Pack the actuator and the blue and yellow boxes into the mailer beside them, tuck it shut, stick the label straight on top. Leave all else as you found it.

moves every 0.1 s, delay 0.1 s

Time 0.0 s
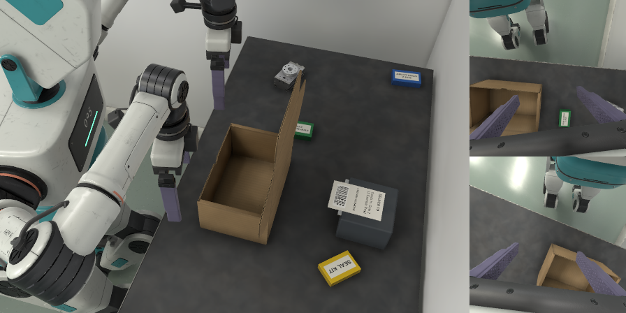C551 R473692387500600500506500600128e443637320 L493687456500600500506500600128e454634519

hold
R500498500 L500498500
R500494500e500494500 L500494500e500494500
R500487500e500487500 L500488500e500487500
R500482500e500482500 L500482500e500482500
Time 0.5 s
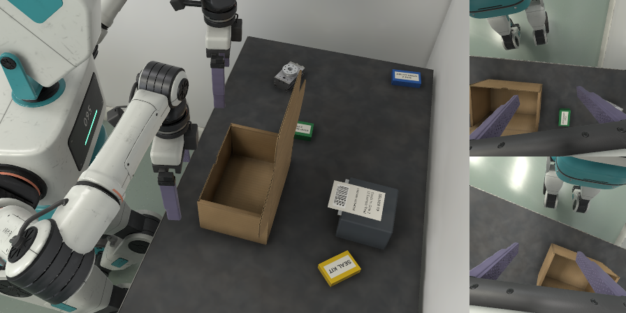C551 R473690387500600500506500600128e443636320 L493685456500600500506500600128e454633519

R500478500e500480500 L500477500e500480499
R500476500e500479501 L500476500e500479499
R500477500e500479501 L500477500e500479499
R500479500e500479500 L500479500e500480500
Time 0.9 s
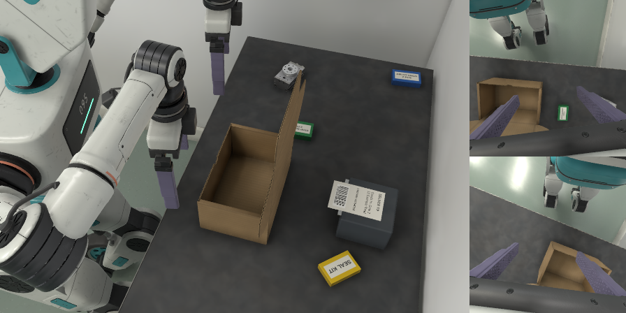C551 R473679387500600500506500600128e443625320 L493674456500600500506500600128e454621519

R500480500e500480500 L500480500e500480500
R500481500e500480500 L500481500e500480500
R500481500e500480500 L500480500e500480500
R500480500e500480500 L500480500e500480500
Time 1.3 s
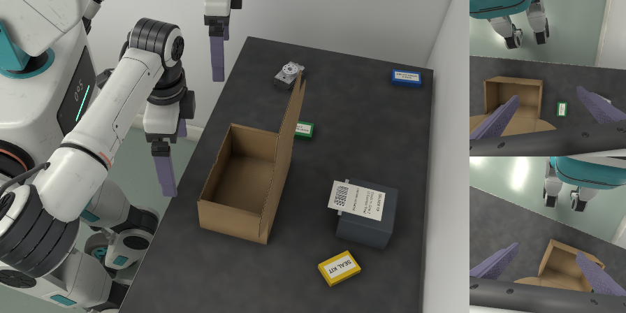C551 R473671387500600500506500600128e442618320 L493666456500600500506500600128e454615519

R500480500e500480500 L500481500e500480500
R500481500e500480500 L500481500e500480500
R500481500e500480500 L500481500e500480500
R500481500e500480500 L500481500e500480500
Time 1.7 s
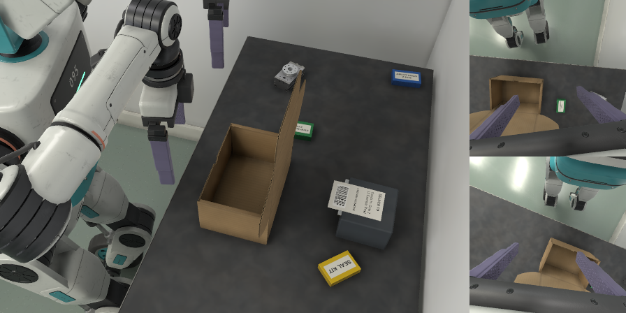C551 R473662387500600500506500600128e442609320 L493657456500600500506500600128e454606519

R500480500e500480500 L500480500e500480500
R500481500e500481500 L500481500e500480500
R500484500e501482499 L500484500e500482501
R500490500e501485499 L500490500e501485502
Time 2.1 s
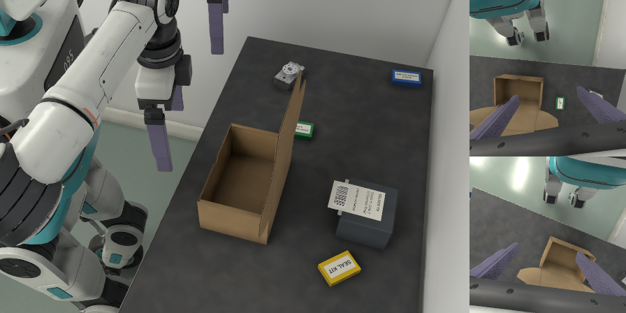C551 R473653388500600500506500600128e442600320 L493648456500600500506500600128e453597519

L500496500
hold
hold
hold
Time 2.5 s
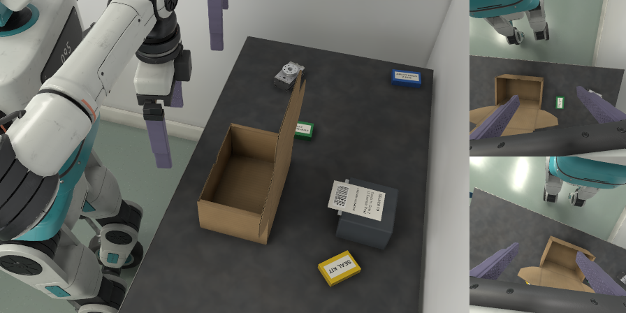C551 R473652387500600500506500600128e443596319 L493647456500600500506500600128e454593519

hold
R510501491501507500460 L506508508501496499460
R521502481503514501460 L513518516501492497460
R530504475505521501460 L519527523502489496460
R536504471505525501500 L522532528503487495500
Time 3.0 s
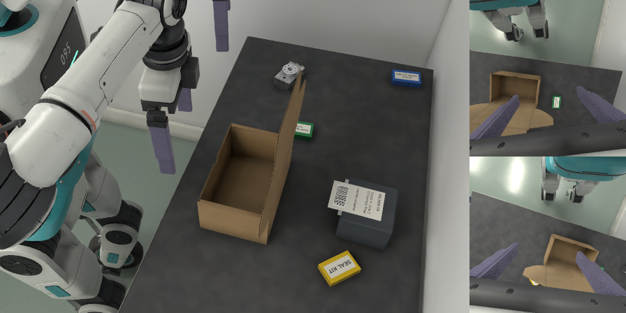C551 R477652383499600503517498599128e442598317 L495651460502600501500499600128e454595521

R540502471505527501460e497508491 L523533530503486494500
R543501473505527501465e500505496 L524533531503486494465e498511513
R545499476505527500500e505505501 L524533531503486494500e499511511
R547498478505527500500e509504505 L523534530503486495500e500512510
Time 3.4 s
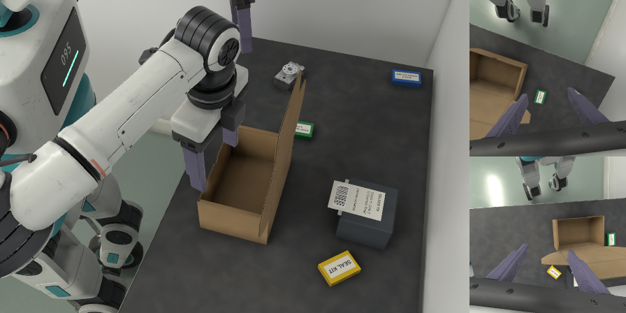C551 R494653371500599511554491583088e441603313 L506665473509599506479496598088e453600528

R548498481505528501500e512503510 L523534530502486495500e502513508
R547500484505528501500e514503513 L524533531502486494500e502513507
R544506488505528500500e514505512 L523533531503486494500
R541512491505528500500e513507510 L522533530503486494500e506519505
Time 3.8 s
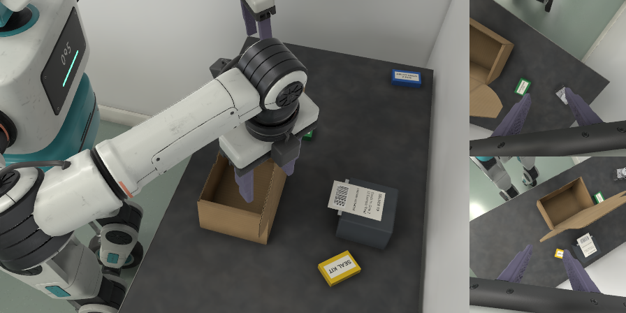C551 R515653361504598519584487552067e447605317 L516681486515598512458495590076e454606531

R536520495505528500500 L523533530503486494500e508523506
R532528500505528500500 L523534531503486494500
R527537503506528500500 L523533530503486494500e509522501
R523543505506527500500 L523533530503486494500e509525501
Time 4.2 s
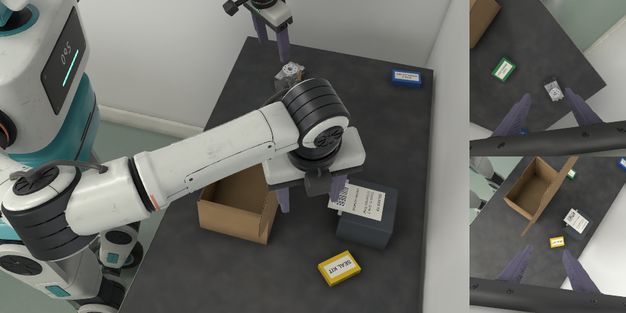C551 R531662358512597523598486510067e453609320 L527696500520596521438496579076e458615533

R521546507505527501500 L522533530503486494500
R519546508505527501500 L521531529502487495500
R518547508506527500500 L517525523502490496500
R519547507506527500500 L512517516502493496500
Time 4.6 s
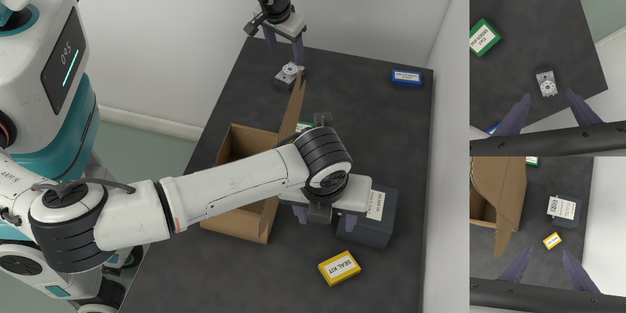C551 R541682361520595524594488467067e456616320 L537711513521593529423498563076e462625532

R518547506506527501500 L506508508501496497500
R518547506506527501500e511514512 L502502502
R518547506505527500500e514515516
R518544506505526500500
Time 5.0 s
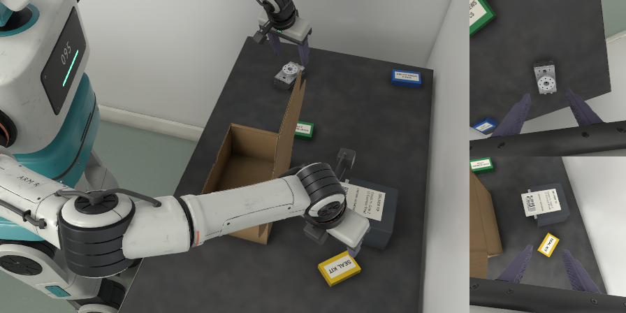C551 R549704364529593523572494431067e461624324 L540716518523592532418500557076e464627531

R514536505504521500500
R510525503503515500500
R505512501502508500500
R502503501
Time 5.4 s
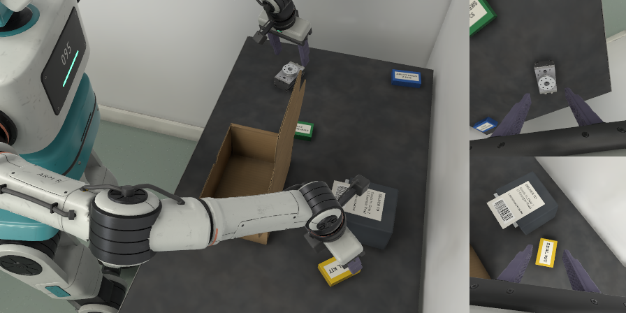C551 R556720366535592518546500411067e466632330 L540716518523592532418500558076e464627531

hold
R500500500
L500502500500500500489
L500514500
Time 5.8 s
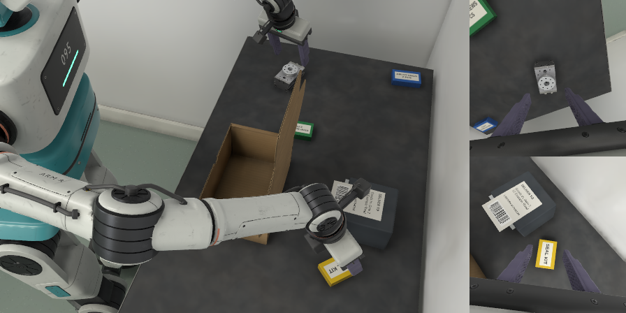C551 R556721366535592518545500411067e466632331 L540716518523592532418500558076e464627531

L499528500e504518499
L499532500e504521499
L500529500
L500524500
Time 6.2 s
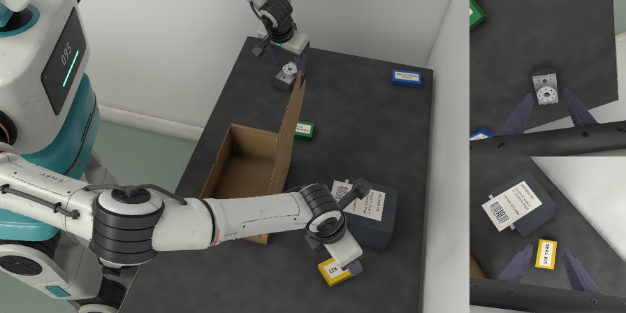C551 R556721366535592518545500411067e466632330 L540727518522592532418500557065e465633530

L499520500500500500500
L500512500
hold
hold
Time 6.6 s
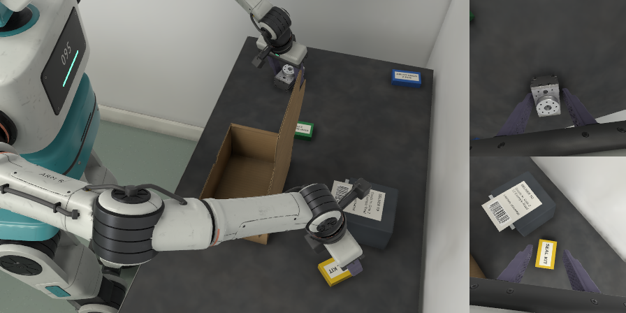C551 R556721366535592518545500411067e466632330 L540734518522592532418500557065e466638529

L500499500500500500460
L500500500500500500460
L500500500500500500460
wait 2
L500500500500500500460
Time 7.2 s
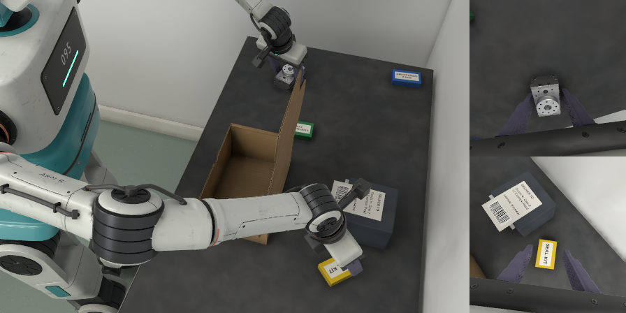C551 R556721366535592518545500411067e466632330 L540734518523592532418500558050e466638529

L500500500500500500490
L500500500500500500490
L500500500500500500490
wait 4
L499486499
L498471496500502500500
L495460486500506500500
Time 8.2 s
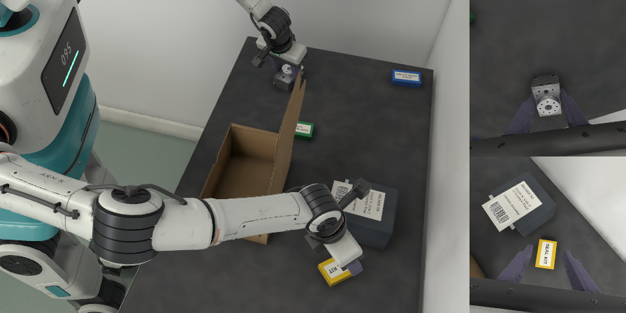C551 R556721366535592518545500411067e466632330 L539731518523592532419500558050e465635530

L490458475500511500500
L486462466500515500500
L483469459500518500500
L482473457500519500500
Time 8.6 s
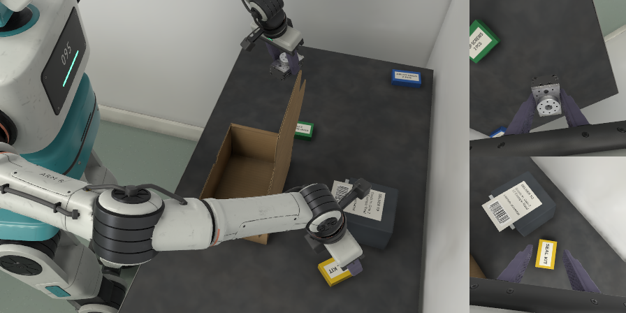C551 R556721366535592518545500411067e466632330 L534714505528592527431500572050e461627534

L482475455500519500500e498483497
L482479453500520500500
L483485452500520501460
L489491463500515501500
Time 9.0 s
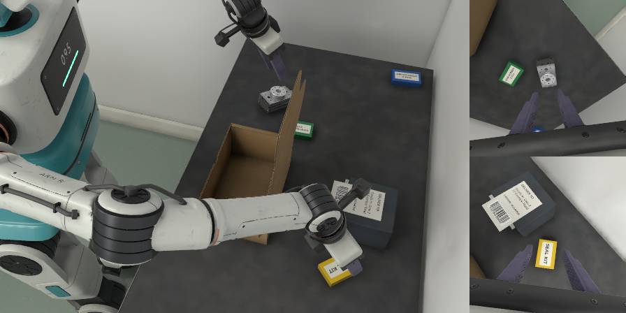C551 R556721366535592518545500411067e466632330 L526704485536592517456500590040e461621532

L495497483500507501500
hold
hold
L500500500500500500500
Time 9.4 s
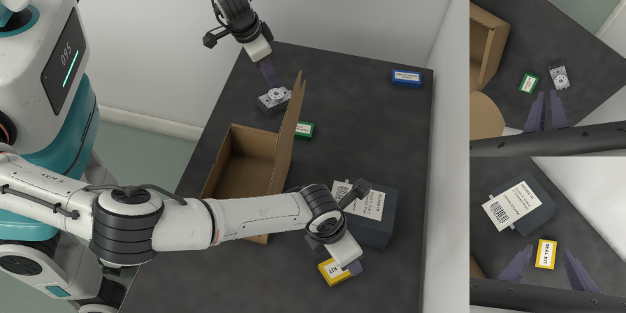C551 R556721366535592518545500411067e466632331 L524702478536592514465500594000e462620531

L501503502500499500540
R499500500 L503510510500496500540
L506518519500492500540
L509524526500488500540
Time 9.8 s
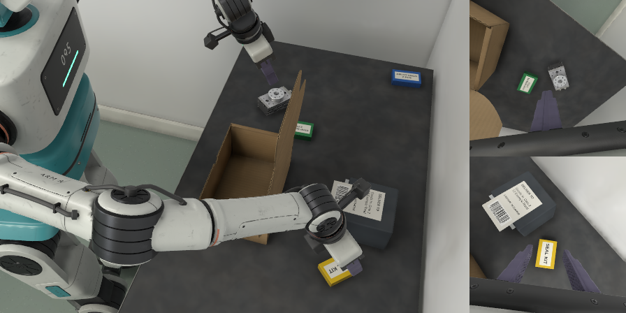C551 R556721366535592518545500411067e466632330 L524704480536592515463499593000e462621531

L509526527500488500540
L507520522500490499540
L504512514500494499535
L502506506500497500500
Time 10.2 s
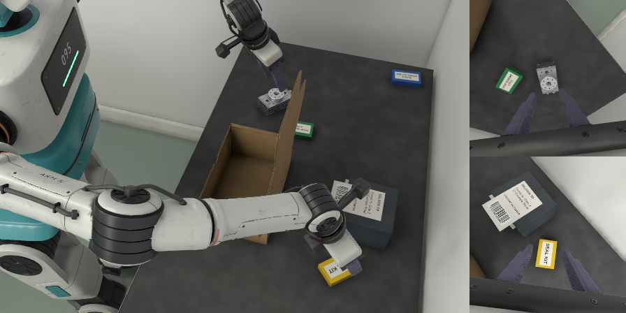C551 R556721366535592518545500411067e466632330 L528714491533592521447500585062e462627532

L501501501500499500500
hold
hold
R500500501 L500515500500500500489
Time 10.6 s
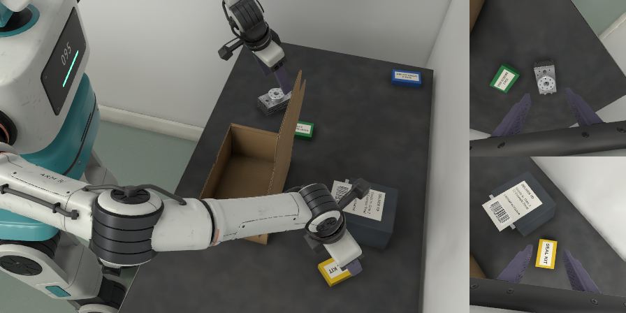C551 R556721366535592518545500411067e466632330 L529716492533592521445500584076e462627532

L500529500
L500532500500501500500
L500528500
L500525499e505509495
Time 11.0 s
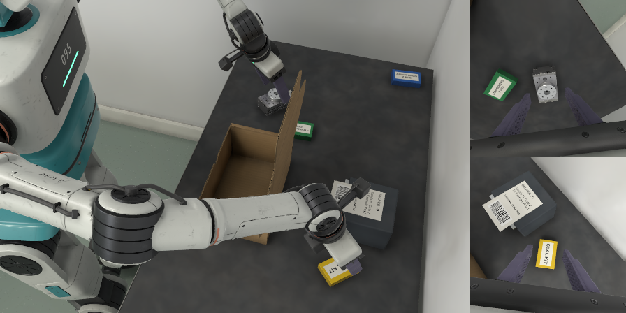C551 R556721366535592518545500411067e466632330 L529727492533592521446500584065e465634531

L500521499
L500512500
hold
hold
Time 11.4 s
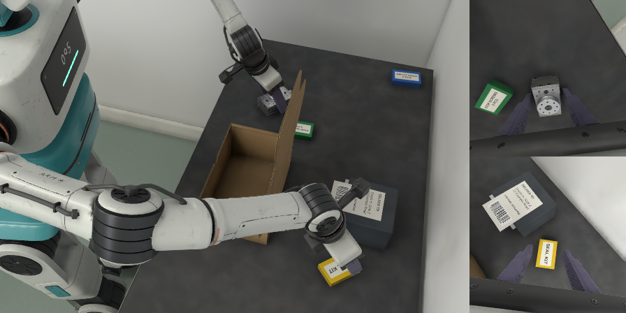C551 R556721366535592518545500411067e466632330 L529735492533592521446500584065e466636529

L500499500500500500460
L500500500500500500460
L500500500500500500460
hold
L500500500500500500460
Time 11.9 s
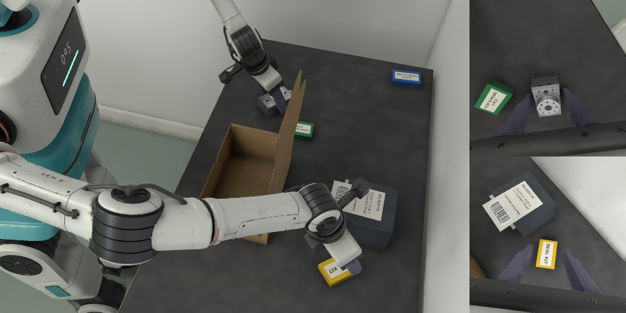C551 R556721366535592518545500411067e466632330 L529735492533592521446500584059e466636529

L500500500500500500490
L500500500500500500490
L500500500500500500490
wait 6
L500485500
L499468498500501500500
L498454492500505499500
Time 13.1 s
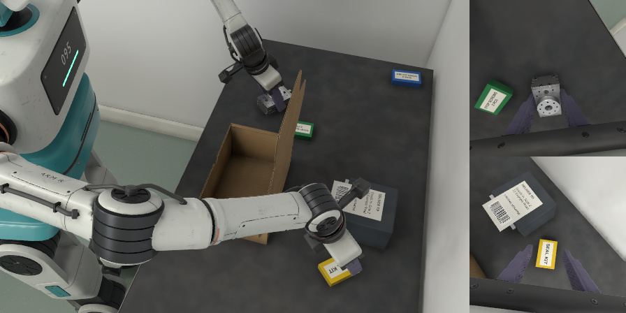C551 R556721366535592518545500411067e466632330 L528733492532592521446499584050e466635530

L494448487500509500500
L491448480500514500500
L489453473500517500500e492477502
L488465462500519500500e499481494
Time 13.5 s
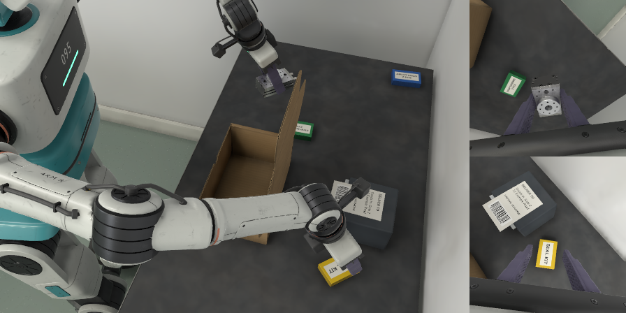C551 R556721366535592518545500411067e466632330 L525709485536592515461500592050e460623534

L488476453500520500500e507487486
L489489448500519499500e513492480
L490498445500518500500e517495475
L490503444500518500500e519499471
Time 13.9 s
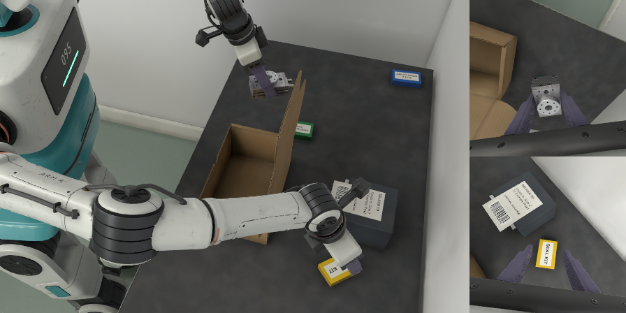C551 R556721366535592518545500411067e466632330 L520701464539592504490500599050e465619525

L490503445499517500500e517498471
L489502445499517500500
L490502447500517499500
L492502457500514499500
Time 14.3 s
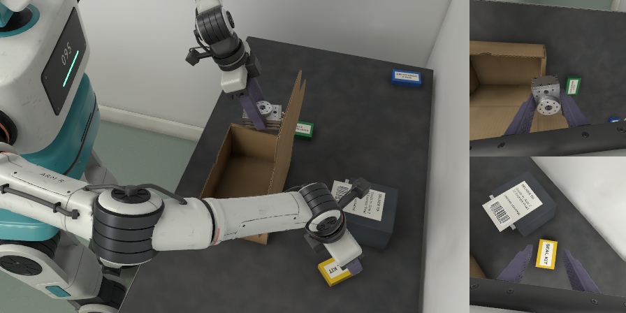C551 R556721366535592518545500411067e466632330 L516702442538592495513500599050e471618515

L494501470499510500500
L496500485499505500500
hold
L500498500
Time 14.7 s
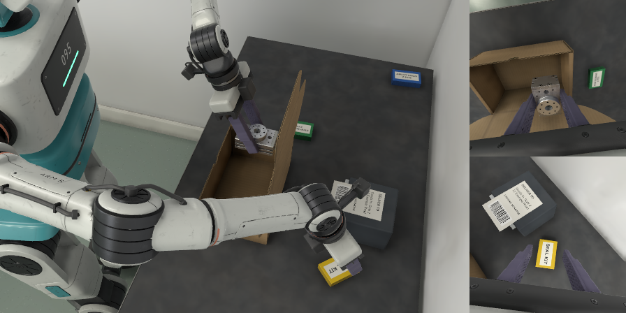C551 R556721366535592518545500411067e466632330 L513703428537592489529500596050e475620506

hold
hold
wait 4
L500511500
L500525500
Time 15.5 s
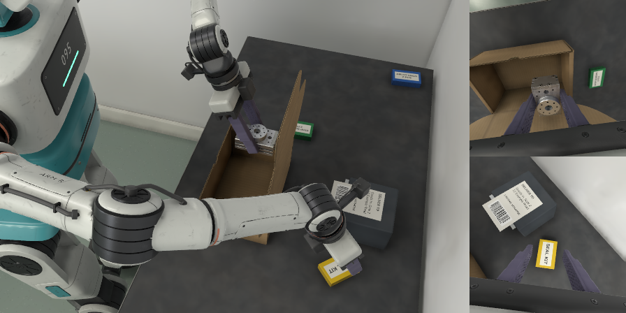C551 R556721366535592518545500411067e466632330 L513704428538592489529500596050e475620506

L500534500
L500537500
L499538500
R500501500500500500497 L499536500
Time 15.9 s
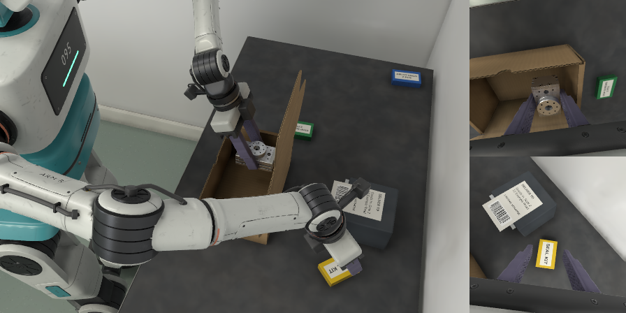C551 R556721366535592518545500411067e466632330 L513720428537592489529500596050e477627504

R500510500 L499527500e503513494
R499520500 L500517500
R499523500 L500511500
R500522500500500500497 L499509500
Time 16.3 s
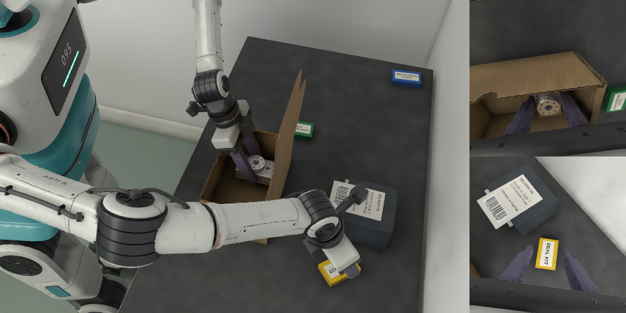C551 R556727366535592518545500411064e466635331 L513731428537592489529500596050e479634502

R500520500 L499505500
R500517500
R500509500
R500502500
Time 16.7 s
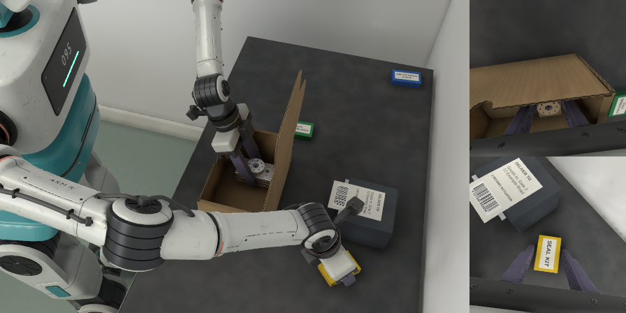C551 R556735366535592518545501411062e467641333 L513734428537592489529500596050e479636501

hold
R499500500500500500497 L500500500500500500513
hold
hold
hold
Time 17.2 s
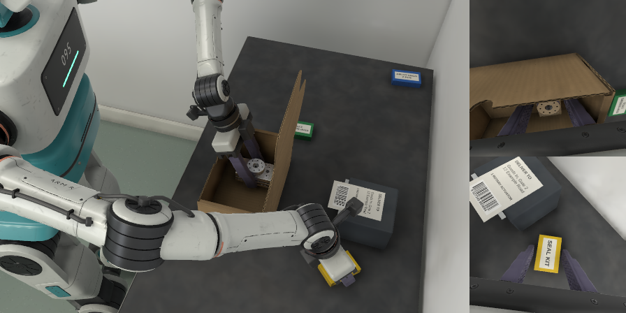C551 R556735366535592518545500411062e467641333 L513734428537592489529500596063e479636501

R500500500500500500497
hold
R500500500500500500497
hold
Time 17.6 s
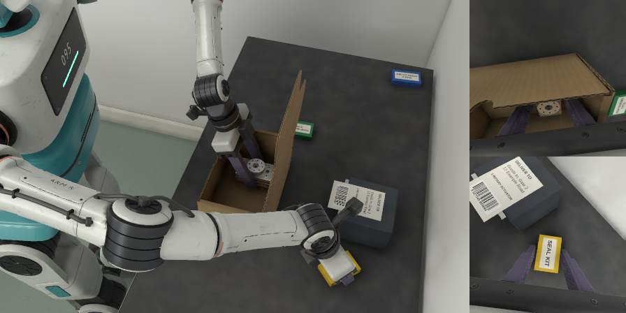C551 R556735366535592518545500411053e467641333 L513734428537592489529500596063e479636501

R500500500500500500497 L500500500
hold
R500500500500500500497
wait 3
R500485500 L500485500
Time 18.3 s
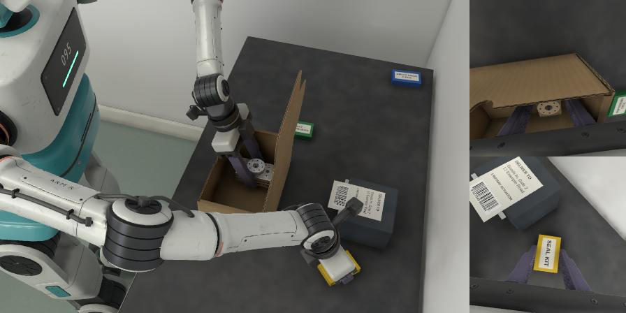C551 R556735366535592518545500411049e467641333 L513734428537592489529500596063e479636501

R500469500 L500469500
R500455499 L499456501
R497450496 L500449501
R489455485500503500500 L501447502499498500500
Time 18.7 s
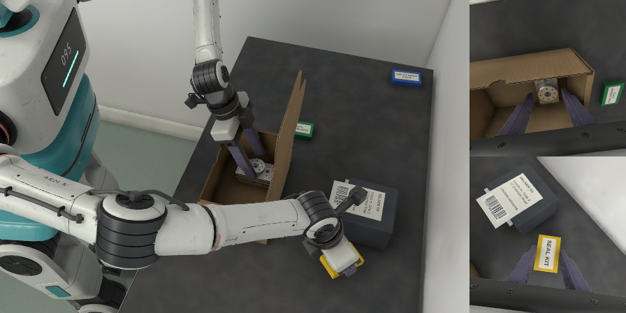C551 R556723366535592518545500411049e466634330 L513721428538592488529500596063e477629504

R479465473500505500500e477476468 L501450506498495500505
R472476463500506500500e471484461 L503467517494486501500
R469485459500507501500e467492460 L506487528490477501500
R468490458500507501500e465497462 L507499534488473500500
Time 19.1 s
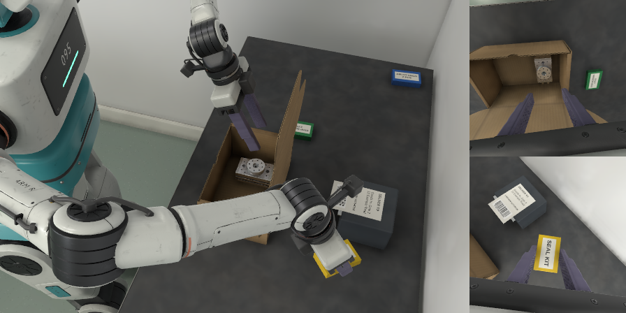C551 R547706355537592515539500408049e456623317 L514701432539591488518505598063e473619511

R467491459500507500500e462503463 L507504535487472500500
R462491462500508501500e460505466 L506505535487472500500
R458491469500508501500e456504469 L506504535488472500500
R453491481500509501500e457509473 L507504535488472500500
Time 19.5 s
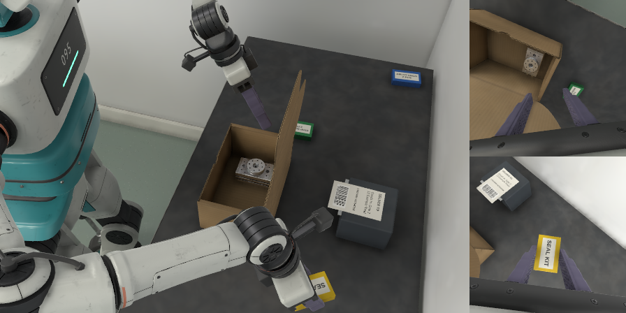C551 R531702337538592511528500404049e439623301 L517702447543589488477525594068e467623525

R449493493500509501500 L507504535487472500500
R448494505500508501500 L506504535487473500500
R449496516500508501500 L506504535488473500500e482508520
R453498525500508501500 L507504535488472501500e483507517
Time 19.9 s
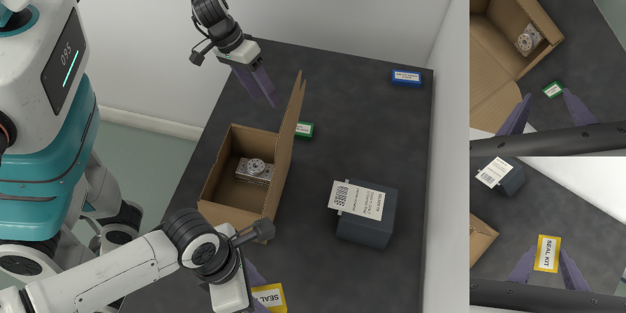C551 R509698333539592506515500401049e419628290 L520703463548587490441541569068e458628537

R457499531500508501500 L507504535487472501500e481509518
R467500540500509501500 L506505535487473500500e481510516
R479502547500510501500 L506504535487473499500e480509516
R495504550500509501500 L507505535486473499500e479510516
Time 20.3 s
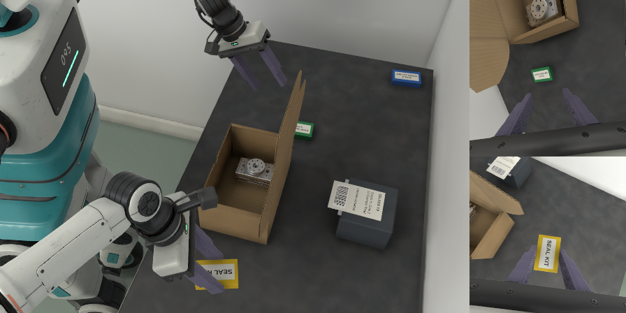C551 R490697350540592500499500400049e421625292 L523705480551586494417551523068e448633547

R508505552501508501500 L507504535485474499500e477508515
R515505552501508501500 L507504535484475499500
R519505550501508501500e554486550 L507503534484475498500
R521504550501507500500e547489551 L507503534484475498500
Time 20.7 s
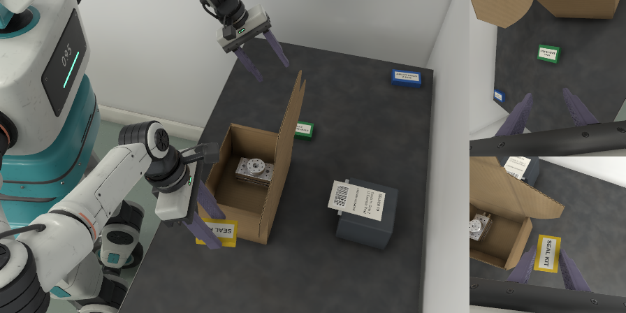C551 R494700373539592495486500401049e448616311 L526707496555584495418552477068e438636553

R521505550500506500500e541496553 L507504534484475498500
R520506549500507500500e534501553 L506504534484475497500
R520505548501507499500e527503551 L506504535484475497500
R516503539501505499500 L506504535483475498500
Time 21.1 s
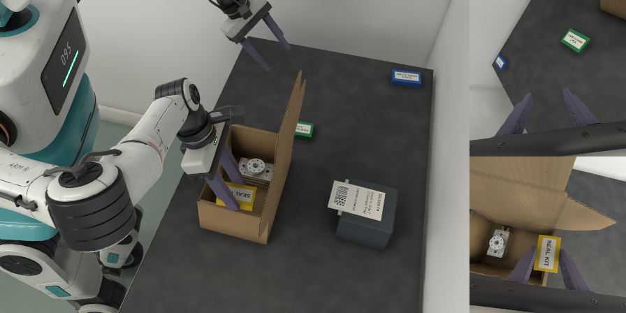C551 R502702392537592491477500403049e461615329 L529709509558581496434545440068e431638556

R511502527501503499500 L507504535483474498500
R506501513 L506504535484474498500
R502500504 L506503534484475497500
L506504534484475497500
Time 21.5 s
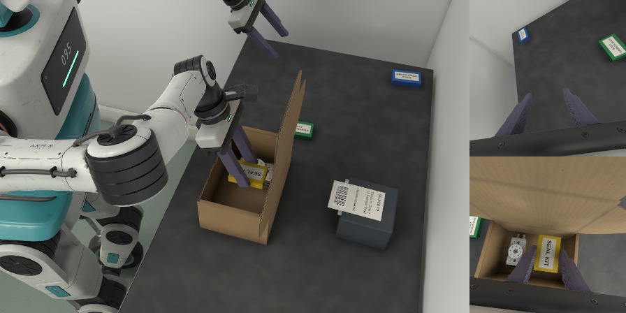C551 R508703405538592489471500404049e467616343 L532711527562578500470523407068e424641559

L506504534484476498500
L505503528487481498500
L503502519491486498500
L502501510496492499500
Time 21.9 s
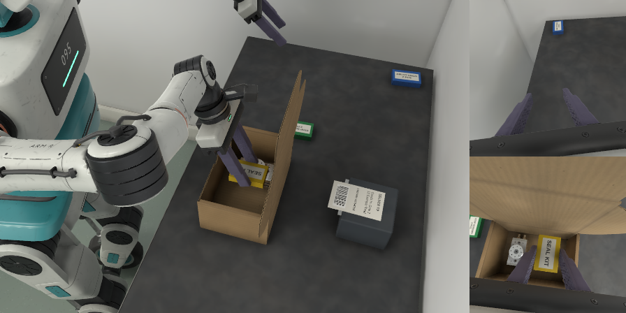C551 R508703405538592489471501404049e467616342 L535712540564577503500504400068e422641559

L501500503
hold
hold
R500513499
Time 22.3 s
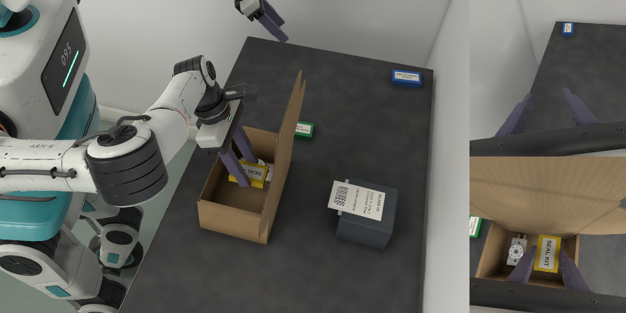C551 R508703405538592489471501404049e467616342 L535712542564576505507500400068e422641559

R500527499
R501536500
R501539500
R500541500e507522510
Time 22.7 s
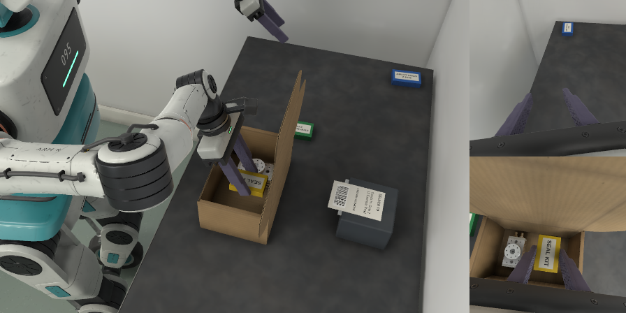C551 R508715405538592489471501404049e470625344 L535713542564576505507500400068e422641559

R500538500e505519508
R500529500500500500500
R499520500
R499514500
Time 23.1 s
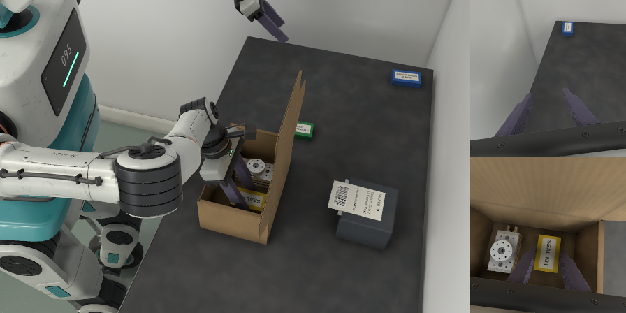C551 R508730405538592489471500404049e472632347 L535713542564576505507500400068e422642559

R500511500
R500506500
R500502500500500500513
hold
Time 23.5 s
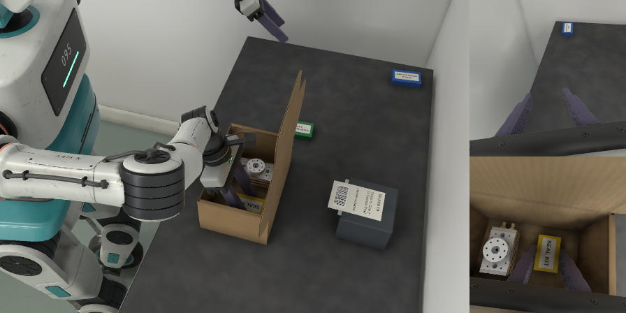C551 R508734405538592489471500404049e472634348 L535712542564576505507500400068e422642559

hold
hold
hold
hold
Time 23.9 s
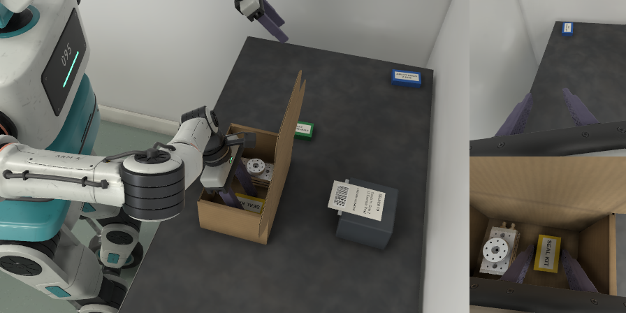C551 R508734405538592489471500404062e472634348 L535712542564576505507500400068e422642559

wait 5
R500486500
R500471500
R500459500e495473493
R500451500e493469493
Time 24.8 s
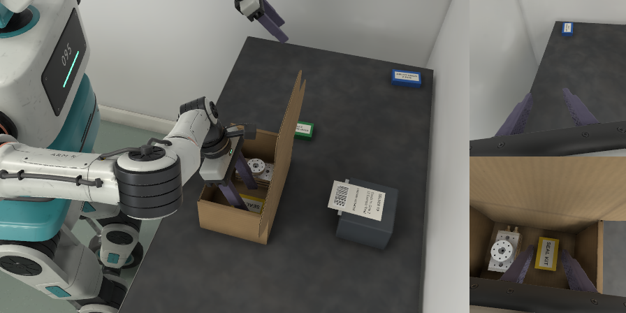C551 R508726405538592489471500404062e471631346 L535712542564576505507500400068e422642559

R499448500e491469492
R496450500500499501516
R485454502499493502500
R472461504497486503500
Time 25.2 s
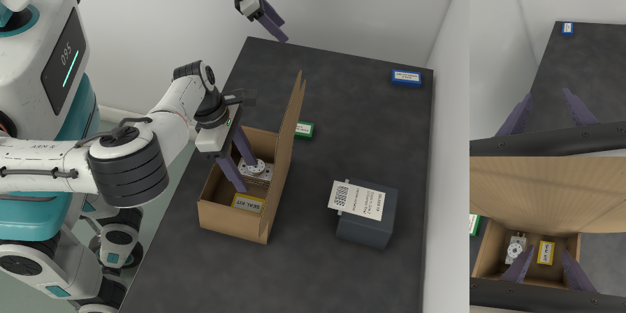C551 R505700405537592491476500403076e466615341 L535713542564576505507500400068e422641559

R462469505496481503500
R456474506497479504500
R454476506497478504500
R455478506497478504500e489484493
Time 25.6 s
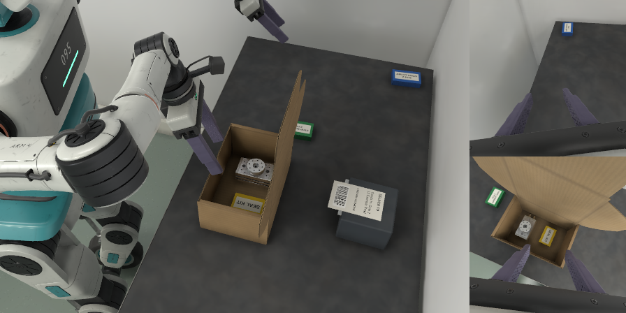C551 R489689407535594497503495400078e462608337 L535713542564576505507500400068e422641559

R463483505497482503500
R474488504498487502500
R487494502499493502500
hold
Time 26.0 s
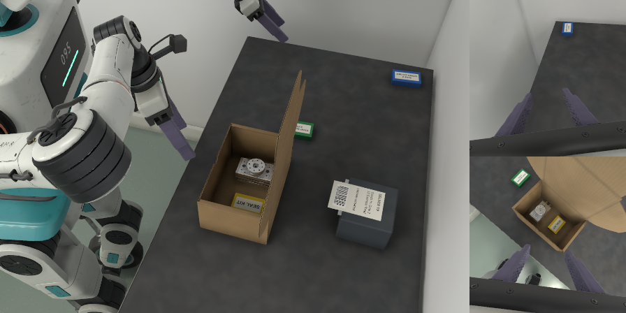C551 R474682409532595502528492404078e458603335 L535712542564576505507500400068e422641559

hold
hold
hold
B501500504
B503500515
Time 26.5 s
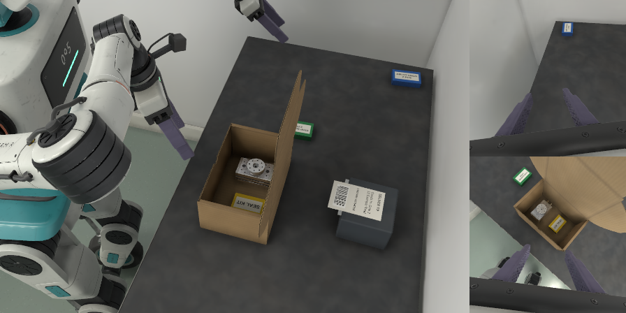C551 R474682409532595502528492404078e458603335 L535712542564576505507500400068e422641559

B505500530
R500500501 L499500502 B507500545
B509501556
R500500501 L499500501 B511501564
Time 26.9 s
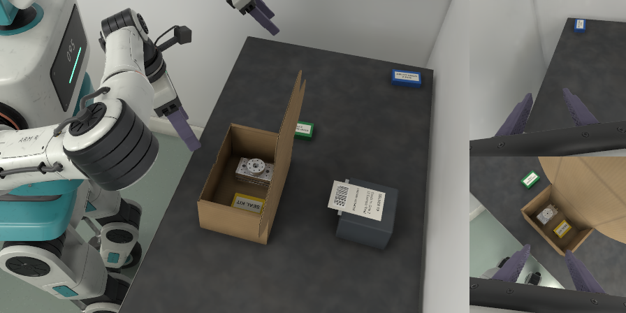C551 R478682419531595505538492408078e472603345 L524712558563576512518500402068e407641562

B512501568
B512500568
B511500563
B509501555
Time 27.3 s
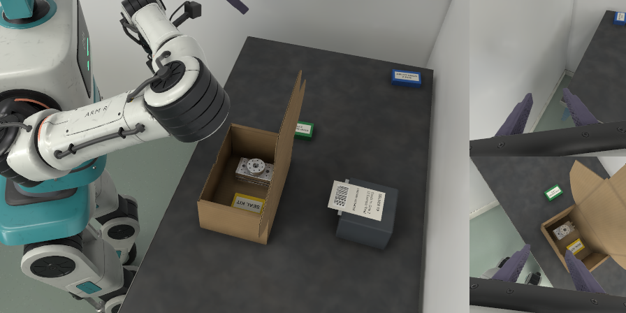C551 R482682436530595511555492417078e488603360 L502712581560576523535500407068e388641564

B507501544
B505500530
L501500499 B502500514
R501500498 L502500498 B501500498
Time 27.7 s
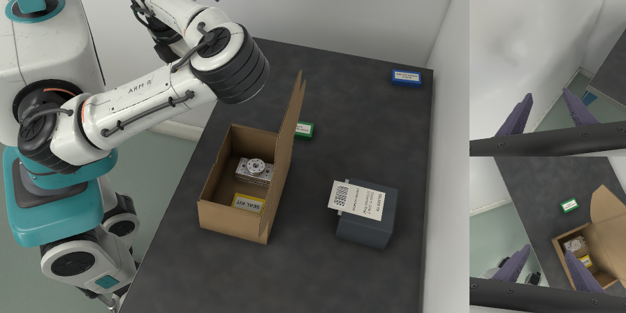C551 R483682449528595514566492425078e499603375 L482713595557576531548500412068e372641563

B503500485
L501500500 B506500474
L502500500 B508500463
L502500499 B510499452
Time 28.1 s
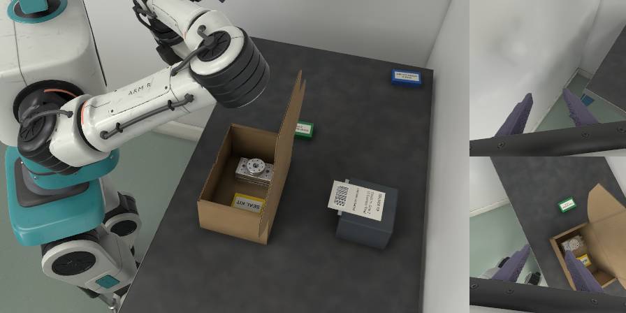C551 R486682445529595513562492422078e498603368 L493713591558576528544500410068e384641565

R500500499 B512499443
L501500499 B514499436
L501500500 B516499431
B516499428
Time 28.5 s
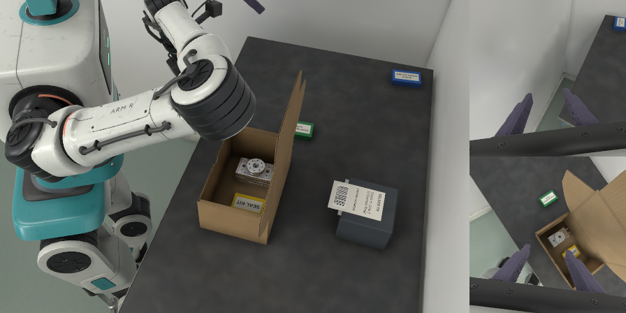C551 R492682432530595509549492413078e493603356 L522712575562576519529500404068e408641567

R500500499 B516499426
B516499426
B515499429
B514499433
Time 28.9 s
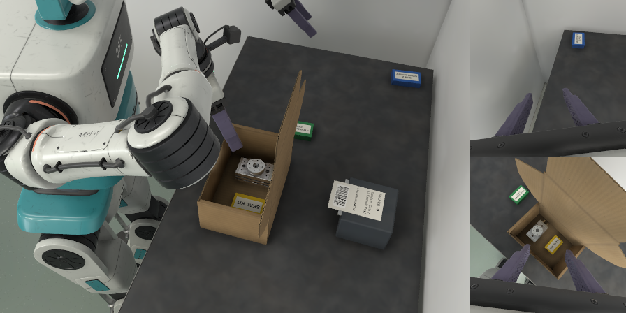C551 R499682410532595501525492403078e478603334 L564712540564577502504500400068e457641560

B513499439
B511499448
R500500501 B509500458
L499500501 B507500468
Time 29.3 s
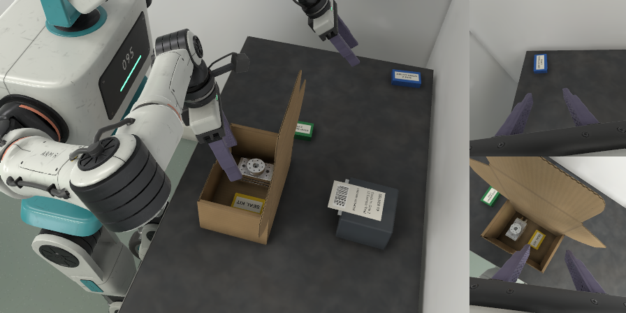C551 R499682395531595496509493401078e469603325 L586713513564577492487500401068e478641552

B505500479
L499500501
R500500501 L499500502
L499500502
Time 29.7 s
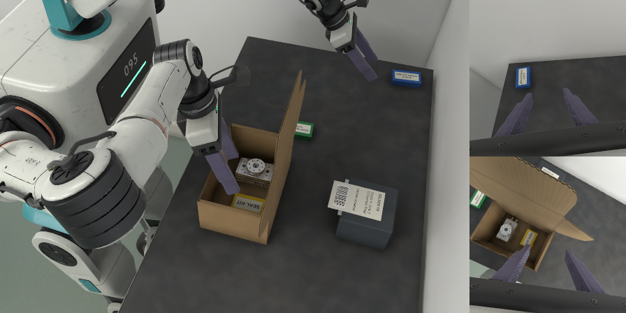C551 R499682389531595494502493400078e464603321 L593713501563577488481500402068e488641547

hold
hold
hold
hold
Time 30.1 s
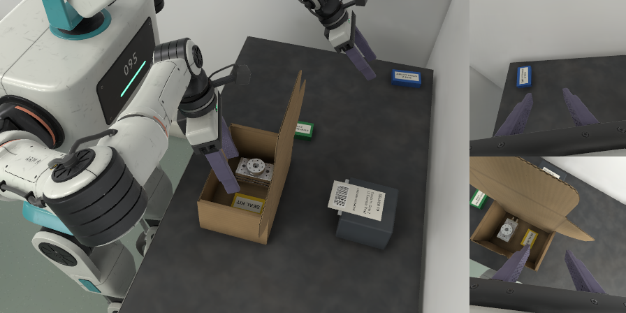C551 R499682389531595493502492400078e464603322 L593713502563576488481500402068e488641547

L512503506
L525507512
L535510517
L542511521
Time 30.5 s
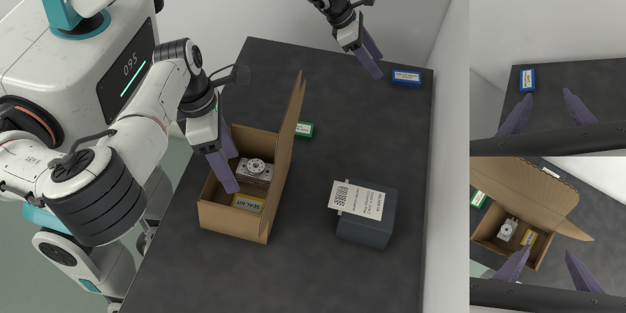C551 R499682389531595493502492400078e464603322 L600715505563577488481500402068e491641545

L545511522500500500500
L543511521
L535509517
L525506513
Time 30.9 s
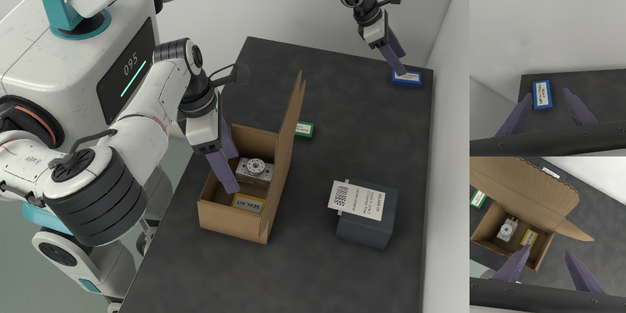C551 R499682389531595493502492400078e464603322 L621720515563577487480499402068e507646532

L513503507
hold
hold
hold
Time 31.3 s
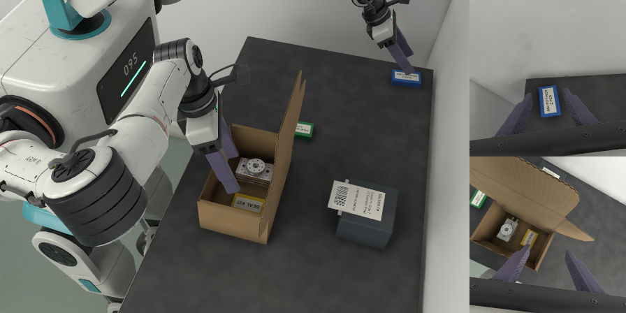C551 R499682389531595493502492400078e464603322 L624721516563577487481500402068e510648529

hold
hold
hold
L500510501500500500497
L500520501
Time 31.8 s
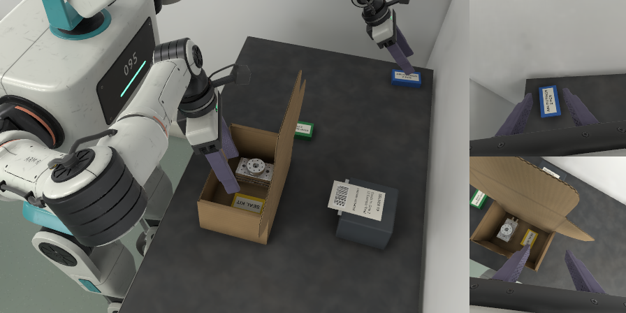C551 R499682389531595493502492400078e464603322 L624722517563577488481500402068e510649529

L499524500
L499521500
L500519500500500500497
L500516500
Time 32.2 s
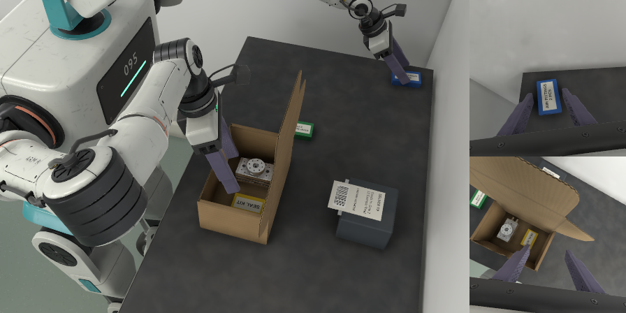C551 R499682389531595493502492400078e464603322 L624732517563577487480500402062e511654526

L500510501
hold
hold
L500500500500500500497
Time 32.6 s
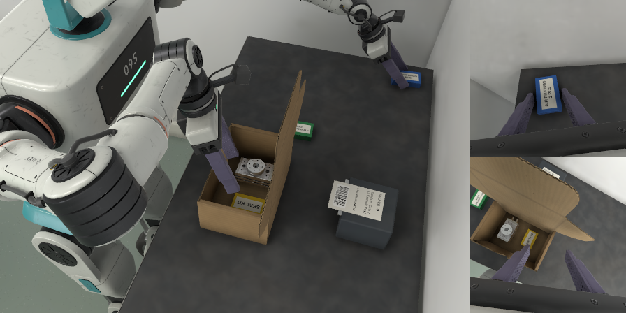C551 R499682389531595493502492400078e464603322 L624735517563577487480500402062e511655525

L500500500
L500500500500500500497
hold
L500500500500500500497
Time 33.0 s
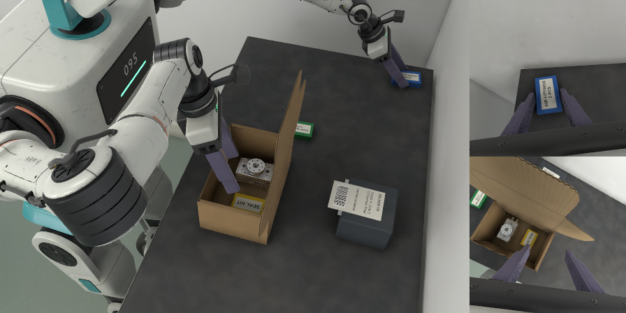C551 R499682389531595493502492400078e464603322 L624735517563577487480500402056e511655525

hold
L500500500500500500497
hold
L500500500500500500497
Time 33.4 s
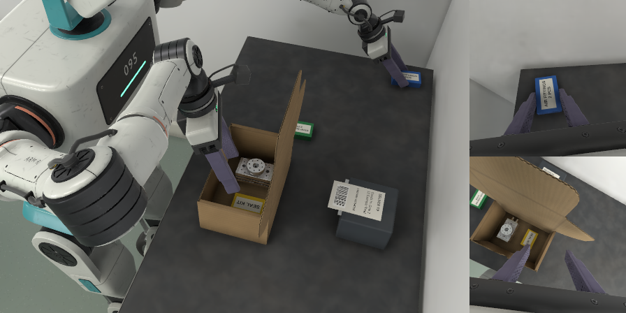C551 R499682389531595493502492400078e464603322 L624735517563577487480500402050e511655525

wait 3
L498488499
L495475498
L487466495
L479463491
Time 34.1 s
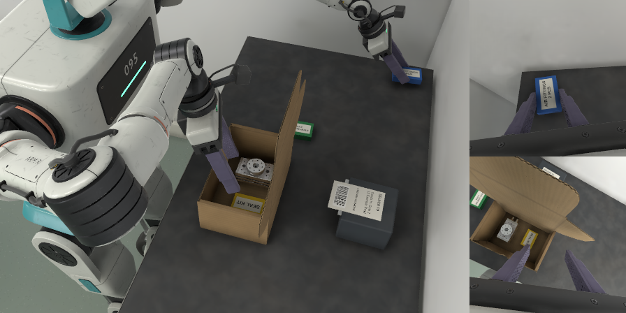C551 R499682389531595493502492400078e464603322 L623729516563577487481500402049e510651528

L472465488500501501500
L468469486
L467471484500501501500
L466471484500501501500
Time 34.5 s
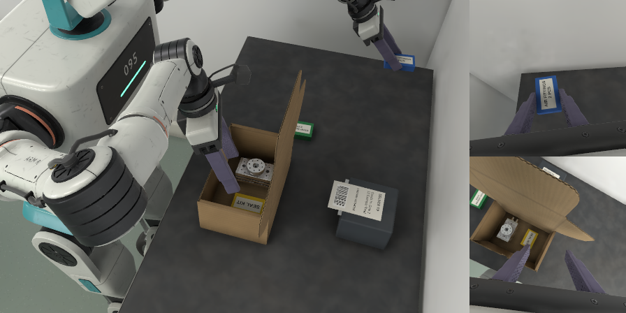C551 R499682389531595493502492400078e464603322 L609712511563577487480500402049e496641542

L466471484500501502500
L466471484
L466471484500502501500
L468473485500502501500
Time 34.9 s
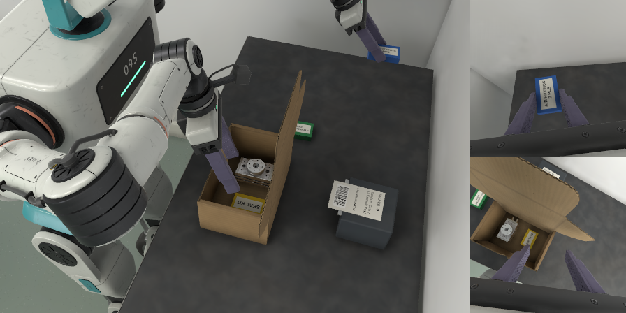C551 R499682389531595493502492400078e464603322 L594699504561578487479500402049e486640549

L475479488500501502500
L483485491
L491493495
hold
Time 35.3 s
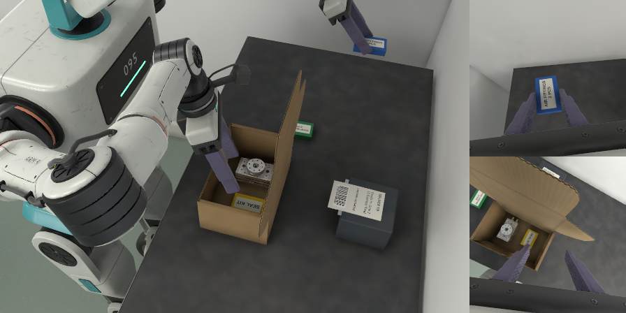C551 R499682389531595493502492400078e464603322 L585691499560579487478500402049e482640550

L500500500
hold
B499500499
B495500491
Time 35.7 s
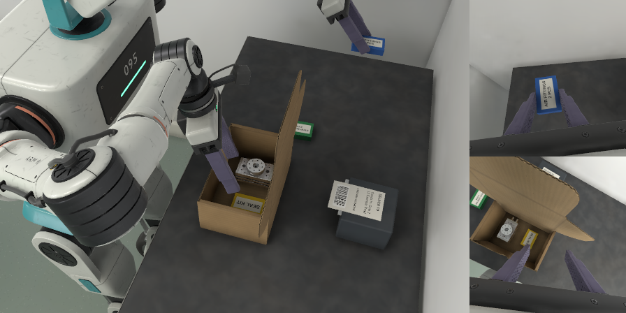C551 R499682389531595493502492400078e464603322 L584691499560579486478500403049e482640551

B486500475
L499499499 B477501458
R498499499 L498498498 B470502445
B466502438
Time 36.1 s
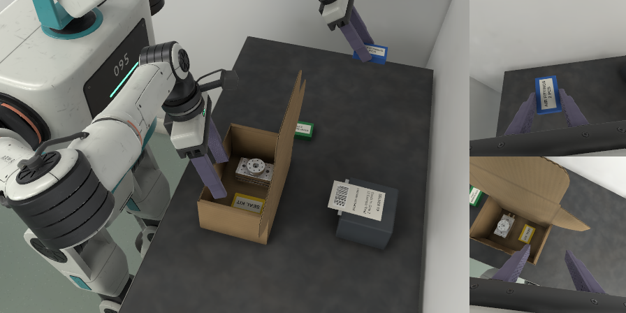C551 R491682386530595491495492400078e451603321 L584691489559579482470500404049e485640548

R499500500 L501500499 B465502436
B467502440
B472501450
L500500502 B480500464
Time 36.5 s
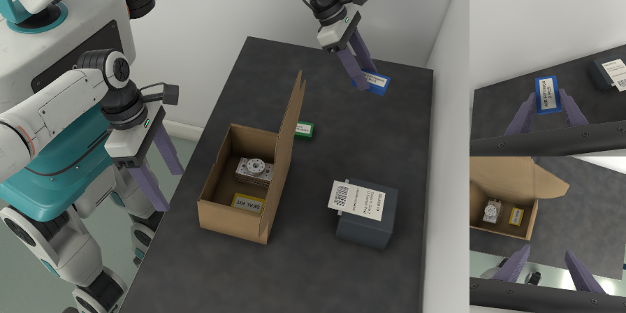C551 R465682378528595485474493404078e409603324 L578691459554579470451500413049e495639537

B490500480
R502501500 L501501501 B495501499
L501501501 B490500519
L500500502 B479499536
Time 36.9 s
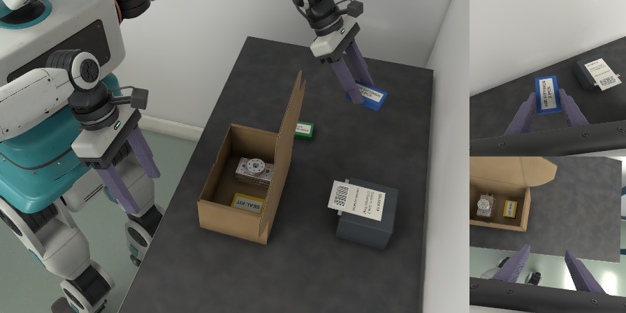C551 R459682378527595484470493405078e405603326 L575691455552579468448500415049e492640539

R498498503 L498498503 B469499549
L498498503 B462498558
B460498561
R500500500 B463498557
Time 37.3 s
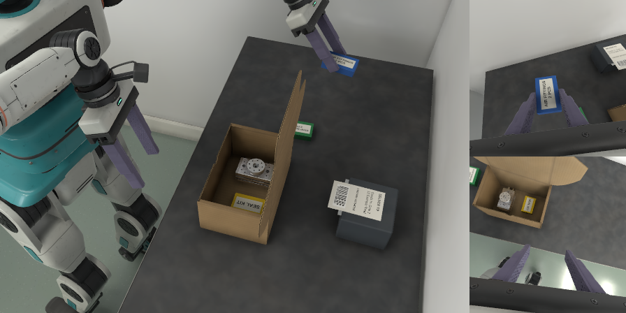C551 R457682395529595488483492402078e409603335 L561691487556579475459500409049e470640556

B470498547
B480499533
R501501498 B491500515
R501501498 L502501497
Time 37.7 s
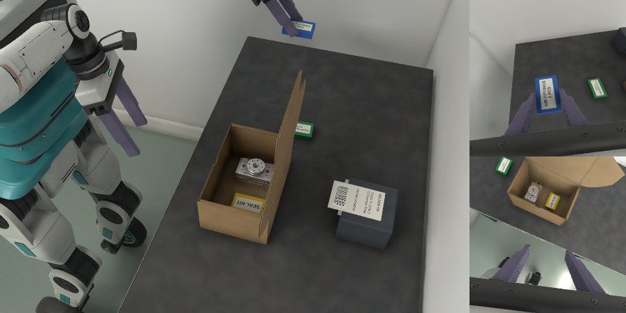C551 R451681412531595492498492400078e413603346 L540690518560579483473500404049e440640574

hold
hold
hold
hold
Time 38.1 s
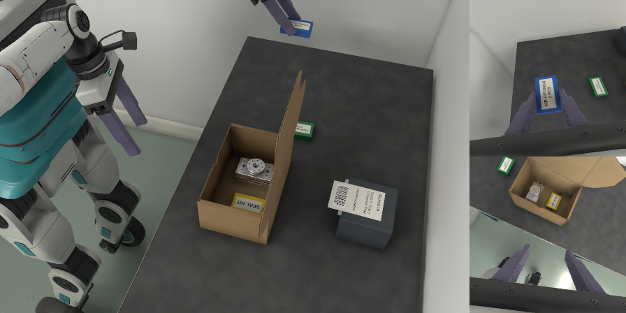C551 R451682412531595492498492400078e413603346 L540691518559579484474500404049e440640574

hold
R509498492500494500500 L496501484
R520496483499487501500 L491503467
R529495475499481502500 L488504456
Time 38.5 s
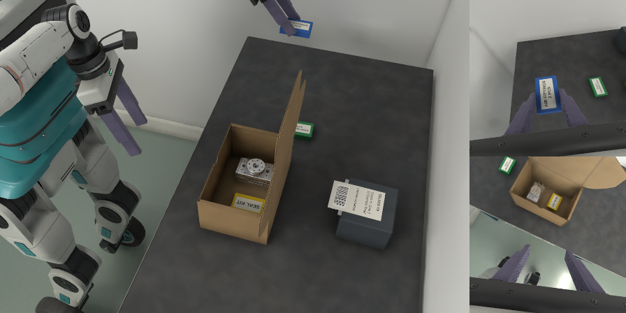C551 R454681410531595494505492400078e411605342 L538691513559579484474500404049e442639572

R534494471499477501500 L487505452
R536493469498476501500 L487505450500501500500
R536493469498475500500 L486506450
R536493469498475500500 L486506451e529496476
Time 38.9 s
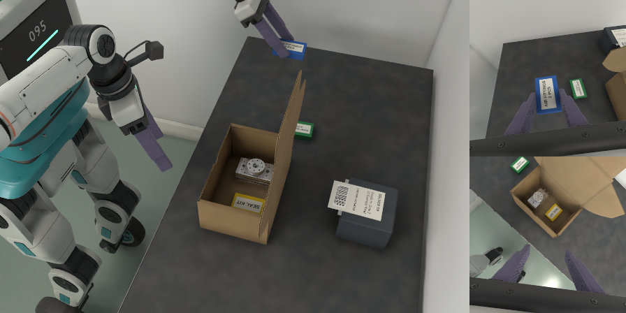C551 R469678397529596502538491408078e406614332 L532693492559579484473500404049e454639565

R536492469498475499500 L487505451e531496472
R536492469499475499500 L487505450e531498469
R536493469499475498500 L486506450499501501500e530497464
R536494470499475498500 L487506450
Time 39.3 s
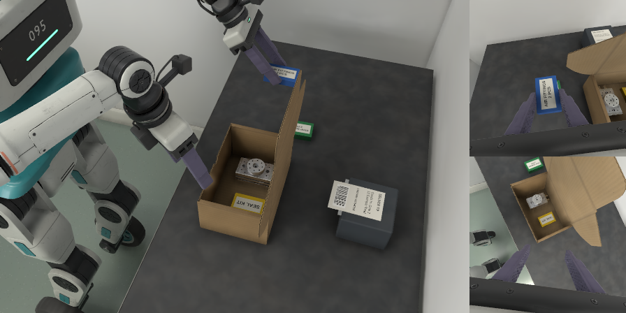C551 R483675384527596511566490426078e406618331 L527696473559579484473500404049e464638555

R534494471499477498500 L487505451500501500500
R528494476499482498500 L486505451
R519496483499487498500 L486505451
R510498492499493498500 L487505451e518500452
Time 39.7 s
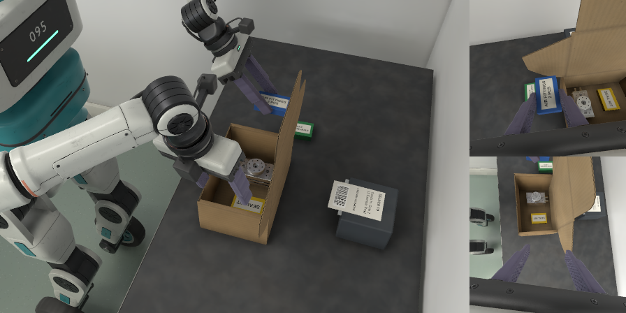C551 R497673372523595519587488452078e411622334 L521698450559579483472500404049e476638536

R503499498 L487505450499501500500e514500452
L486506450e510502449
Re499497500 L486506451500501500500
L487504451
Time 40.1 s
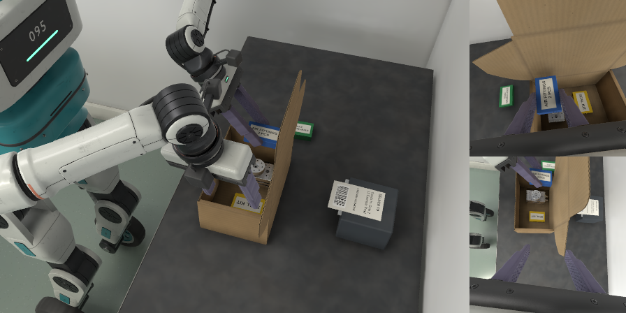C551 R499672370524595520590486458078e413622335 L514701425558579483471500404049e483638508

L487504453
L489504462
L493503474
L496502487
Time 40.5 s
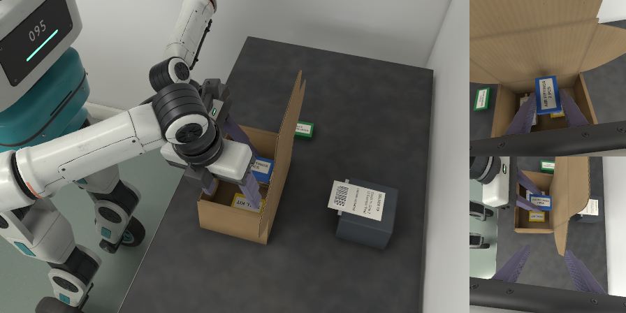C551 R499672369524595520590486458078e412622335 L509703408558579483471500404049e482640493

hold
hold
hold
hold
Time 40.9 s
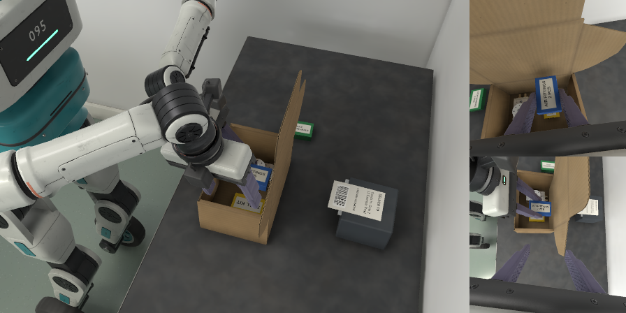C551 R499672370524595520590486458078e412622335 L508703405558579482471500404049e482641490

hold
L500511500
L500523500
L500531500
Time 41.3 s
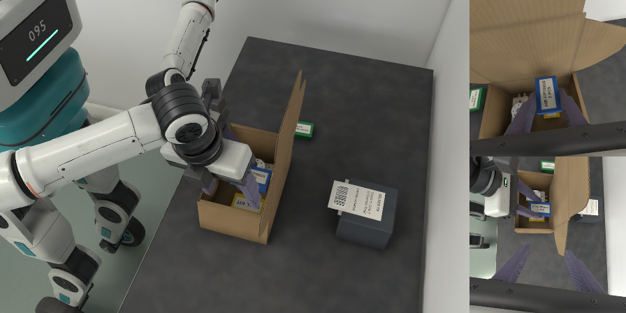C551 R499672370524595520590486458078e412622335 L508707405558579482471500404049e482642490

L500534500
L500534501
L500531500
L500523500
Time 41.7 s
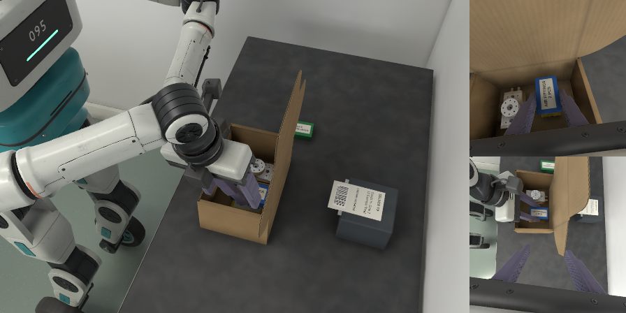C551 R499672370524595520590486458078e412622335 L508722405559579482471500404049e481650489

L500515500
L500511500
L500509500
L500505500
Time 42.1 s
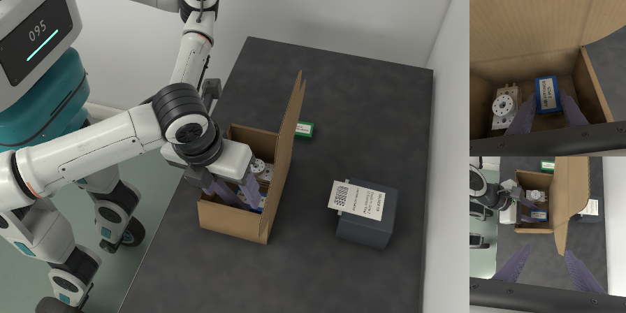C551 R499672370524595520590486458078e412622335 L508728405558579482471500404049e480654488

L500502500500500500513
hold
hold
hold
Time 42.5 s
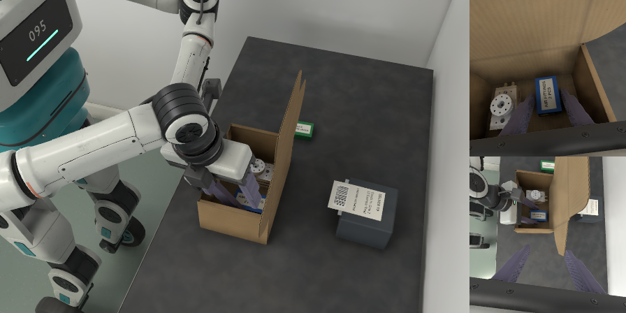C551 R499672370524595520590486458078e412622335 L508729405559579482471500404062e480655488

hold
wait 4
L500487500
L500472500e504481503
L500460500
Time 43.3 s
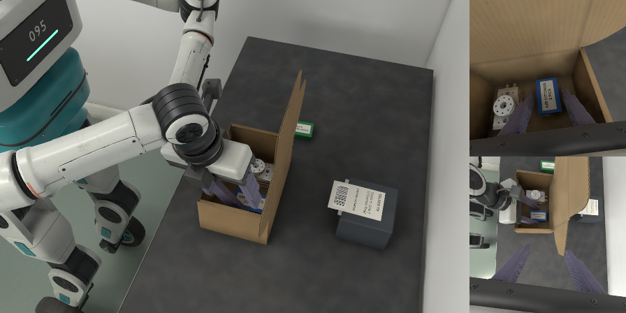C551 R499672370524595520590486458078e412622335 L508725405559579482471500404062e480654488

L500454501501501501516
L501451503501502501500
L503453508501505500500
L507462519503514500500
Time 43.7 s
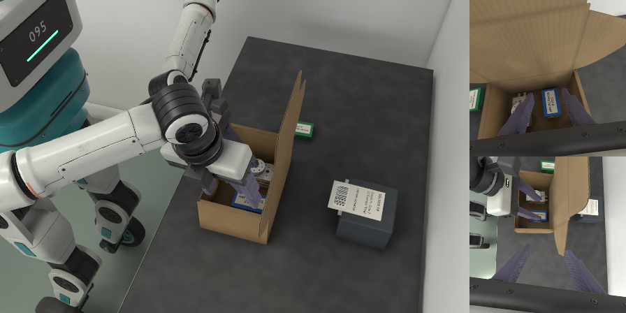C551 R499672370524595520590486458078e412622335 L508705406558580481468500405062e482643491

L512472531506522501500
L514478537507526501500
L513481538506527501500
L513483539507527501500e488489556
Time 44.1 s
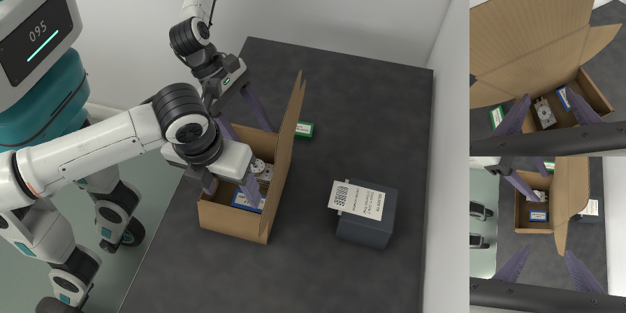C551 R499672370524595520590486458078e412622335 L513692420548582470438507422078e483635512

L513483540507527501500
R500500500 L513483540507528501500
L513483540507528500500
L513482540507528500500
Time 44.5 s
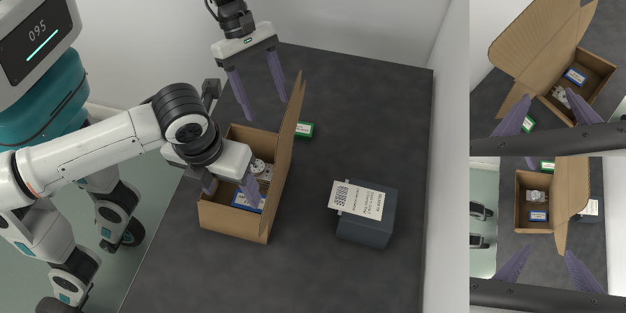C551 R499672370524595520590486458078e412622335 L519684438532586461412513455078e477632534

L512483541508528501500
L512484541508527501500
L511484539507526500500
L509487531505522500500
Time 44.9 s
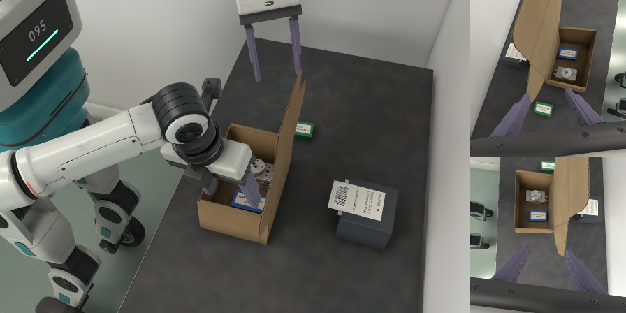C551 R499672370524595520590486458078e412622335 L525677456515590460401514496078e473631542

L506491522504515500500
L503495511503508500500
L501499503
hold
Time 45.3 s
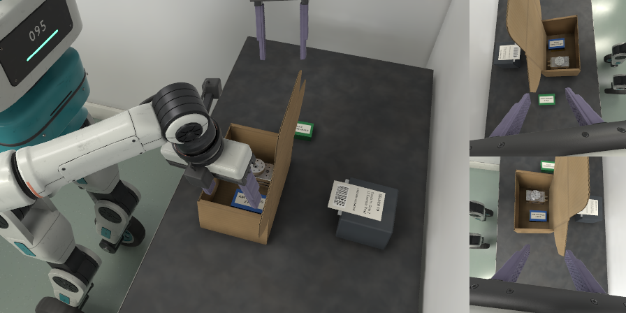C551 R499672370524595520590486458078e412622335 L527673464507592462402514516078e472630542

hold
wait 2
L501500500
hold
hold
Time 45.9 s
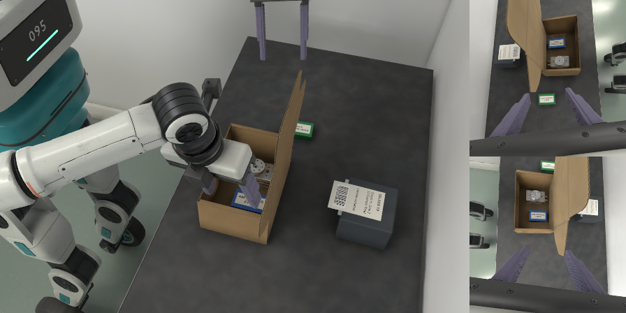C551 R499672370524595520590486458078e412622335 L528673464507592462402514516078e473630542

hold
R508506499 L507507496
R515513498 L514514492
R516519499 L514518490
R513520501 L510519490
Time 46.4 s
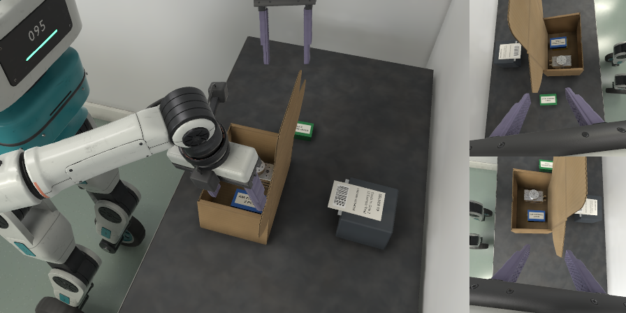C551 R503675369524595520590486458078e415623337 L531676462507592463402514516078e474631539

R509520503 L506519491
R506521504 L503520492
R505519503 L502519493e501503498
R504515503 L501515494
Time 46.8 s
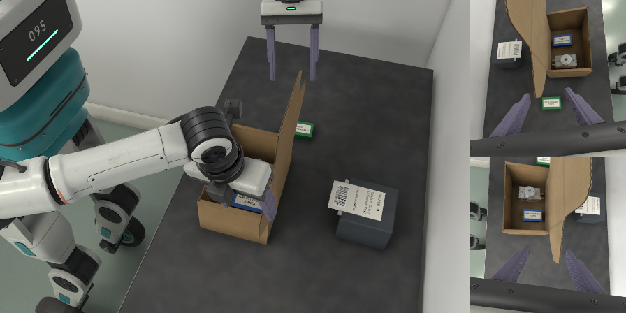C551 R507684370524595520590486458078e418627339 L534685458507592462402514516078e476634535

R503508502 L501508496
hold
R500500500
R499500500500500500460 L500499500500500500460
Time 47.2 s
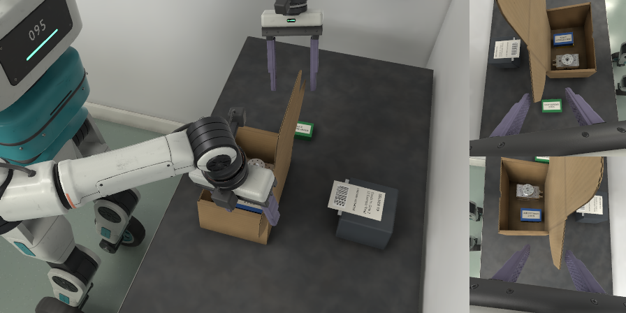C551 R508688371524595520590486458078e419629340 L534689456507592463402514516078e477635535

R500500500500500500460 L500499500500500500460
R500500500500500500460 L500500500500500500460
hold
R500500500500500500460 L500500500500500500460
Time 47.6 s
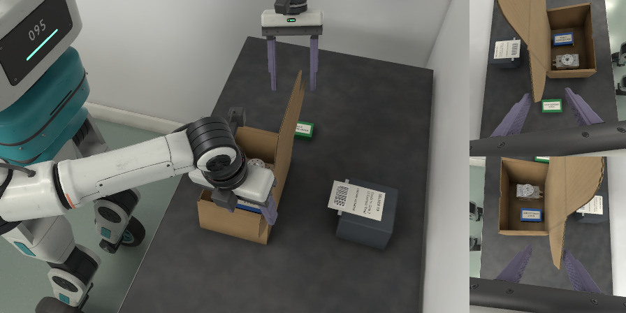C551 R508688371524595520590486458059e419629339 L534689456507592463402514516066e477635534

R500500500500500500461 L499500500500500500460
L500500500500500500462
hold
L500500500
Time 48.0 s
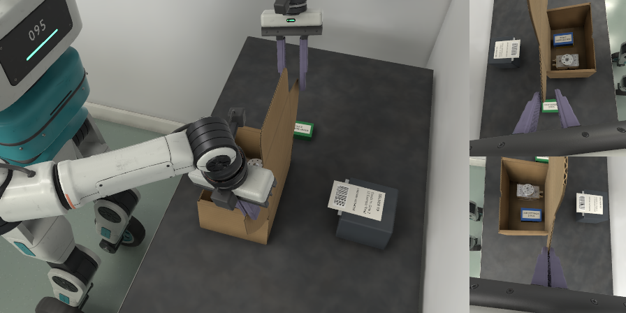C551 R508688371524595520590486458002e419629339 L534689456507592463402514516021e477635535

hold
hold
hold
R498500502500505499500 L496500500499495500500
R495500503501510499500 L493501500498489501500
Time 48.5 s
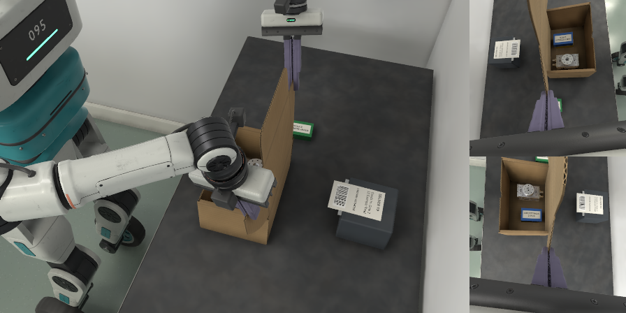C551 R508688371524595520589487457002e419629339 L534689456507592463402514515002e476635536

R493501505502515499500 L489501500498485501500
R493501506502518499500 L487501500497482501500
R492501508502520499500 L486502498497480501500
R492501508503520499500 L486501497497480502500
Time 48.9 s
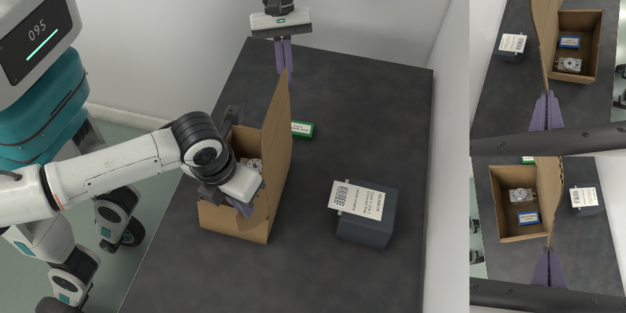C551 R505689373530594516576487436002e414628335 L529690457516591462401514490002e473635543

R493501508503519499500 L487501496497481502500
R494501509502518499500 L488501496497482501500
R495501509502518499500 L488501495497482501500
R496501509503518500500 L489501494497482501500
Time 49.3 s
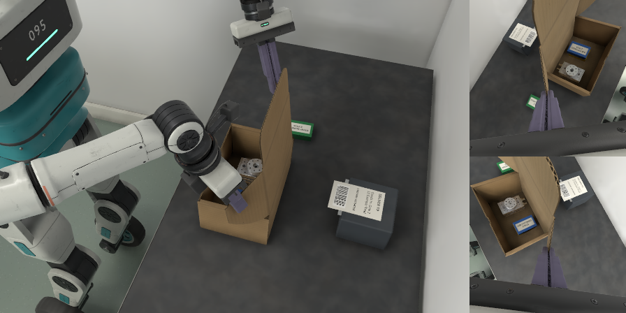C551 R502689376535593510554489416002e412626333 L523691455526590465409512461002e471634546

R496500509503517500500 L490500493497483502500
R496500509502517499500e502490505 L490501492497483502500
R497501510502517499500e504491506 L490501492497482501500e503495492
R498500511502518499500 L490501491497482501500
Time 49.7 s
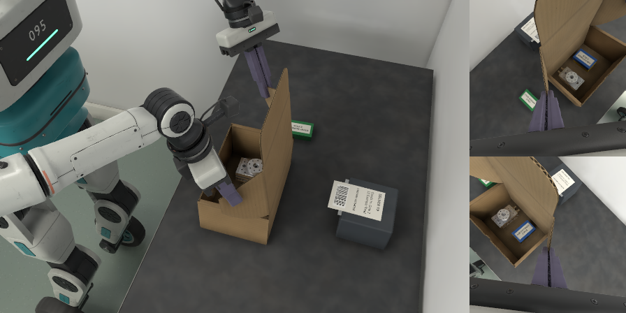C551 R500690380537593505532492406002e413623335 L519691453533589469420509440002e472634544

R498500511503518499500 L491500490497482501500
R499500511503519499500 L491500489497481501500
R500500512503519499500 L492500488497480501500
R501500512502519499500 L493500487497480501500
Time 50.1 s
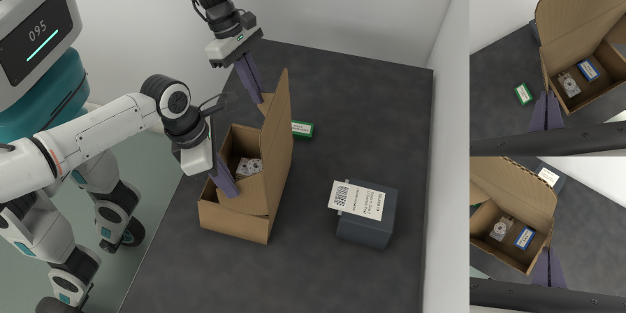C551 R499690384539592497503496400002e416621338 L515692448540588476441505419002e475632538

R501500511502518499500 L494500488497481501500
R501500510502517499500 L495500488497483500500
R501502509502515497500 L495502490497485499500e506497481
R500503508501512495500 L495503492496488497500
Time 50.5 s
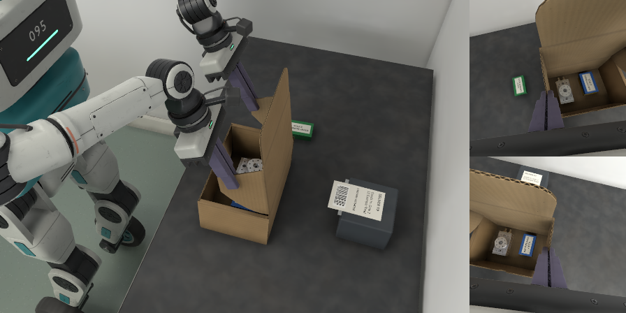C551 R500690389538592488471500404002e422620345 L511692442545588486470501405002e479631526

R497505506499507492500 L495506496496492494500
R494507505498504490500 L494509499496496491500
R492510503497501488500e497498497 L493512501496499488500
R491512502495499486500 L493514503496500486500
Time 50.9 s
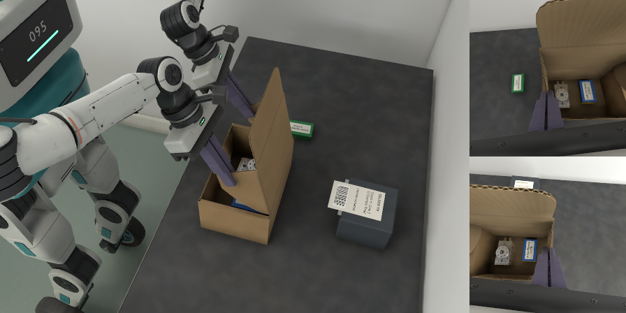C551 R499692392546587483461503408002e421620345 L509694441555582487480498402002e480632524

R491513501495497487500 L493515505497503486500
R491513500494496488500 L494515506498504487500
R492513499494495489500 L495515505499505487500
R494512499494495490500e501507498 L495514504499505488500e500510499
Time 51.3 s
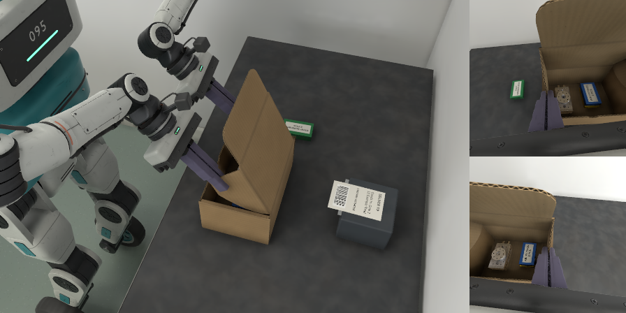C551 R495698392566572478466503406002e421621344 L507701442572566480476497403002e480640526

R495510499495497492500e504509502 L495512501499504491500e504487486
R497507500497498495518 L497508501500502494500e506467475
R499503500499499498500 L499504502e503472483
L499501501501501500500e501488496
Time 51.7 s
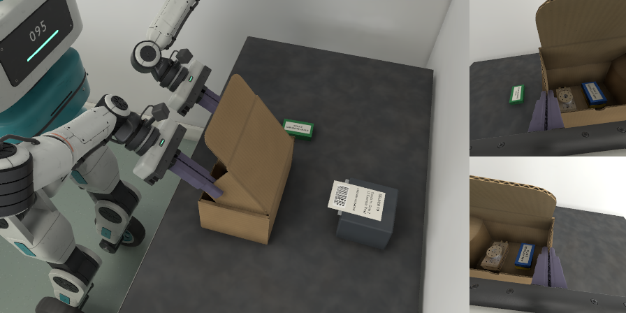C551 R493702392577560477471500404002e422626344 L505706444581553475471500404002e481634519

Le500496499
R500500500
hold
L499500500
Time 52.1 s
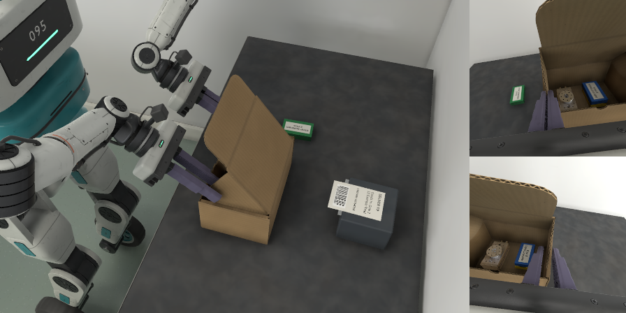C551 R493702392576560477471500404020e422626344 L505706444581553475470501404002e481633518

hold
hold
R490492503
R481485505499499501530
R479480502497494503500
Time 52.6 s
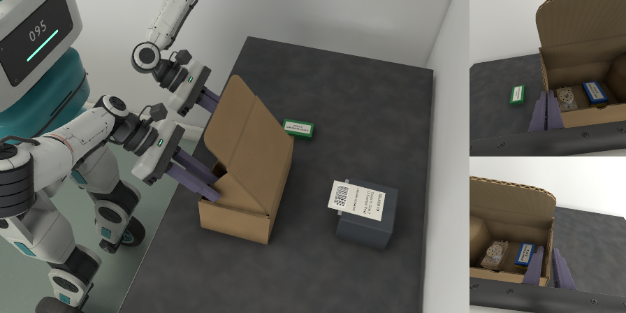C551 R491701392576560477471500404020e422625344 L505706444581553475470501405002e481633518

R482479496494488507500
R487480490490482511500e467467480
R492482486488478513500e461466480
R494482484488477514500
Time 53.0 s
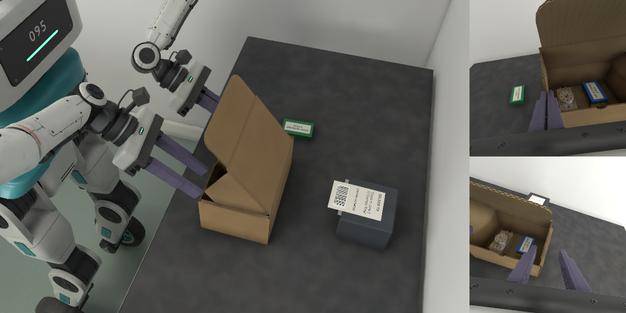C551 R483692391573566484489488401050e412615337 L505706444581553475470501405002e481633518

R495482483487476515500
R497480485487476514500
R499478489488476514500
R504474495487476515500
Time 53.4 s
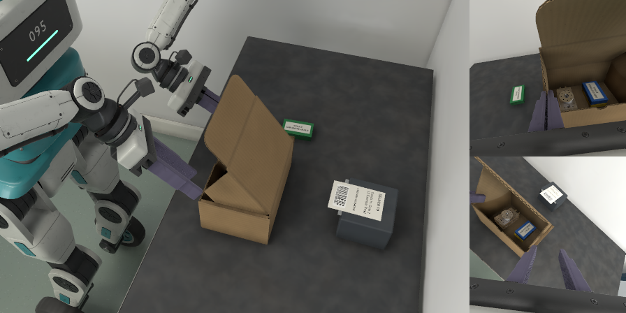C551 R481683384562579495528472408050e396603332 L505706444581553475470501405002e481633518

R509470501487475514500
R513467506487475514500
R515467509487476515500
R519473518487476514500
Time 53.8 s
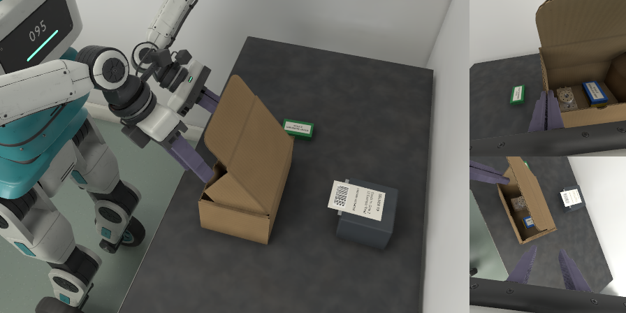C551 R485670383544590499565467432050e398597337 L505706444581553475470501404002e481633518

R523481527489478512500
R525495536492484509500
R525507541494489506500
R520513538496493503500
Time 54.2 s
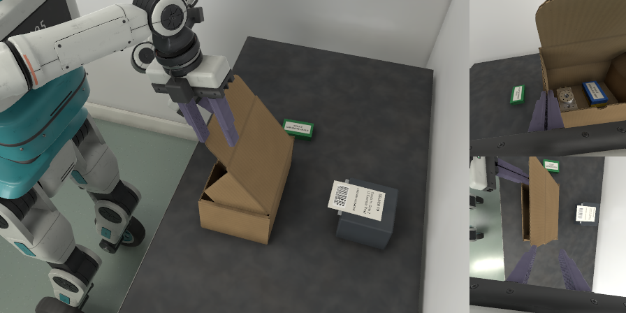C551 R495662395527596495589474462050e415596354 L505706444581553475470501404002e481633518

R514514531497495502500e519506532
R503516519
R493518509500499499500
R491521503
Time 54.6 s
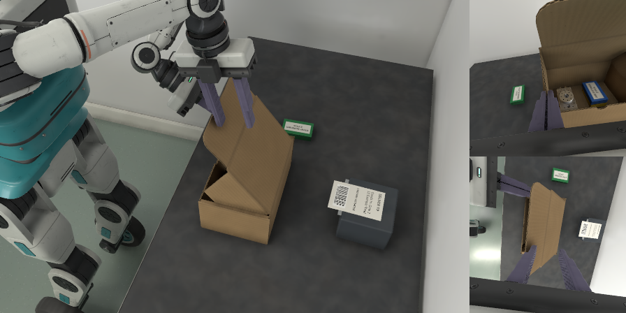C551 R500668409522597492593476471050e425600369 L505706444581553475470501405002e482633518

R495524500
R499527499500500500500
R502527498
R505527497
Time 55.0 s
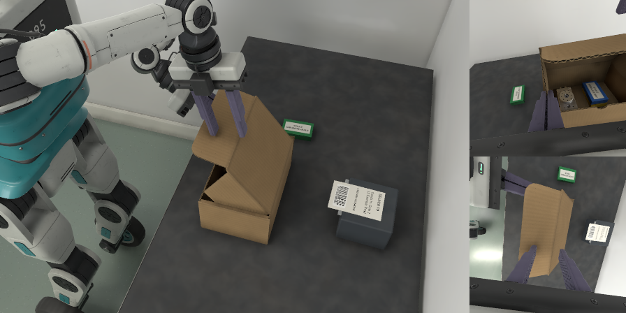C551 R497677410522597493593477471050e425602366 L505706444581552475470501405002e482633518

R507525497
R510522495
R512518495 L500500500500500501516
R508512496
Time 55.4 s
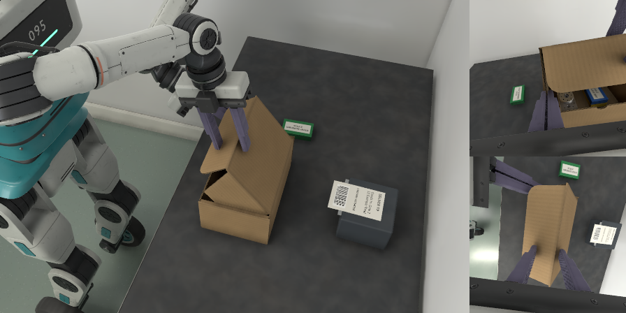C551 R500687409523597493593476471050e428607366 L505706444581553475470501405002e482633518

hold
R502503498
hold
L500500500
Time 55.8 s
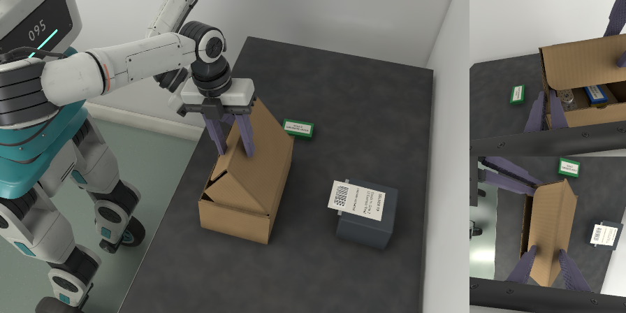C551 R501689409523597493593476471050e429609367 L505706444581553475470501405018e481633518

hold
hold
L492494503
L483489507
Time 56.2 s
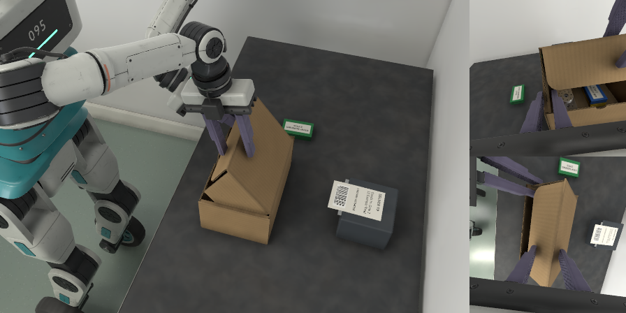C551 R502690409523597493593476471050e429609367 L504705445581553475470501405018e481632519

L486487517500494499500
R501502498 L495488527501490499515
R498508499499501496500 L512491529506496500500e493485525
R495516500497501492500 L528491526512505500500e485475538
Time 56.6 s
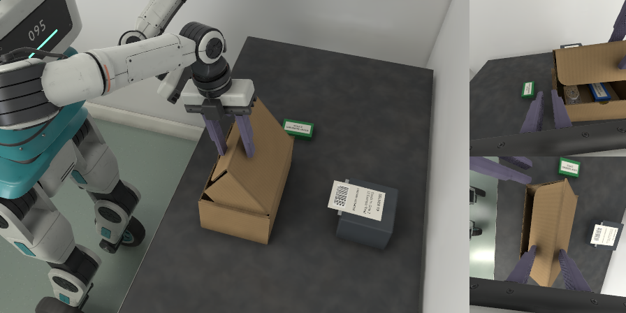C551 R501690409523597493593475471050e429609367 L500700453583553483478503403018e481632520

R493520500497500491500 L535491519516514500500e478481548
R493521500497500490500 L537491512518520501500e474495552
R493521500497500491500 L537491508518522501500e474506548
R493521501498500494500e500496506 L536491507518522500500e478509536
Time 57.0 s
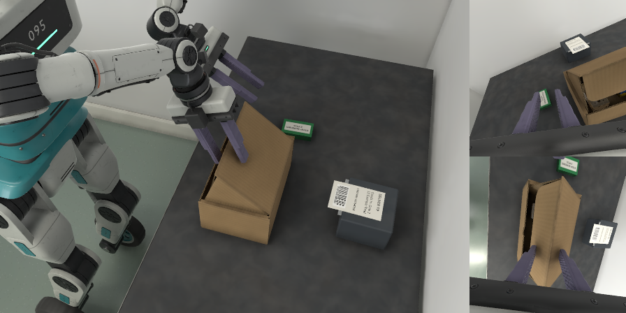C551 R498698410539591488587459473051e427605366 L518695461577559477453528416033e470626546

R490517502 L536493504519522500500e486508521
R487512503501501501500 L537494498520522500500e496501506
R484510503501501504500 L537496489520521500500e508489486
R484510503501500505500 L536497480520521499500e516480470
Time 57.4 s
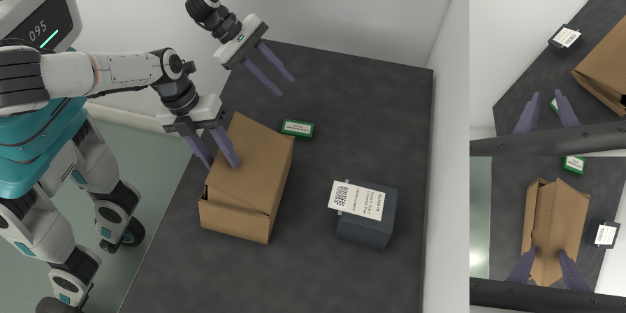C551 R493704411539591487587459473050e427604368 L535693460568567471430548447033e468625548

R485513504502500505500 L536500473521520499500
R488514504502500505500 L536501468521519498500e522488451
R491513502501500504500 L533502465520518498500e521498449
R494511501501500504500 L529505463519517499500
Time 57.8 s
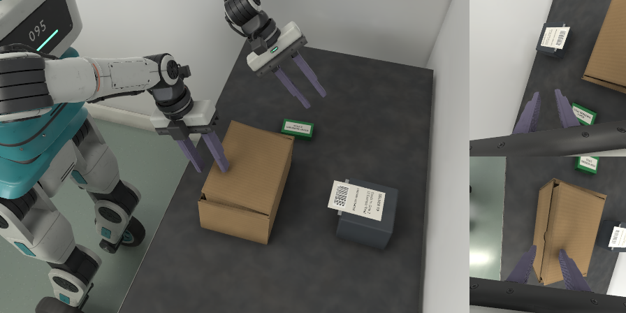C551 R488709413534593489589464472050e428606367 L549693448562574474422560482033e475620533

R495510501501500504500 L521507458517515499500
R496509501501500503500 L512509453514512499500
R497506501 L502511452510509499500
R499500500 L495513452507506499500
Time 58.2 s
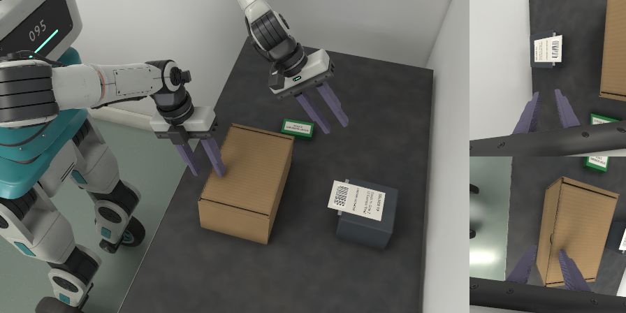C551 R486713413530595490591468472050e429609367 L557695429558579479422561513033e481621508

R499487500 L492514452505504499500
R499474497501500500462 L492513453504504499500
R500469485 L493510463504504499500
R503471471 L495506474
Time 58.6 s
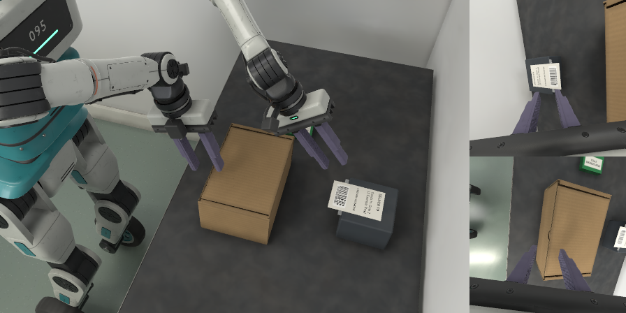C551 R485705412530595491591469471050e427606365 L554701408557580481424560523033e480627486

R506480460 L497503487501501500500
R507491453e482499472
R508496450
R509495450
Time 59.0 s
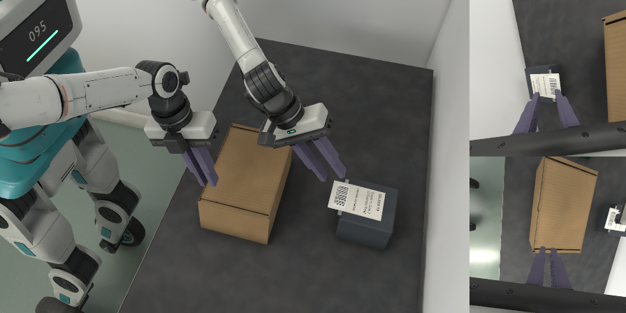C551 R488698393530595491591469471012e419603353 L553702403557580481424560525033e478630479

R508495450
R507496451
R508496451499500500500
R508496453
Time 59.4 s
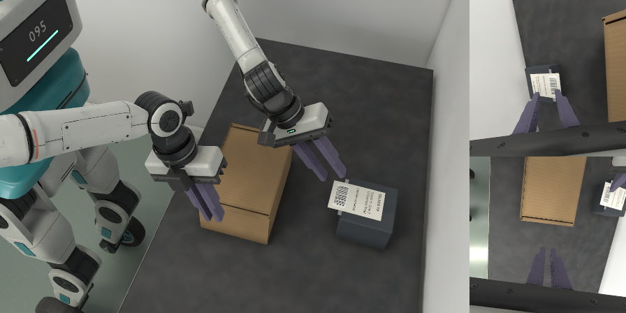C551 R491696371530595492591469471012e411607341 L553702403557580481424560525033e478630479

R506497462e491504489
R504498474
R502498488
hold
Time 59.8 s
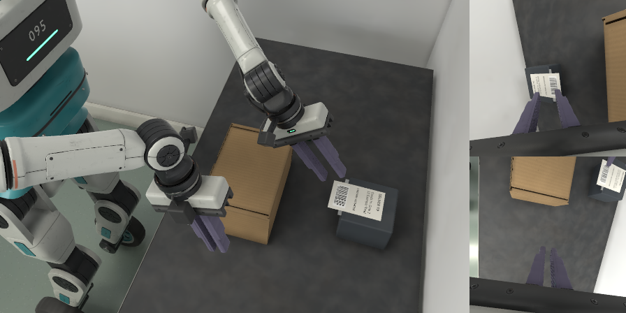C551 R493694356530595491591469472012e406609335 L553702403557580481424560525033e478630479

R500500500 L500500499
hold
L500502500
L500510501
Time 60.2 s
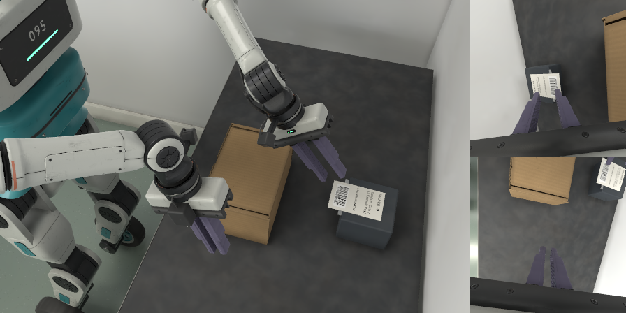C551 R493694356530595491591469472012e406609335 L553702403557580481424560525033e478630479

L500520501
L499525500
L499527500
L501525500
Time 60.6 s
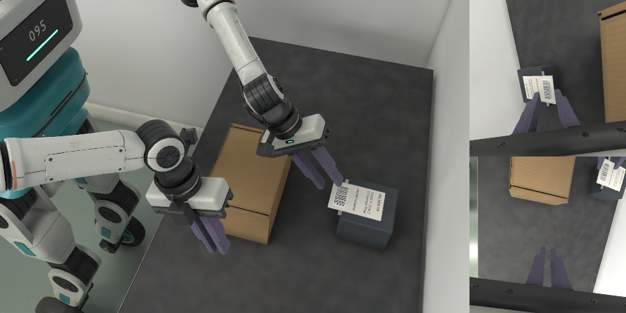C551 R493694356530595491591469472012e406609335 L552711403557580481424560525033e479634478

L502523499
L507514498
L512505496
L513500496
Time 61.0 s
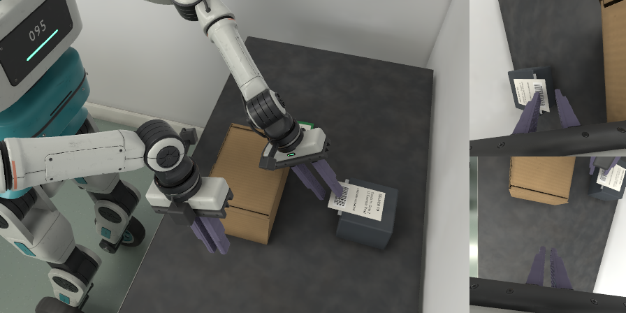C551 R493694356530595491591469472012e406609335 L555719403557580481424560525033e478641476

L512499495
L508494497
L503490499
L503487499
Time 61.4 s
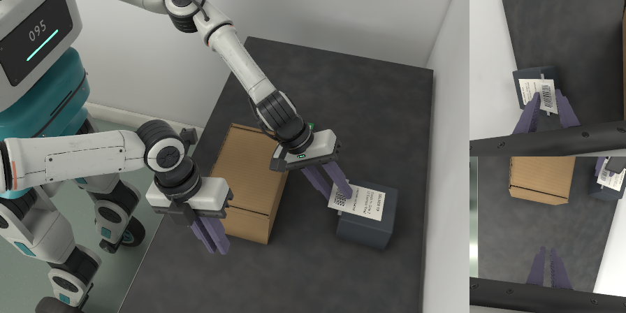C551 R493694356530595491591469472012e406609335 L559717401557580481424560525033e475644471

L503490499
L502494499
hold
L500500500
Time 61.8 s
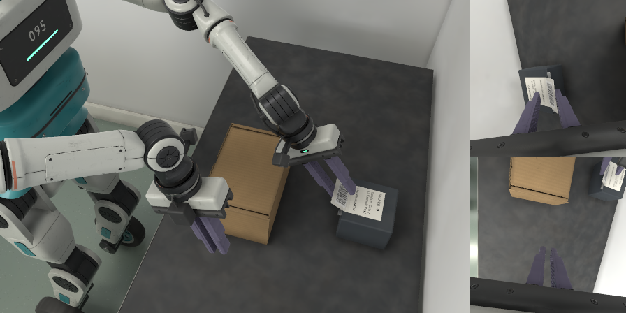C551 R493694356530595491591469472012e406609335 L560714401557580481424560525033e475643470

L500500500500501500467
hold
hold
hold
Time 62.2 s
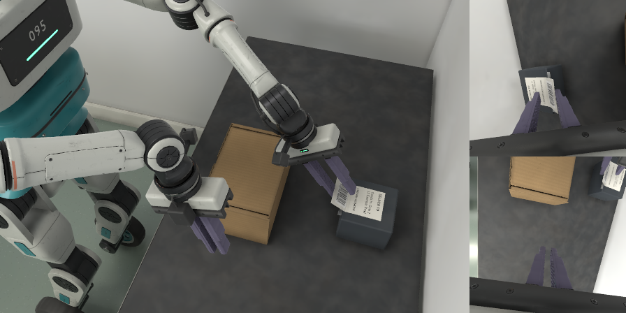C551 R493694356530595491591469472012e406609335 L560714401557580481424560526025e475643471

hold
hold
hold
hold
L502492499500499500500
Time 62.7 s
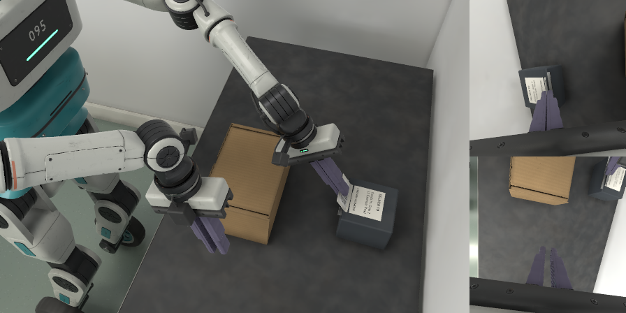C551 R493694356530595491591469472012e406609335 L560714401557580481424560526000e476643471

L504484499
L505479499500499499500
L502480498499499499500
L502475498499499497500
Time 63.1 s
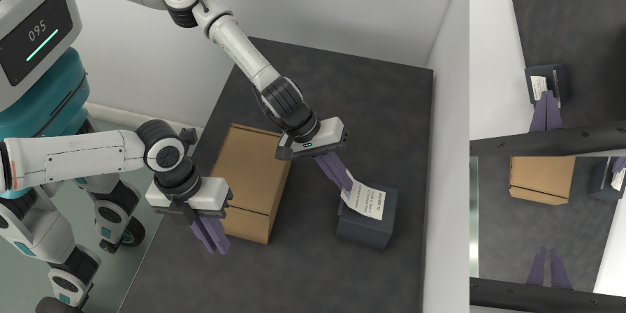C551 R493694356530595491591469472012e406609335 L561707400557580482424560525000e475639470

L502471499499499496500
L499467500498500494500
L495465502498500493500e503467519
L483470505498499493500e501463523
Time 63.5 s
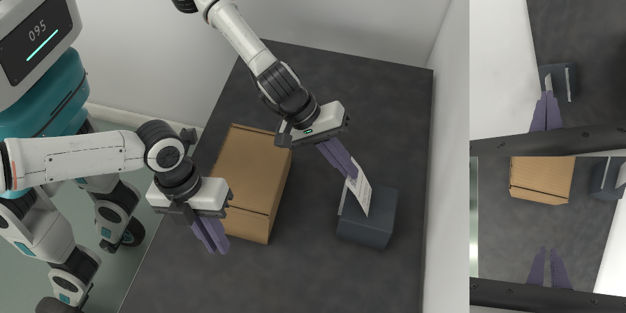C551 R493694356530595491591469472012e406609335 L561693400564575480429567522000e477628476

L470478508498499494500
L460489512499500495500
L455498513499500496500
L453501513499500497500
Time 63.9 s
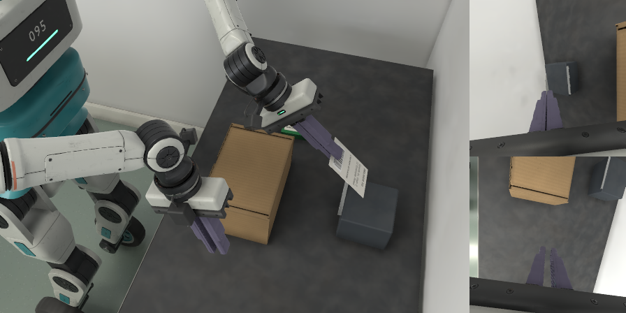C551 R493694356530595491591469472012e406609335 L549685404570568478435573520000e477616485

L452501513499500498500
L452501513500499498500e495485508
L452501513500499497500e494486503
L453502512500500497500e495489501
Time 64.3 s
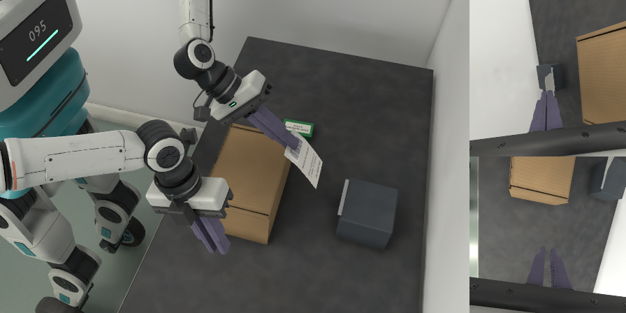C551 R493694356530595491591469472012e406609335 L525685410574564477439577518000e475607492

L455502512500499498500e496492498
L464501510500499498500e496494496
L475501506500500498500e497496495
L487501502
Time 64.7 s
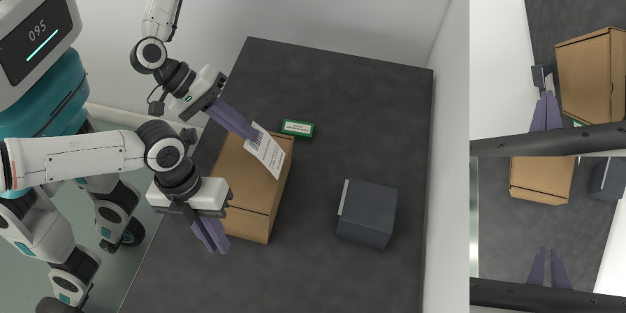C551 R493694356530595491591469472012e406609335 L508685416576560477442580517000e473604491

hold
L499501500
hold
L500502500
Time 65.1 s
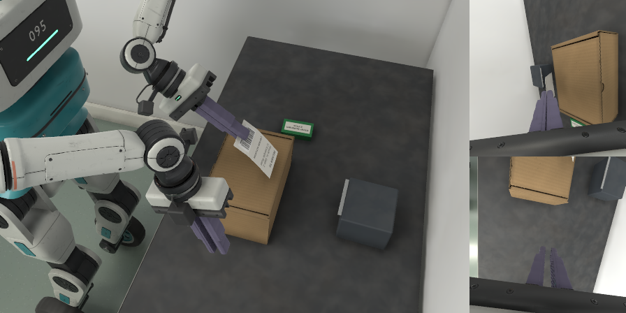C551 R493694356530595491591469472012e406609335 L506686416577560477443580517000e473604491

L500509500
R501500502 L500516500
R507501513 L500516500
R514502526 L499513501
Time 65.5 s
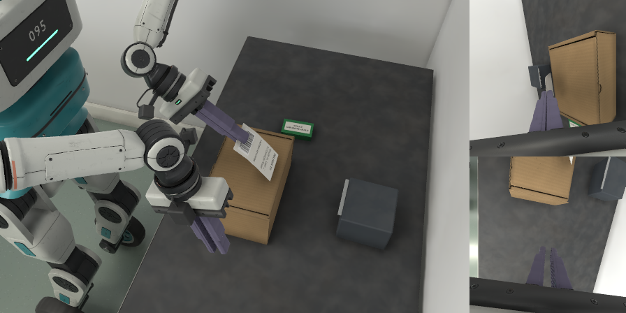C551 R493694356530595491591469472012e406609335 L506689416577560477443580517000e474606490

R520502539 L497511502
R523503546 L495510502
R524504549e530502536 L494509501
R524503549500499500500e529504539 L493510502
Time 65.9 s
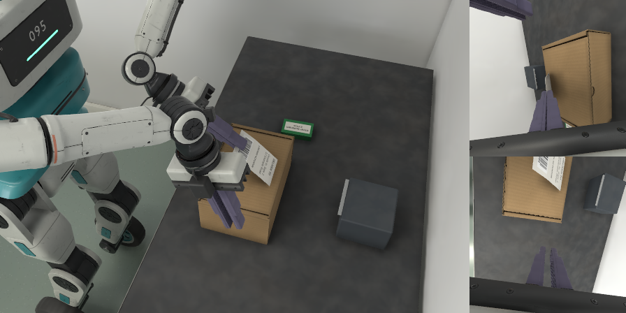C551 R502696372530595491591469472012e417610345 L504694416577560477443580518000e475609488

R524503549e527508540 L493511503
R524503548e524510541 L493511502
R524504547 L494512501
R522507543 L495512501
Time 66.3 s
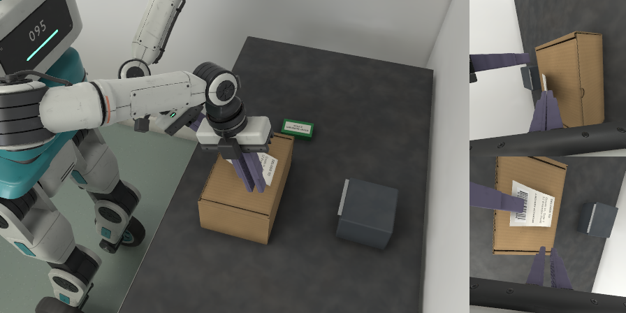C551 R513697394529595491591470472012e430613364 L501699417577560477443580518000e475612486

R515514532 L497511501
R508520519 L498511501
R505521509 L498509500
R502519504 L499507500
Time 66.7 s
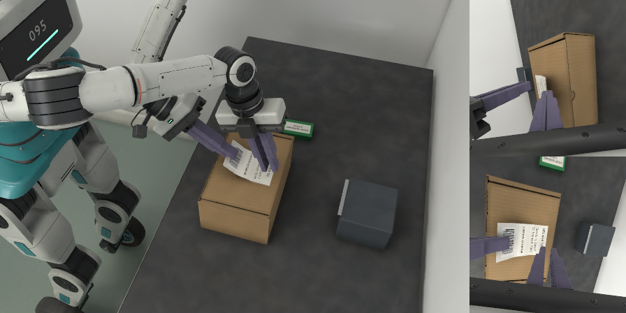C551 R520703409529595491591470472012e437621378 L500704418577560477443580517000e476616483

R501514502 L500505500
R500510500 L500501499500500500512
hold
R500503499
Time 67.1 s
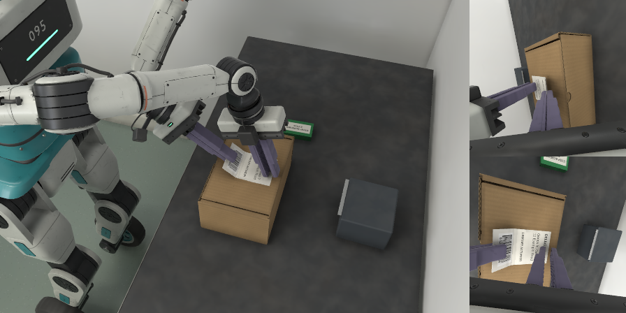C551 R520709410530595491591469473012e438625379 L500706418577560477443580518000e477617483

hold
hold
hold
L496496501e498494499
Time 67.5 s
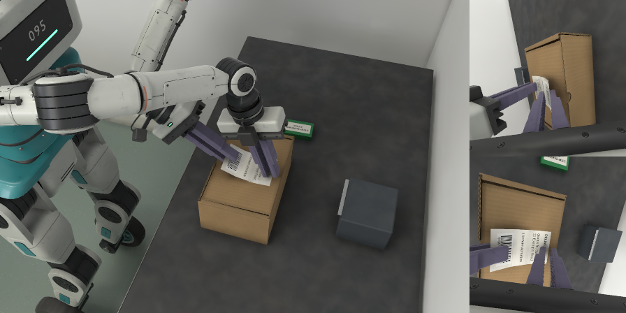C551 R520709410530595491591469473012e438625379 L499706418577560477443580518012e477617483

L491493503e497491500
L487492505
L489491506500500501500
L491490511501500503500
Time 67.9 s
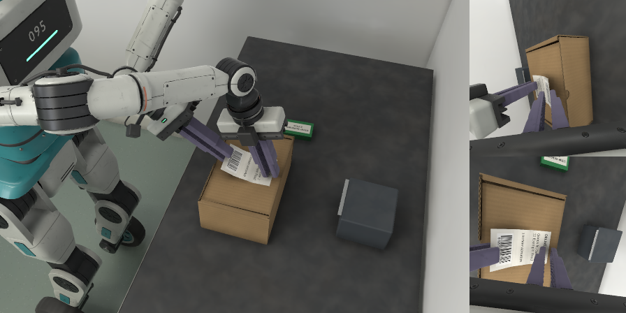C551 R520709410530595491591469473012e438625379 L496704419577560477443580518012e476615482

R500502499 L492489519502499506540
R495496500 L495486532503499510540
R490491502 L498484543504498514540
R488489504 L505486548503495514540e492480564
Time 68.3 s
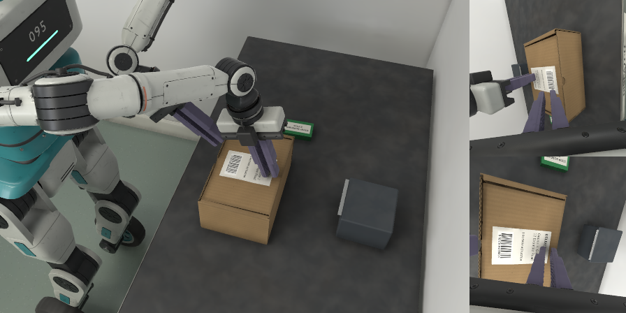C551 R519709410529595491591469472012e437624378 L493698428571567479435574519012e475608494

R487494504 L513489549502492513540e488488560
R489502503 L518492548502491512540e487496558
R491508503 L520493547502491511540e488509556
R492509502 L520493547502491511536e488517552
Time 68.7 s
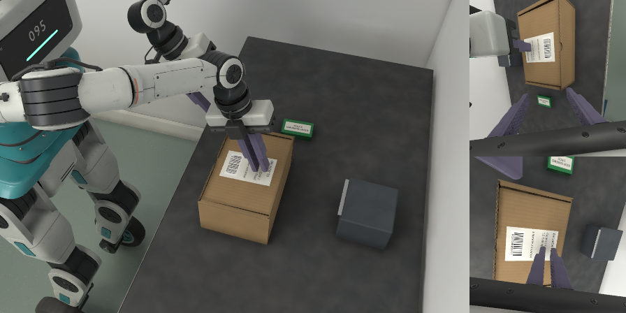C551 R514707412530595491591469472012e436619376 L497693449557581488420558514092e471603522

R493509501 L519492546502491511500e486515543
R496506501 L515493537502492508500e490515530
R497501501 L510496526502495505500e495515519
R493494502 L505499513502497503500e499509509
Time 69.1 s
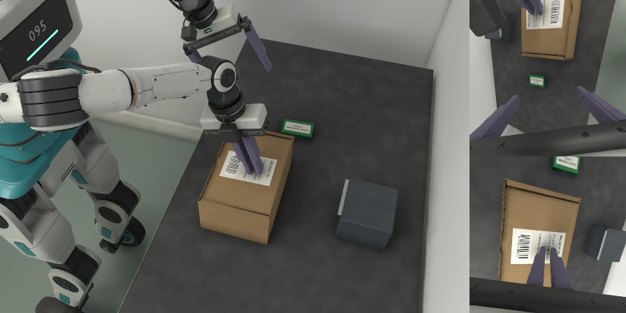C551 R511710412530595491591468472011e436619375 L505690468545589496411545504128e466610543

R488488503 Le500502501
R486488503
R486494504 L500500500
R488502504
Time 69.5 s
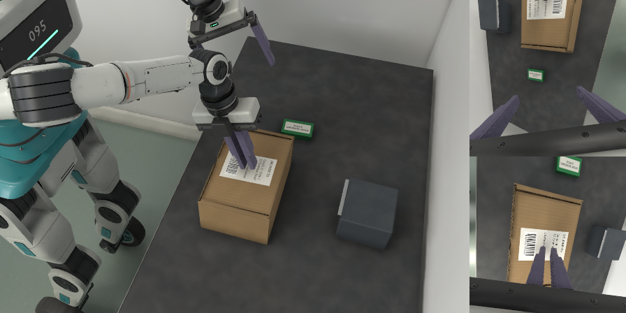C551 R507706413530595491591469473012e434615373 L507689472542591499409542503128e465612545

R490509503
R491512502
R492511502
R495507502
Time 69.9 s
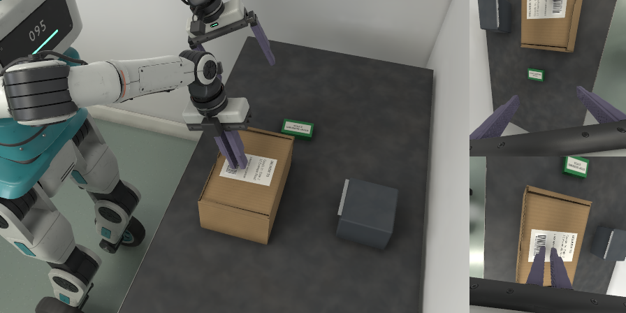C551 R502709415530595491591469472012e433614373 L507689472542591499409542503128e466612545

R499500500
R500487500
R500473498500500500540
R496463489500500500540e487478489
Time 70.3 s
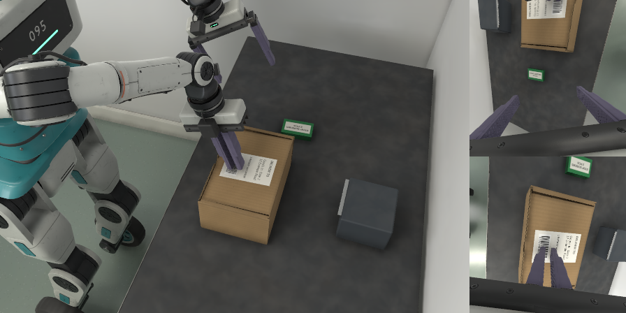C551 R501708415530595491591469472012e433613372 L507689472542591499409542503128e466612545

R491461478500500500540e482475480
R487470466500500500540e478480470
R483481456500500501540e475486463
R482486453500500501540e473490462
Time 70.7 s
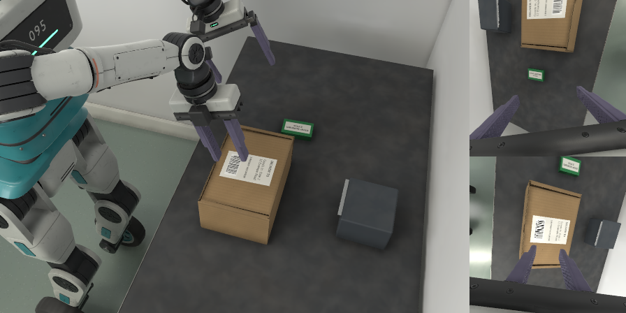C551 R496692403530595491591469473052e422602359 L507689472542591499409542503128e465612545

R482487453500500500540e472493463
R482488453500500500540e470495465
R483488454500500501540
R486490463
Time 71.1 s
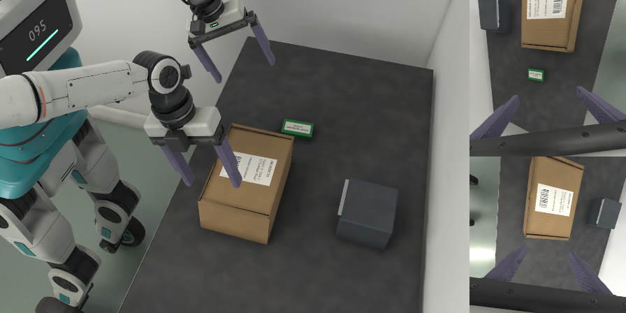C551 R488686382530595492591468473092e408600343 L507689472542591499409542503128e465612545

R490494474
R495497487
R499499496
hold
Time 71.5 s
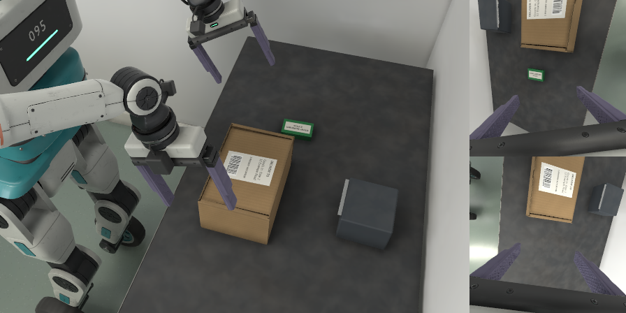C551 R484683373530595492591469473128e403600338 L507689472542591499409542503128e466612545

hold
hold
hold
hold
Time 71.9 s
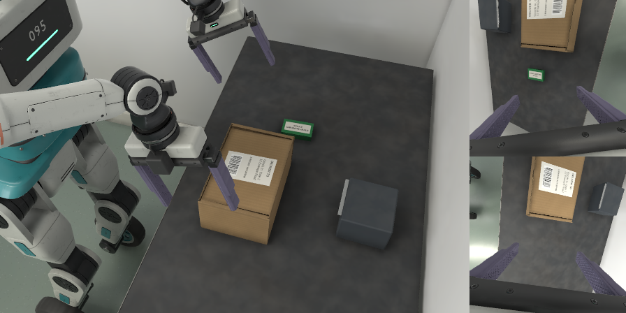C551 R484683373530595491591469473128e403600339 L507689472542591499409542503128e466612545

hold
hold
hold
hold
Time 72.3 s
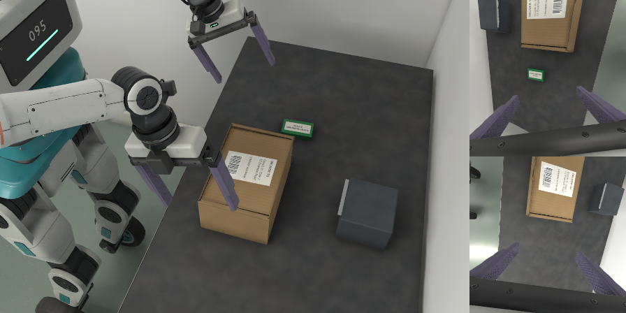C551 R484683373529595491591469473128e404600339 L507689472542591499409542503128e466612545

done
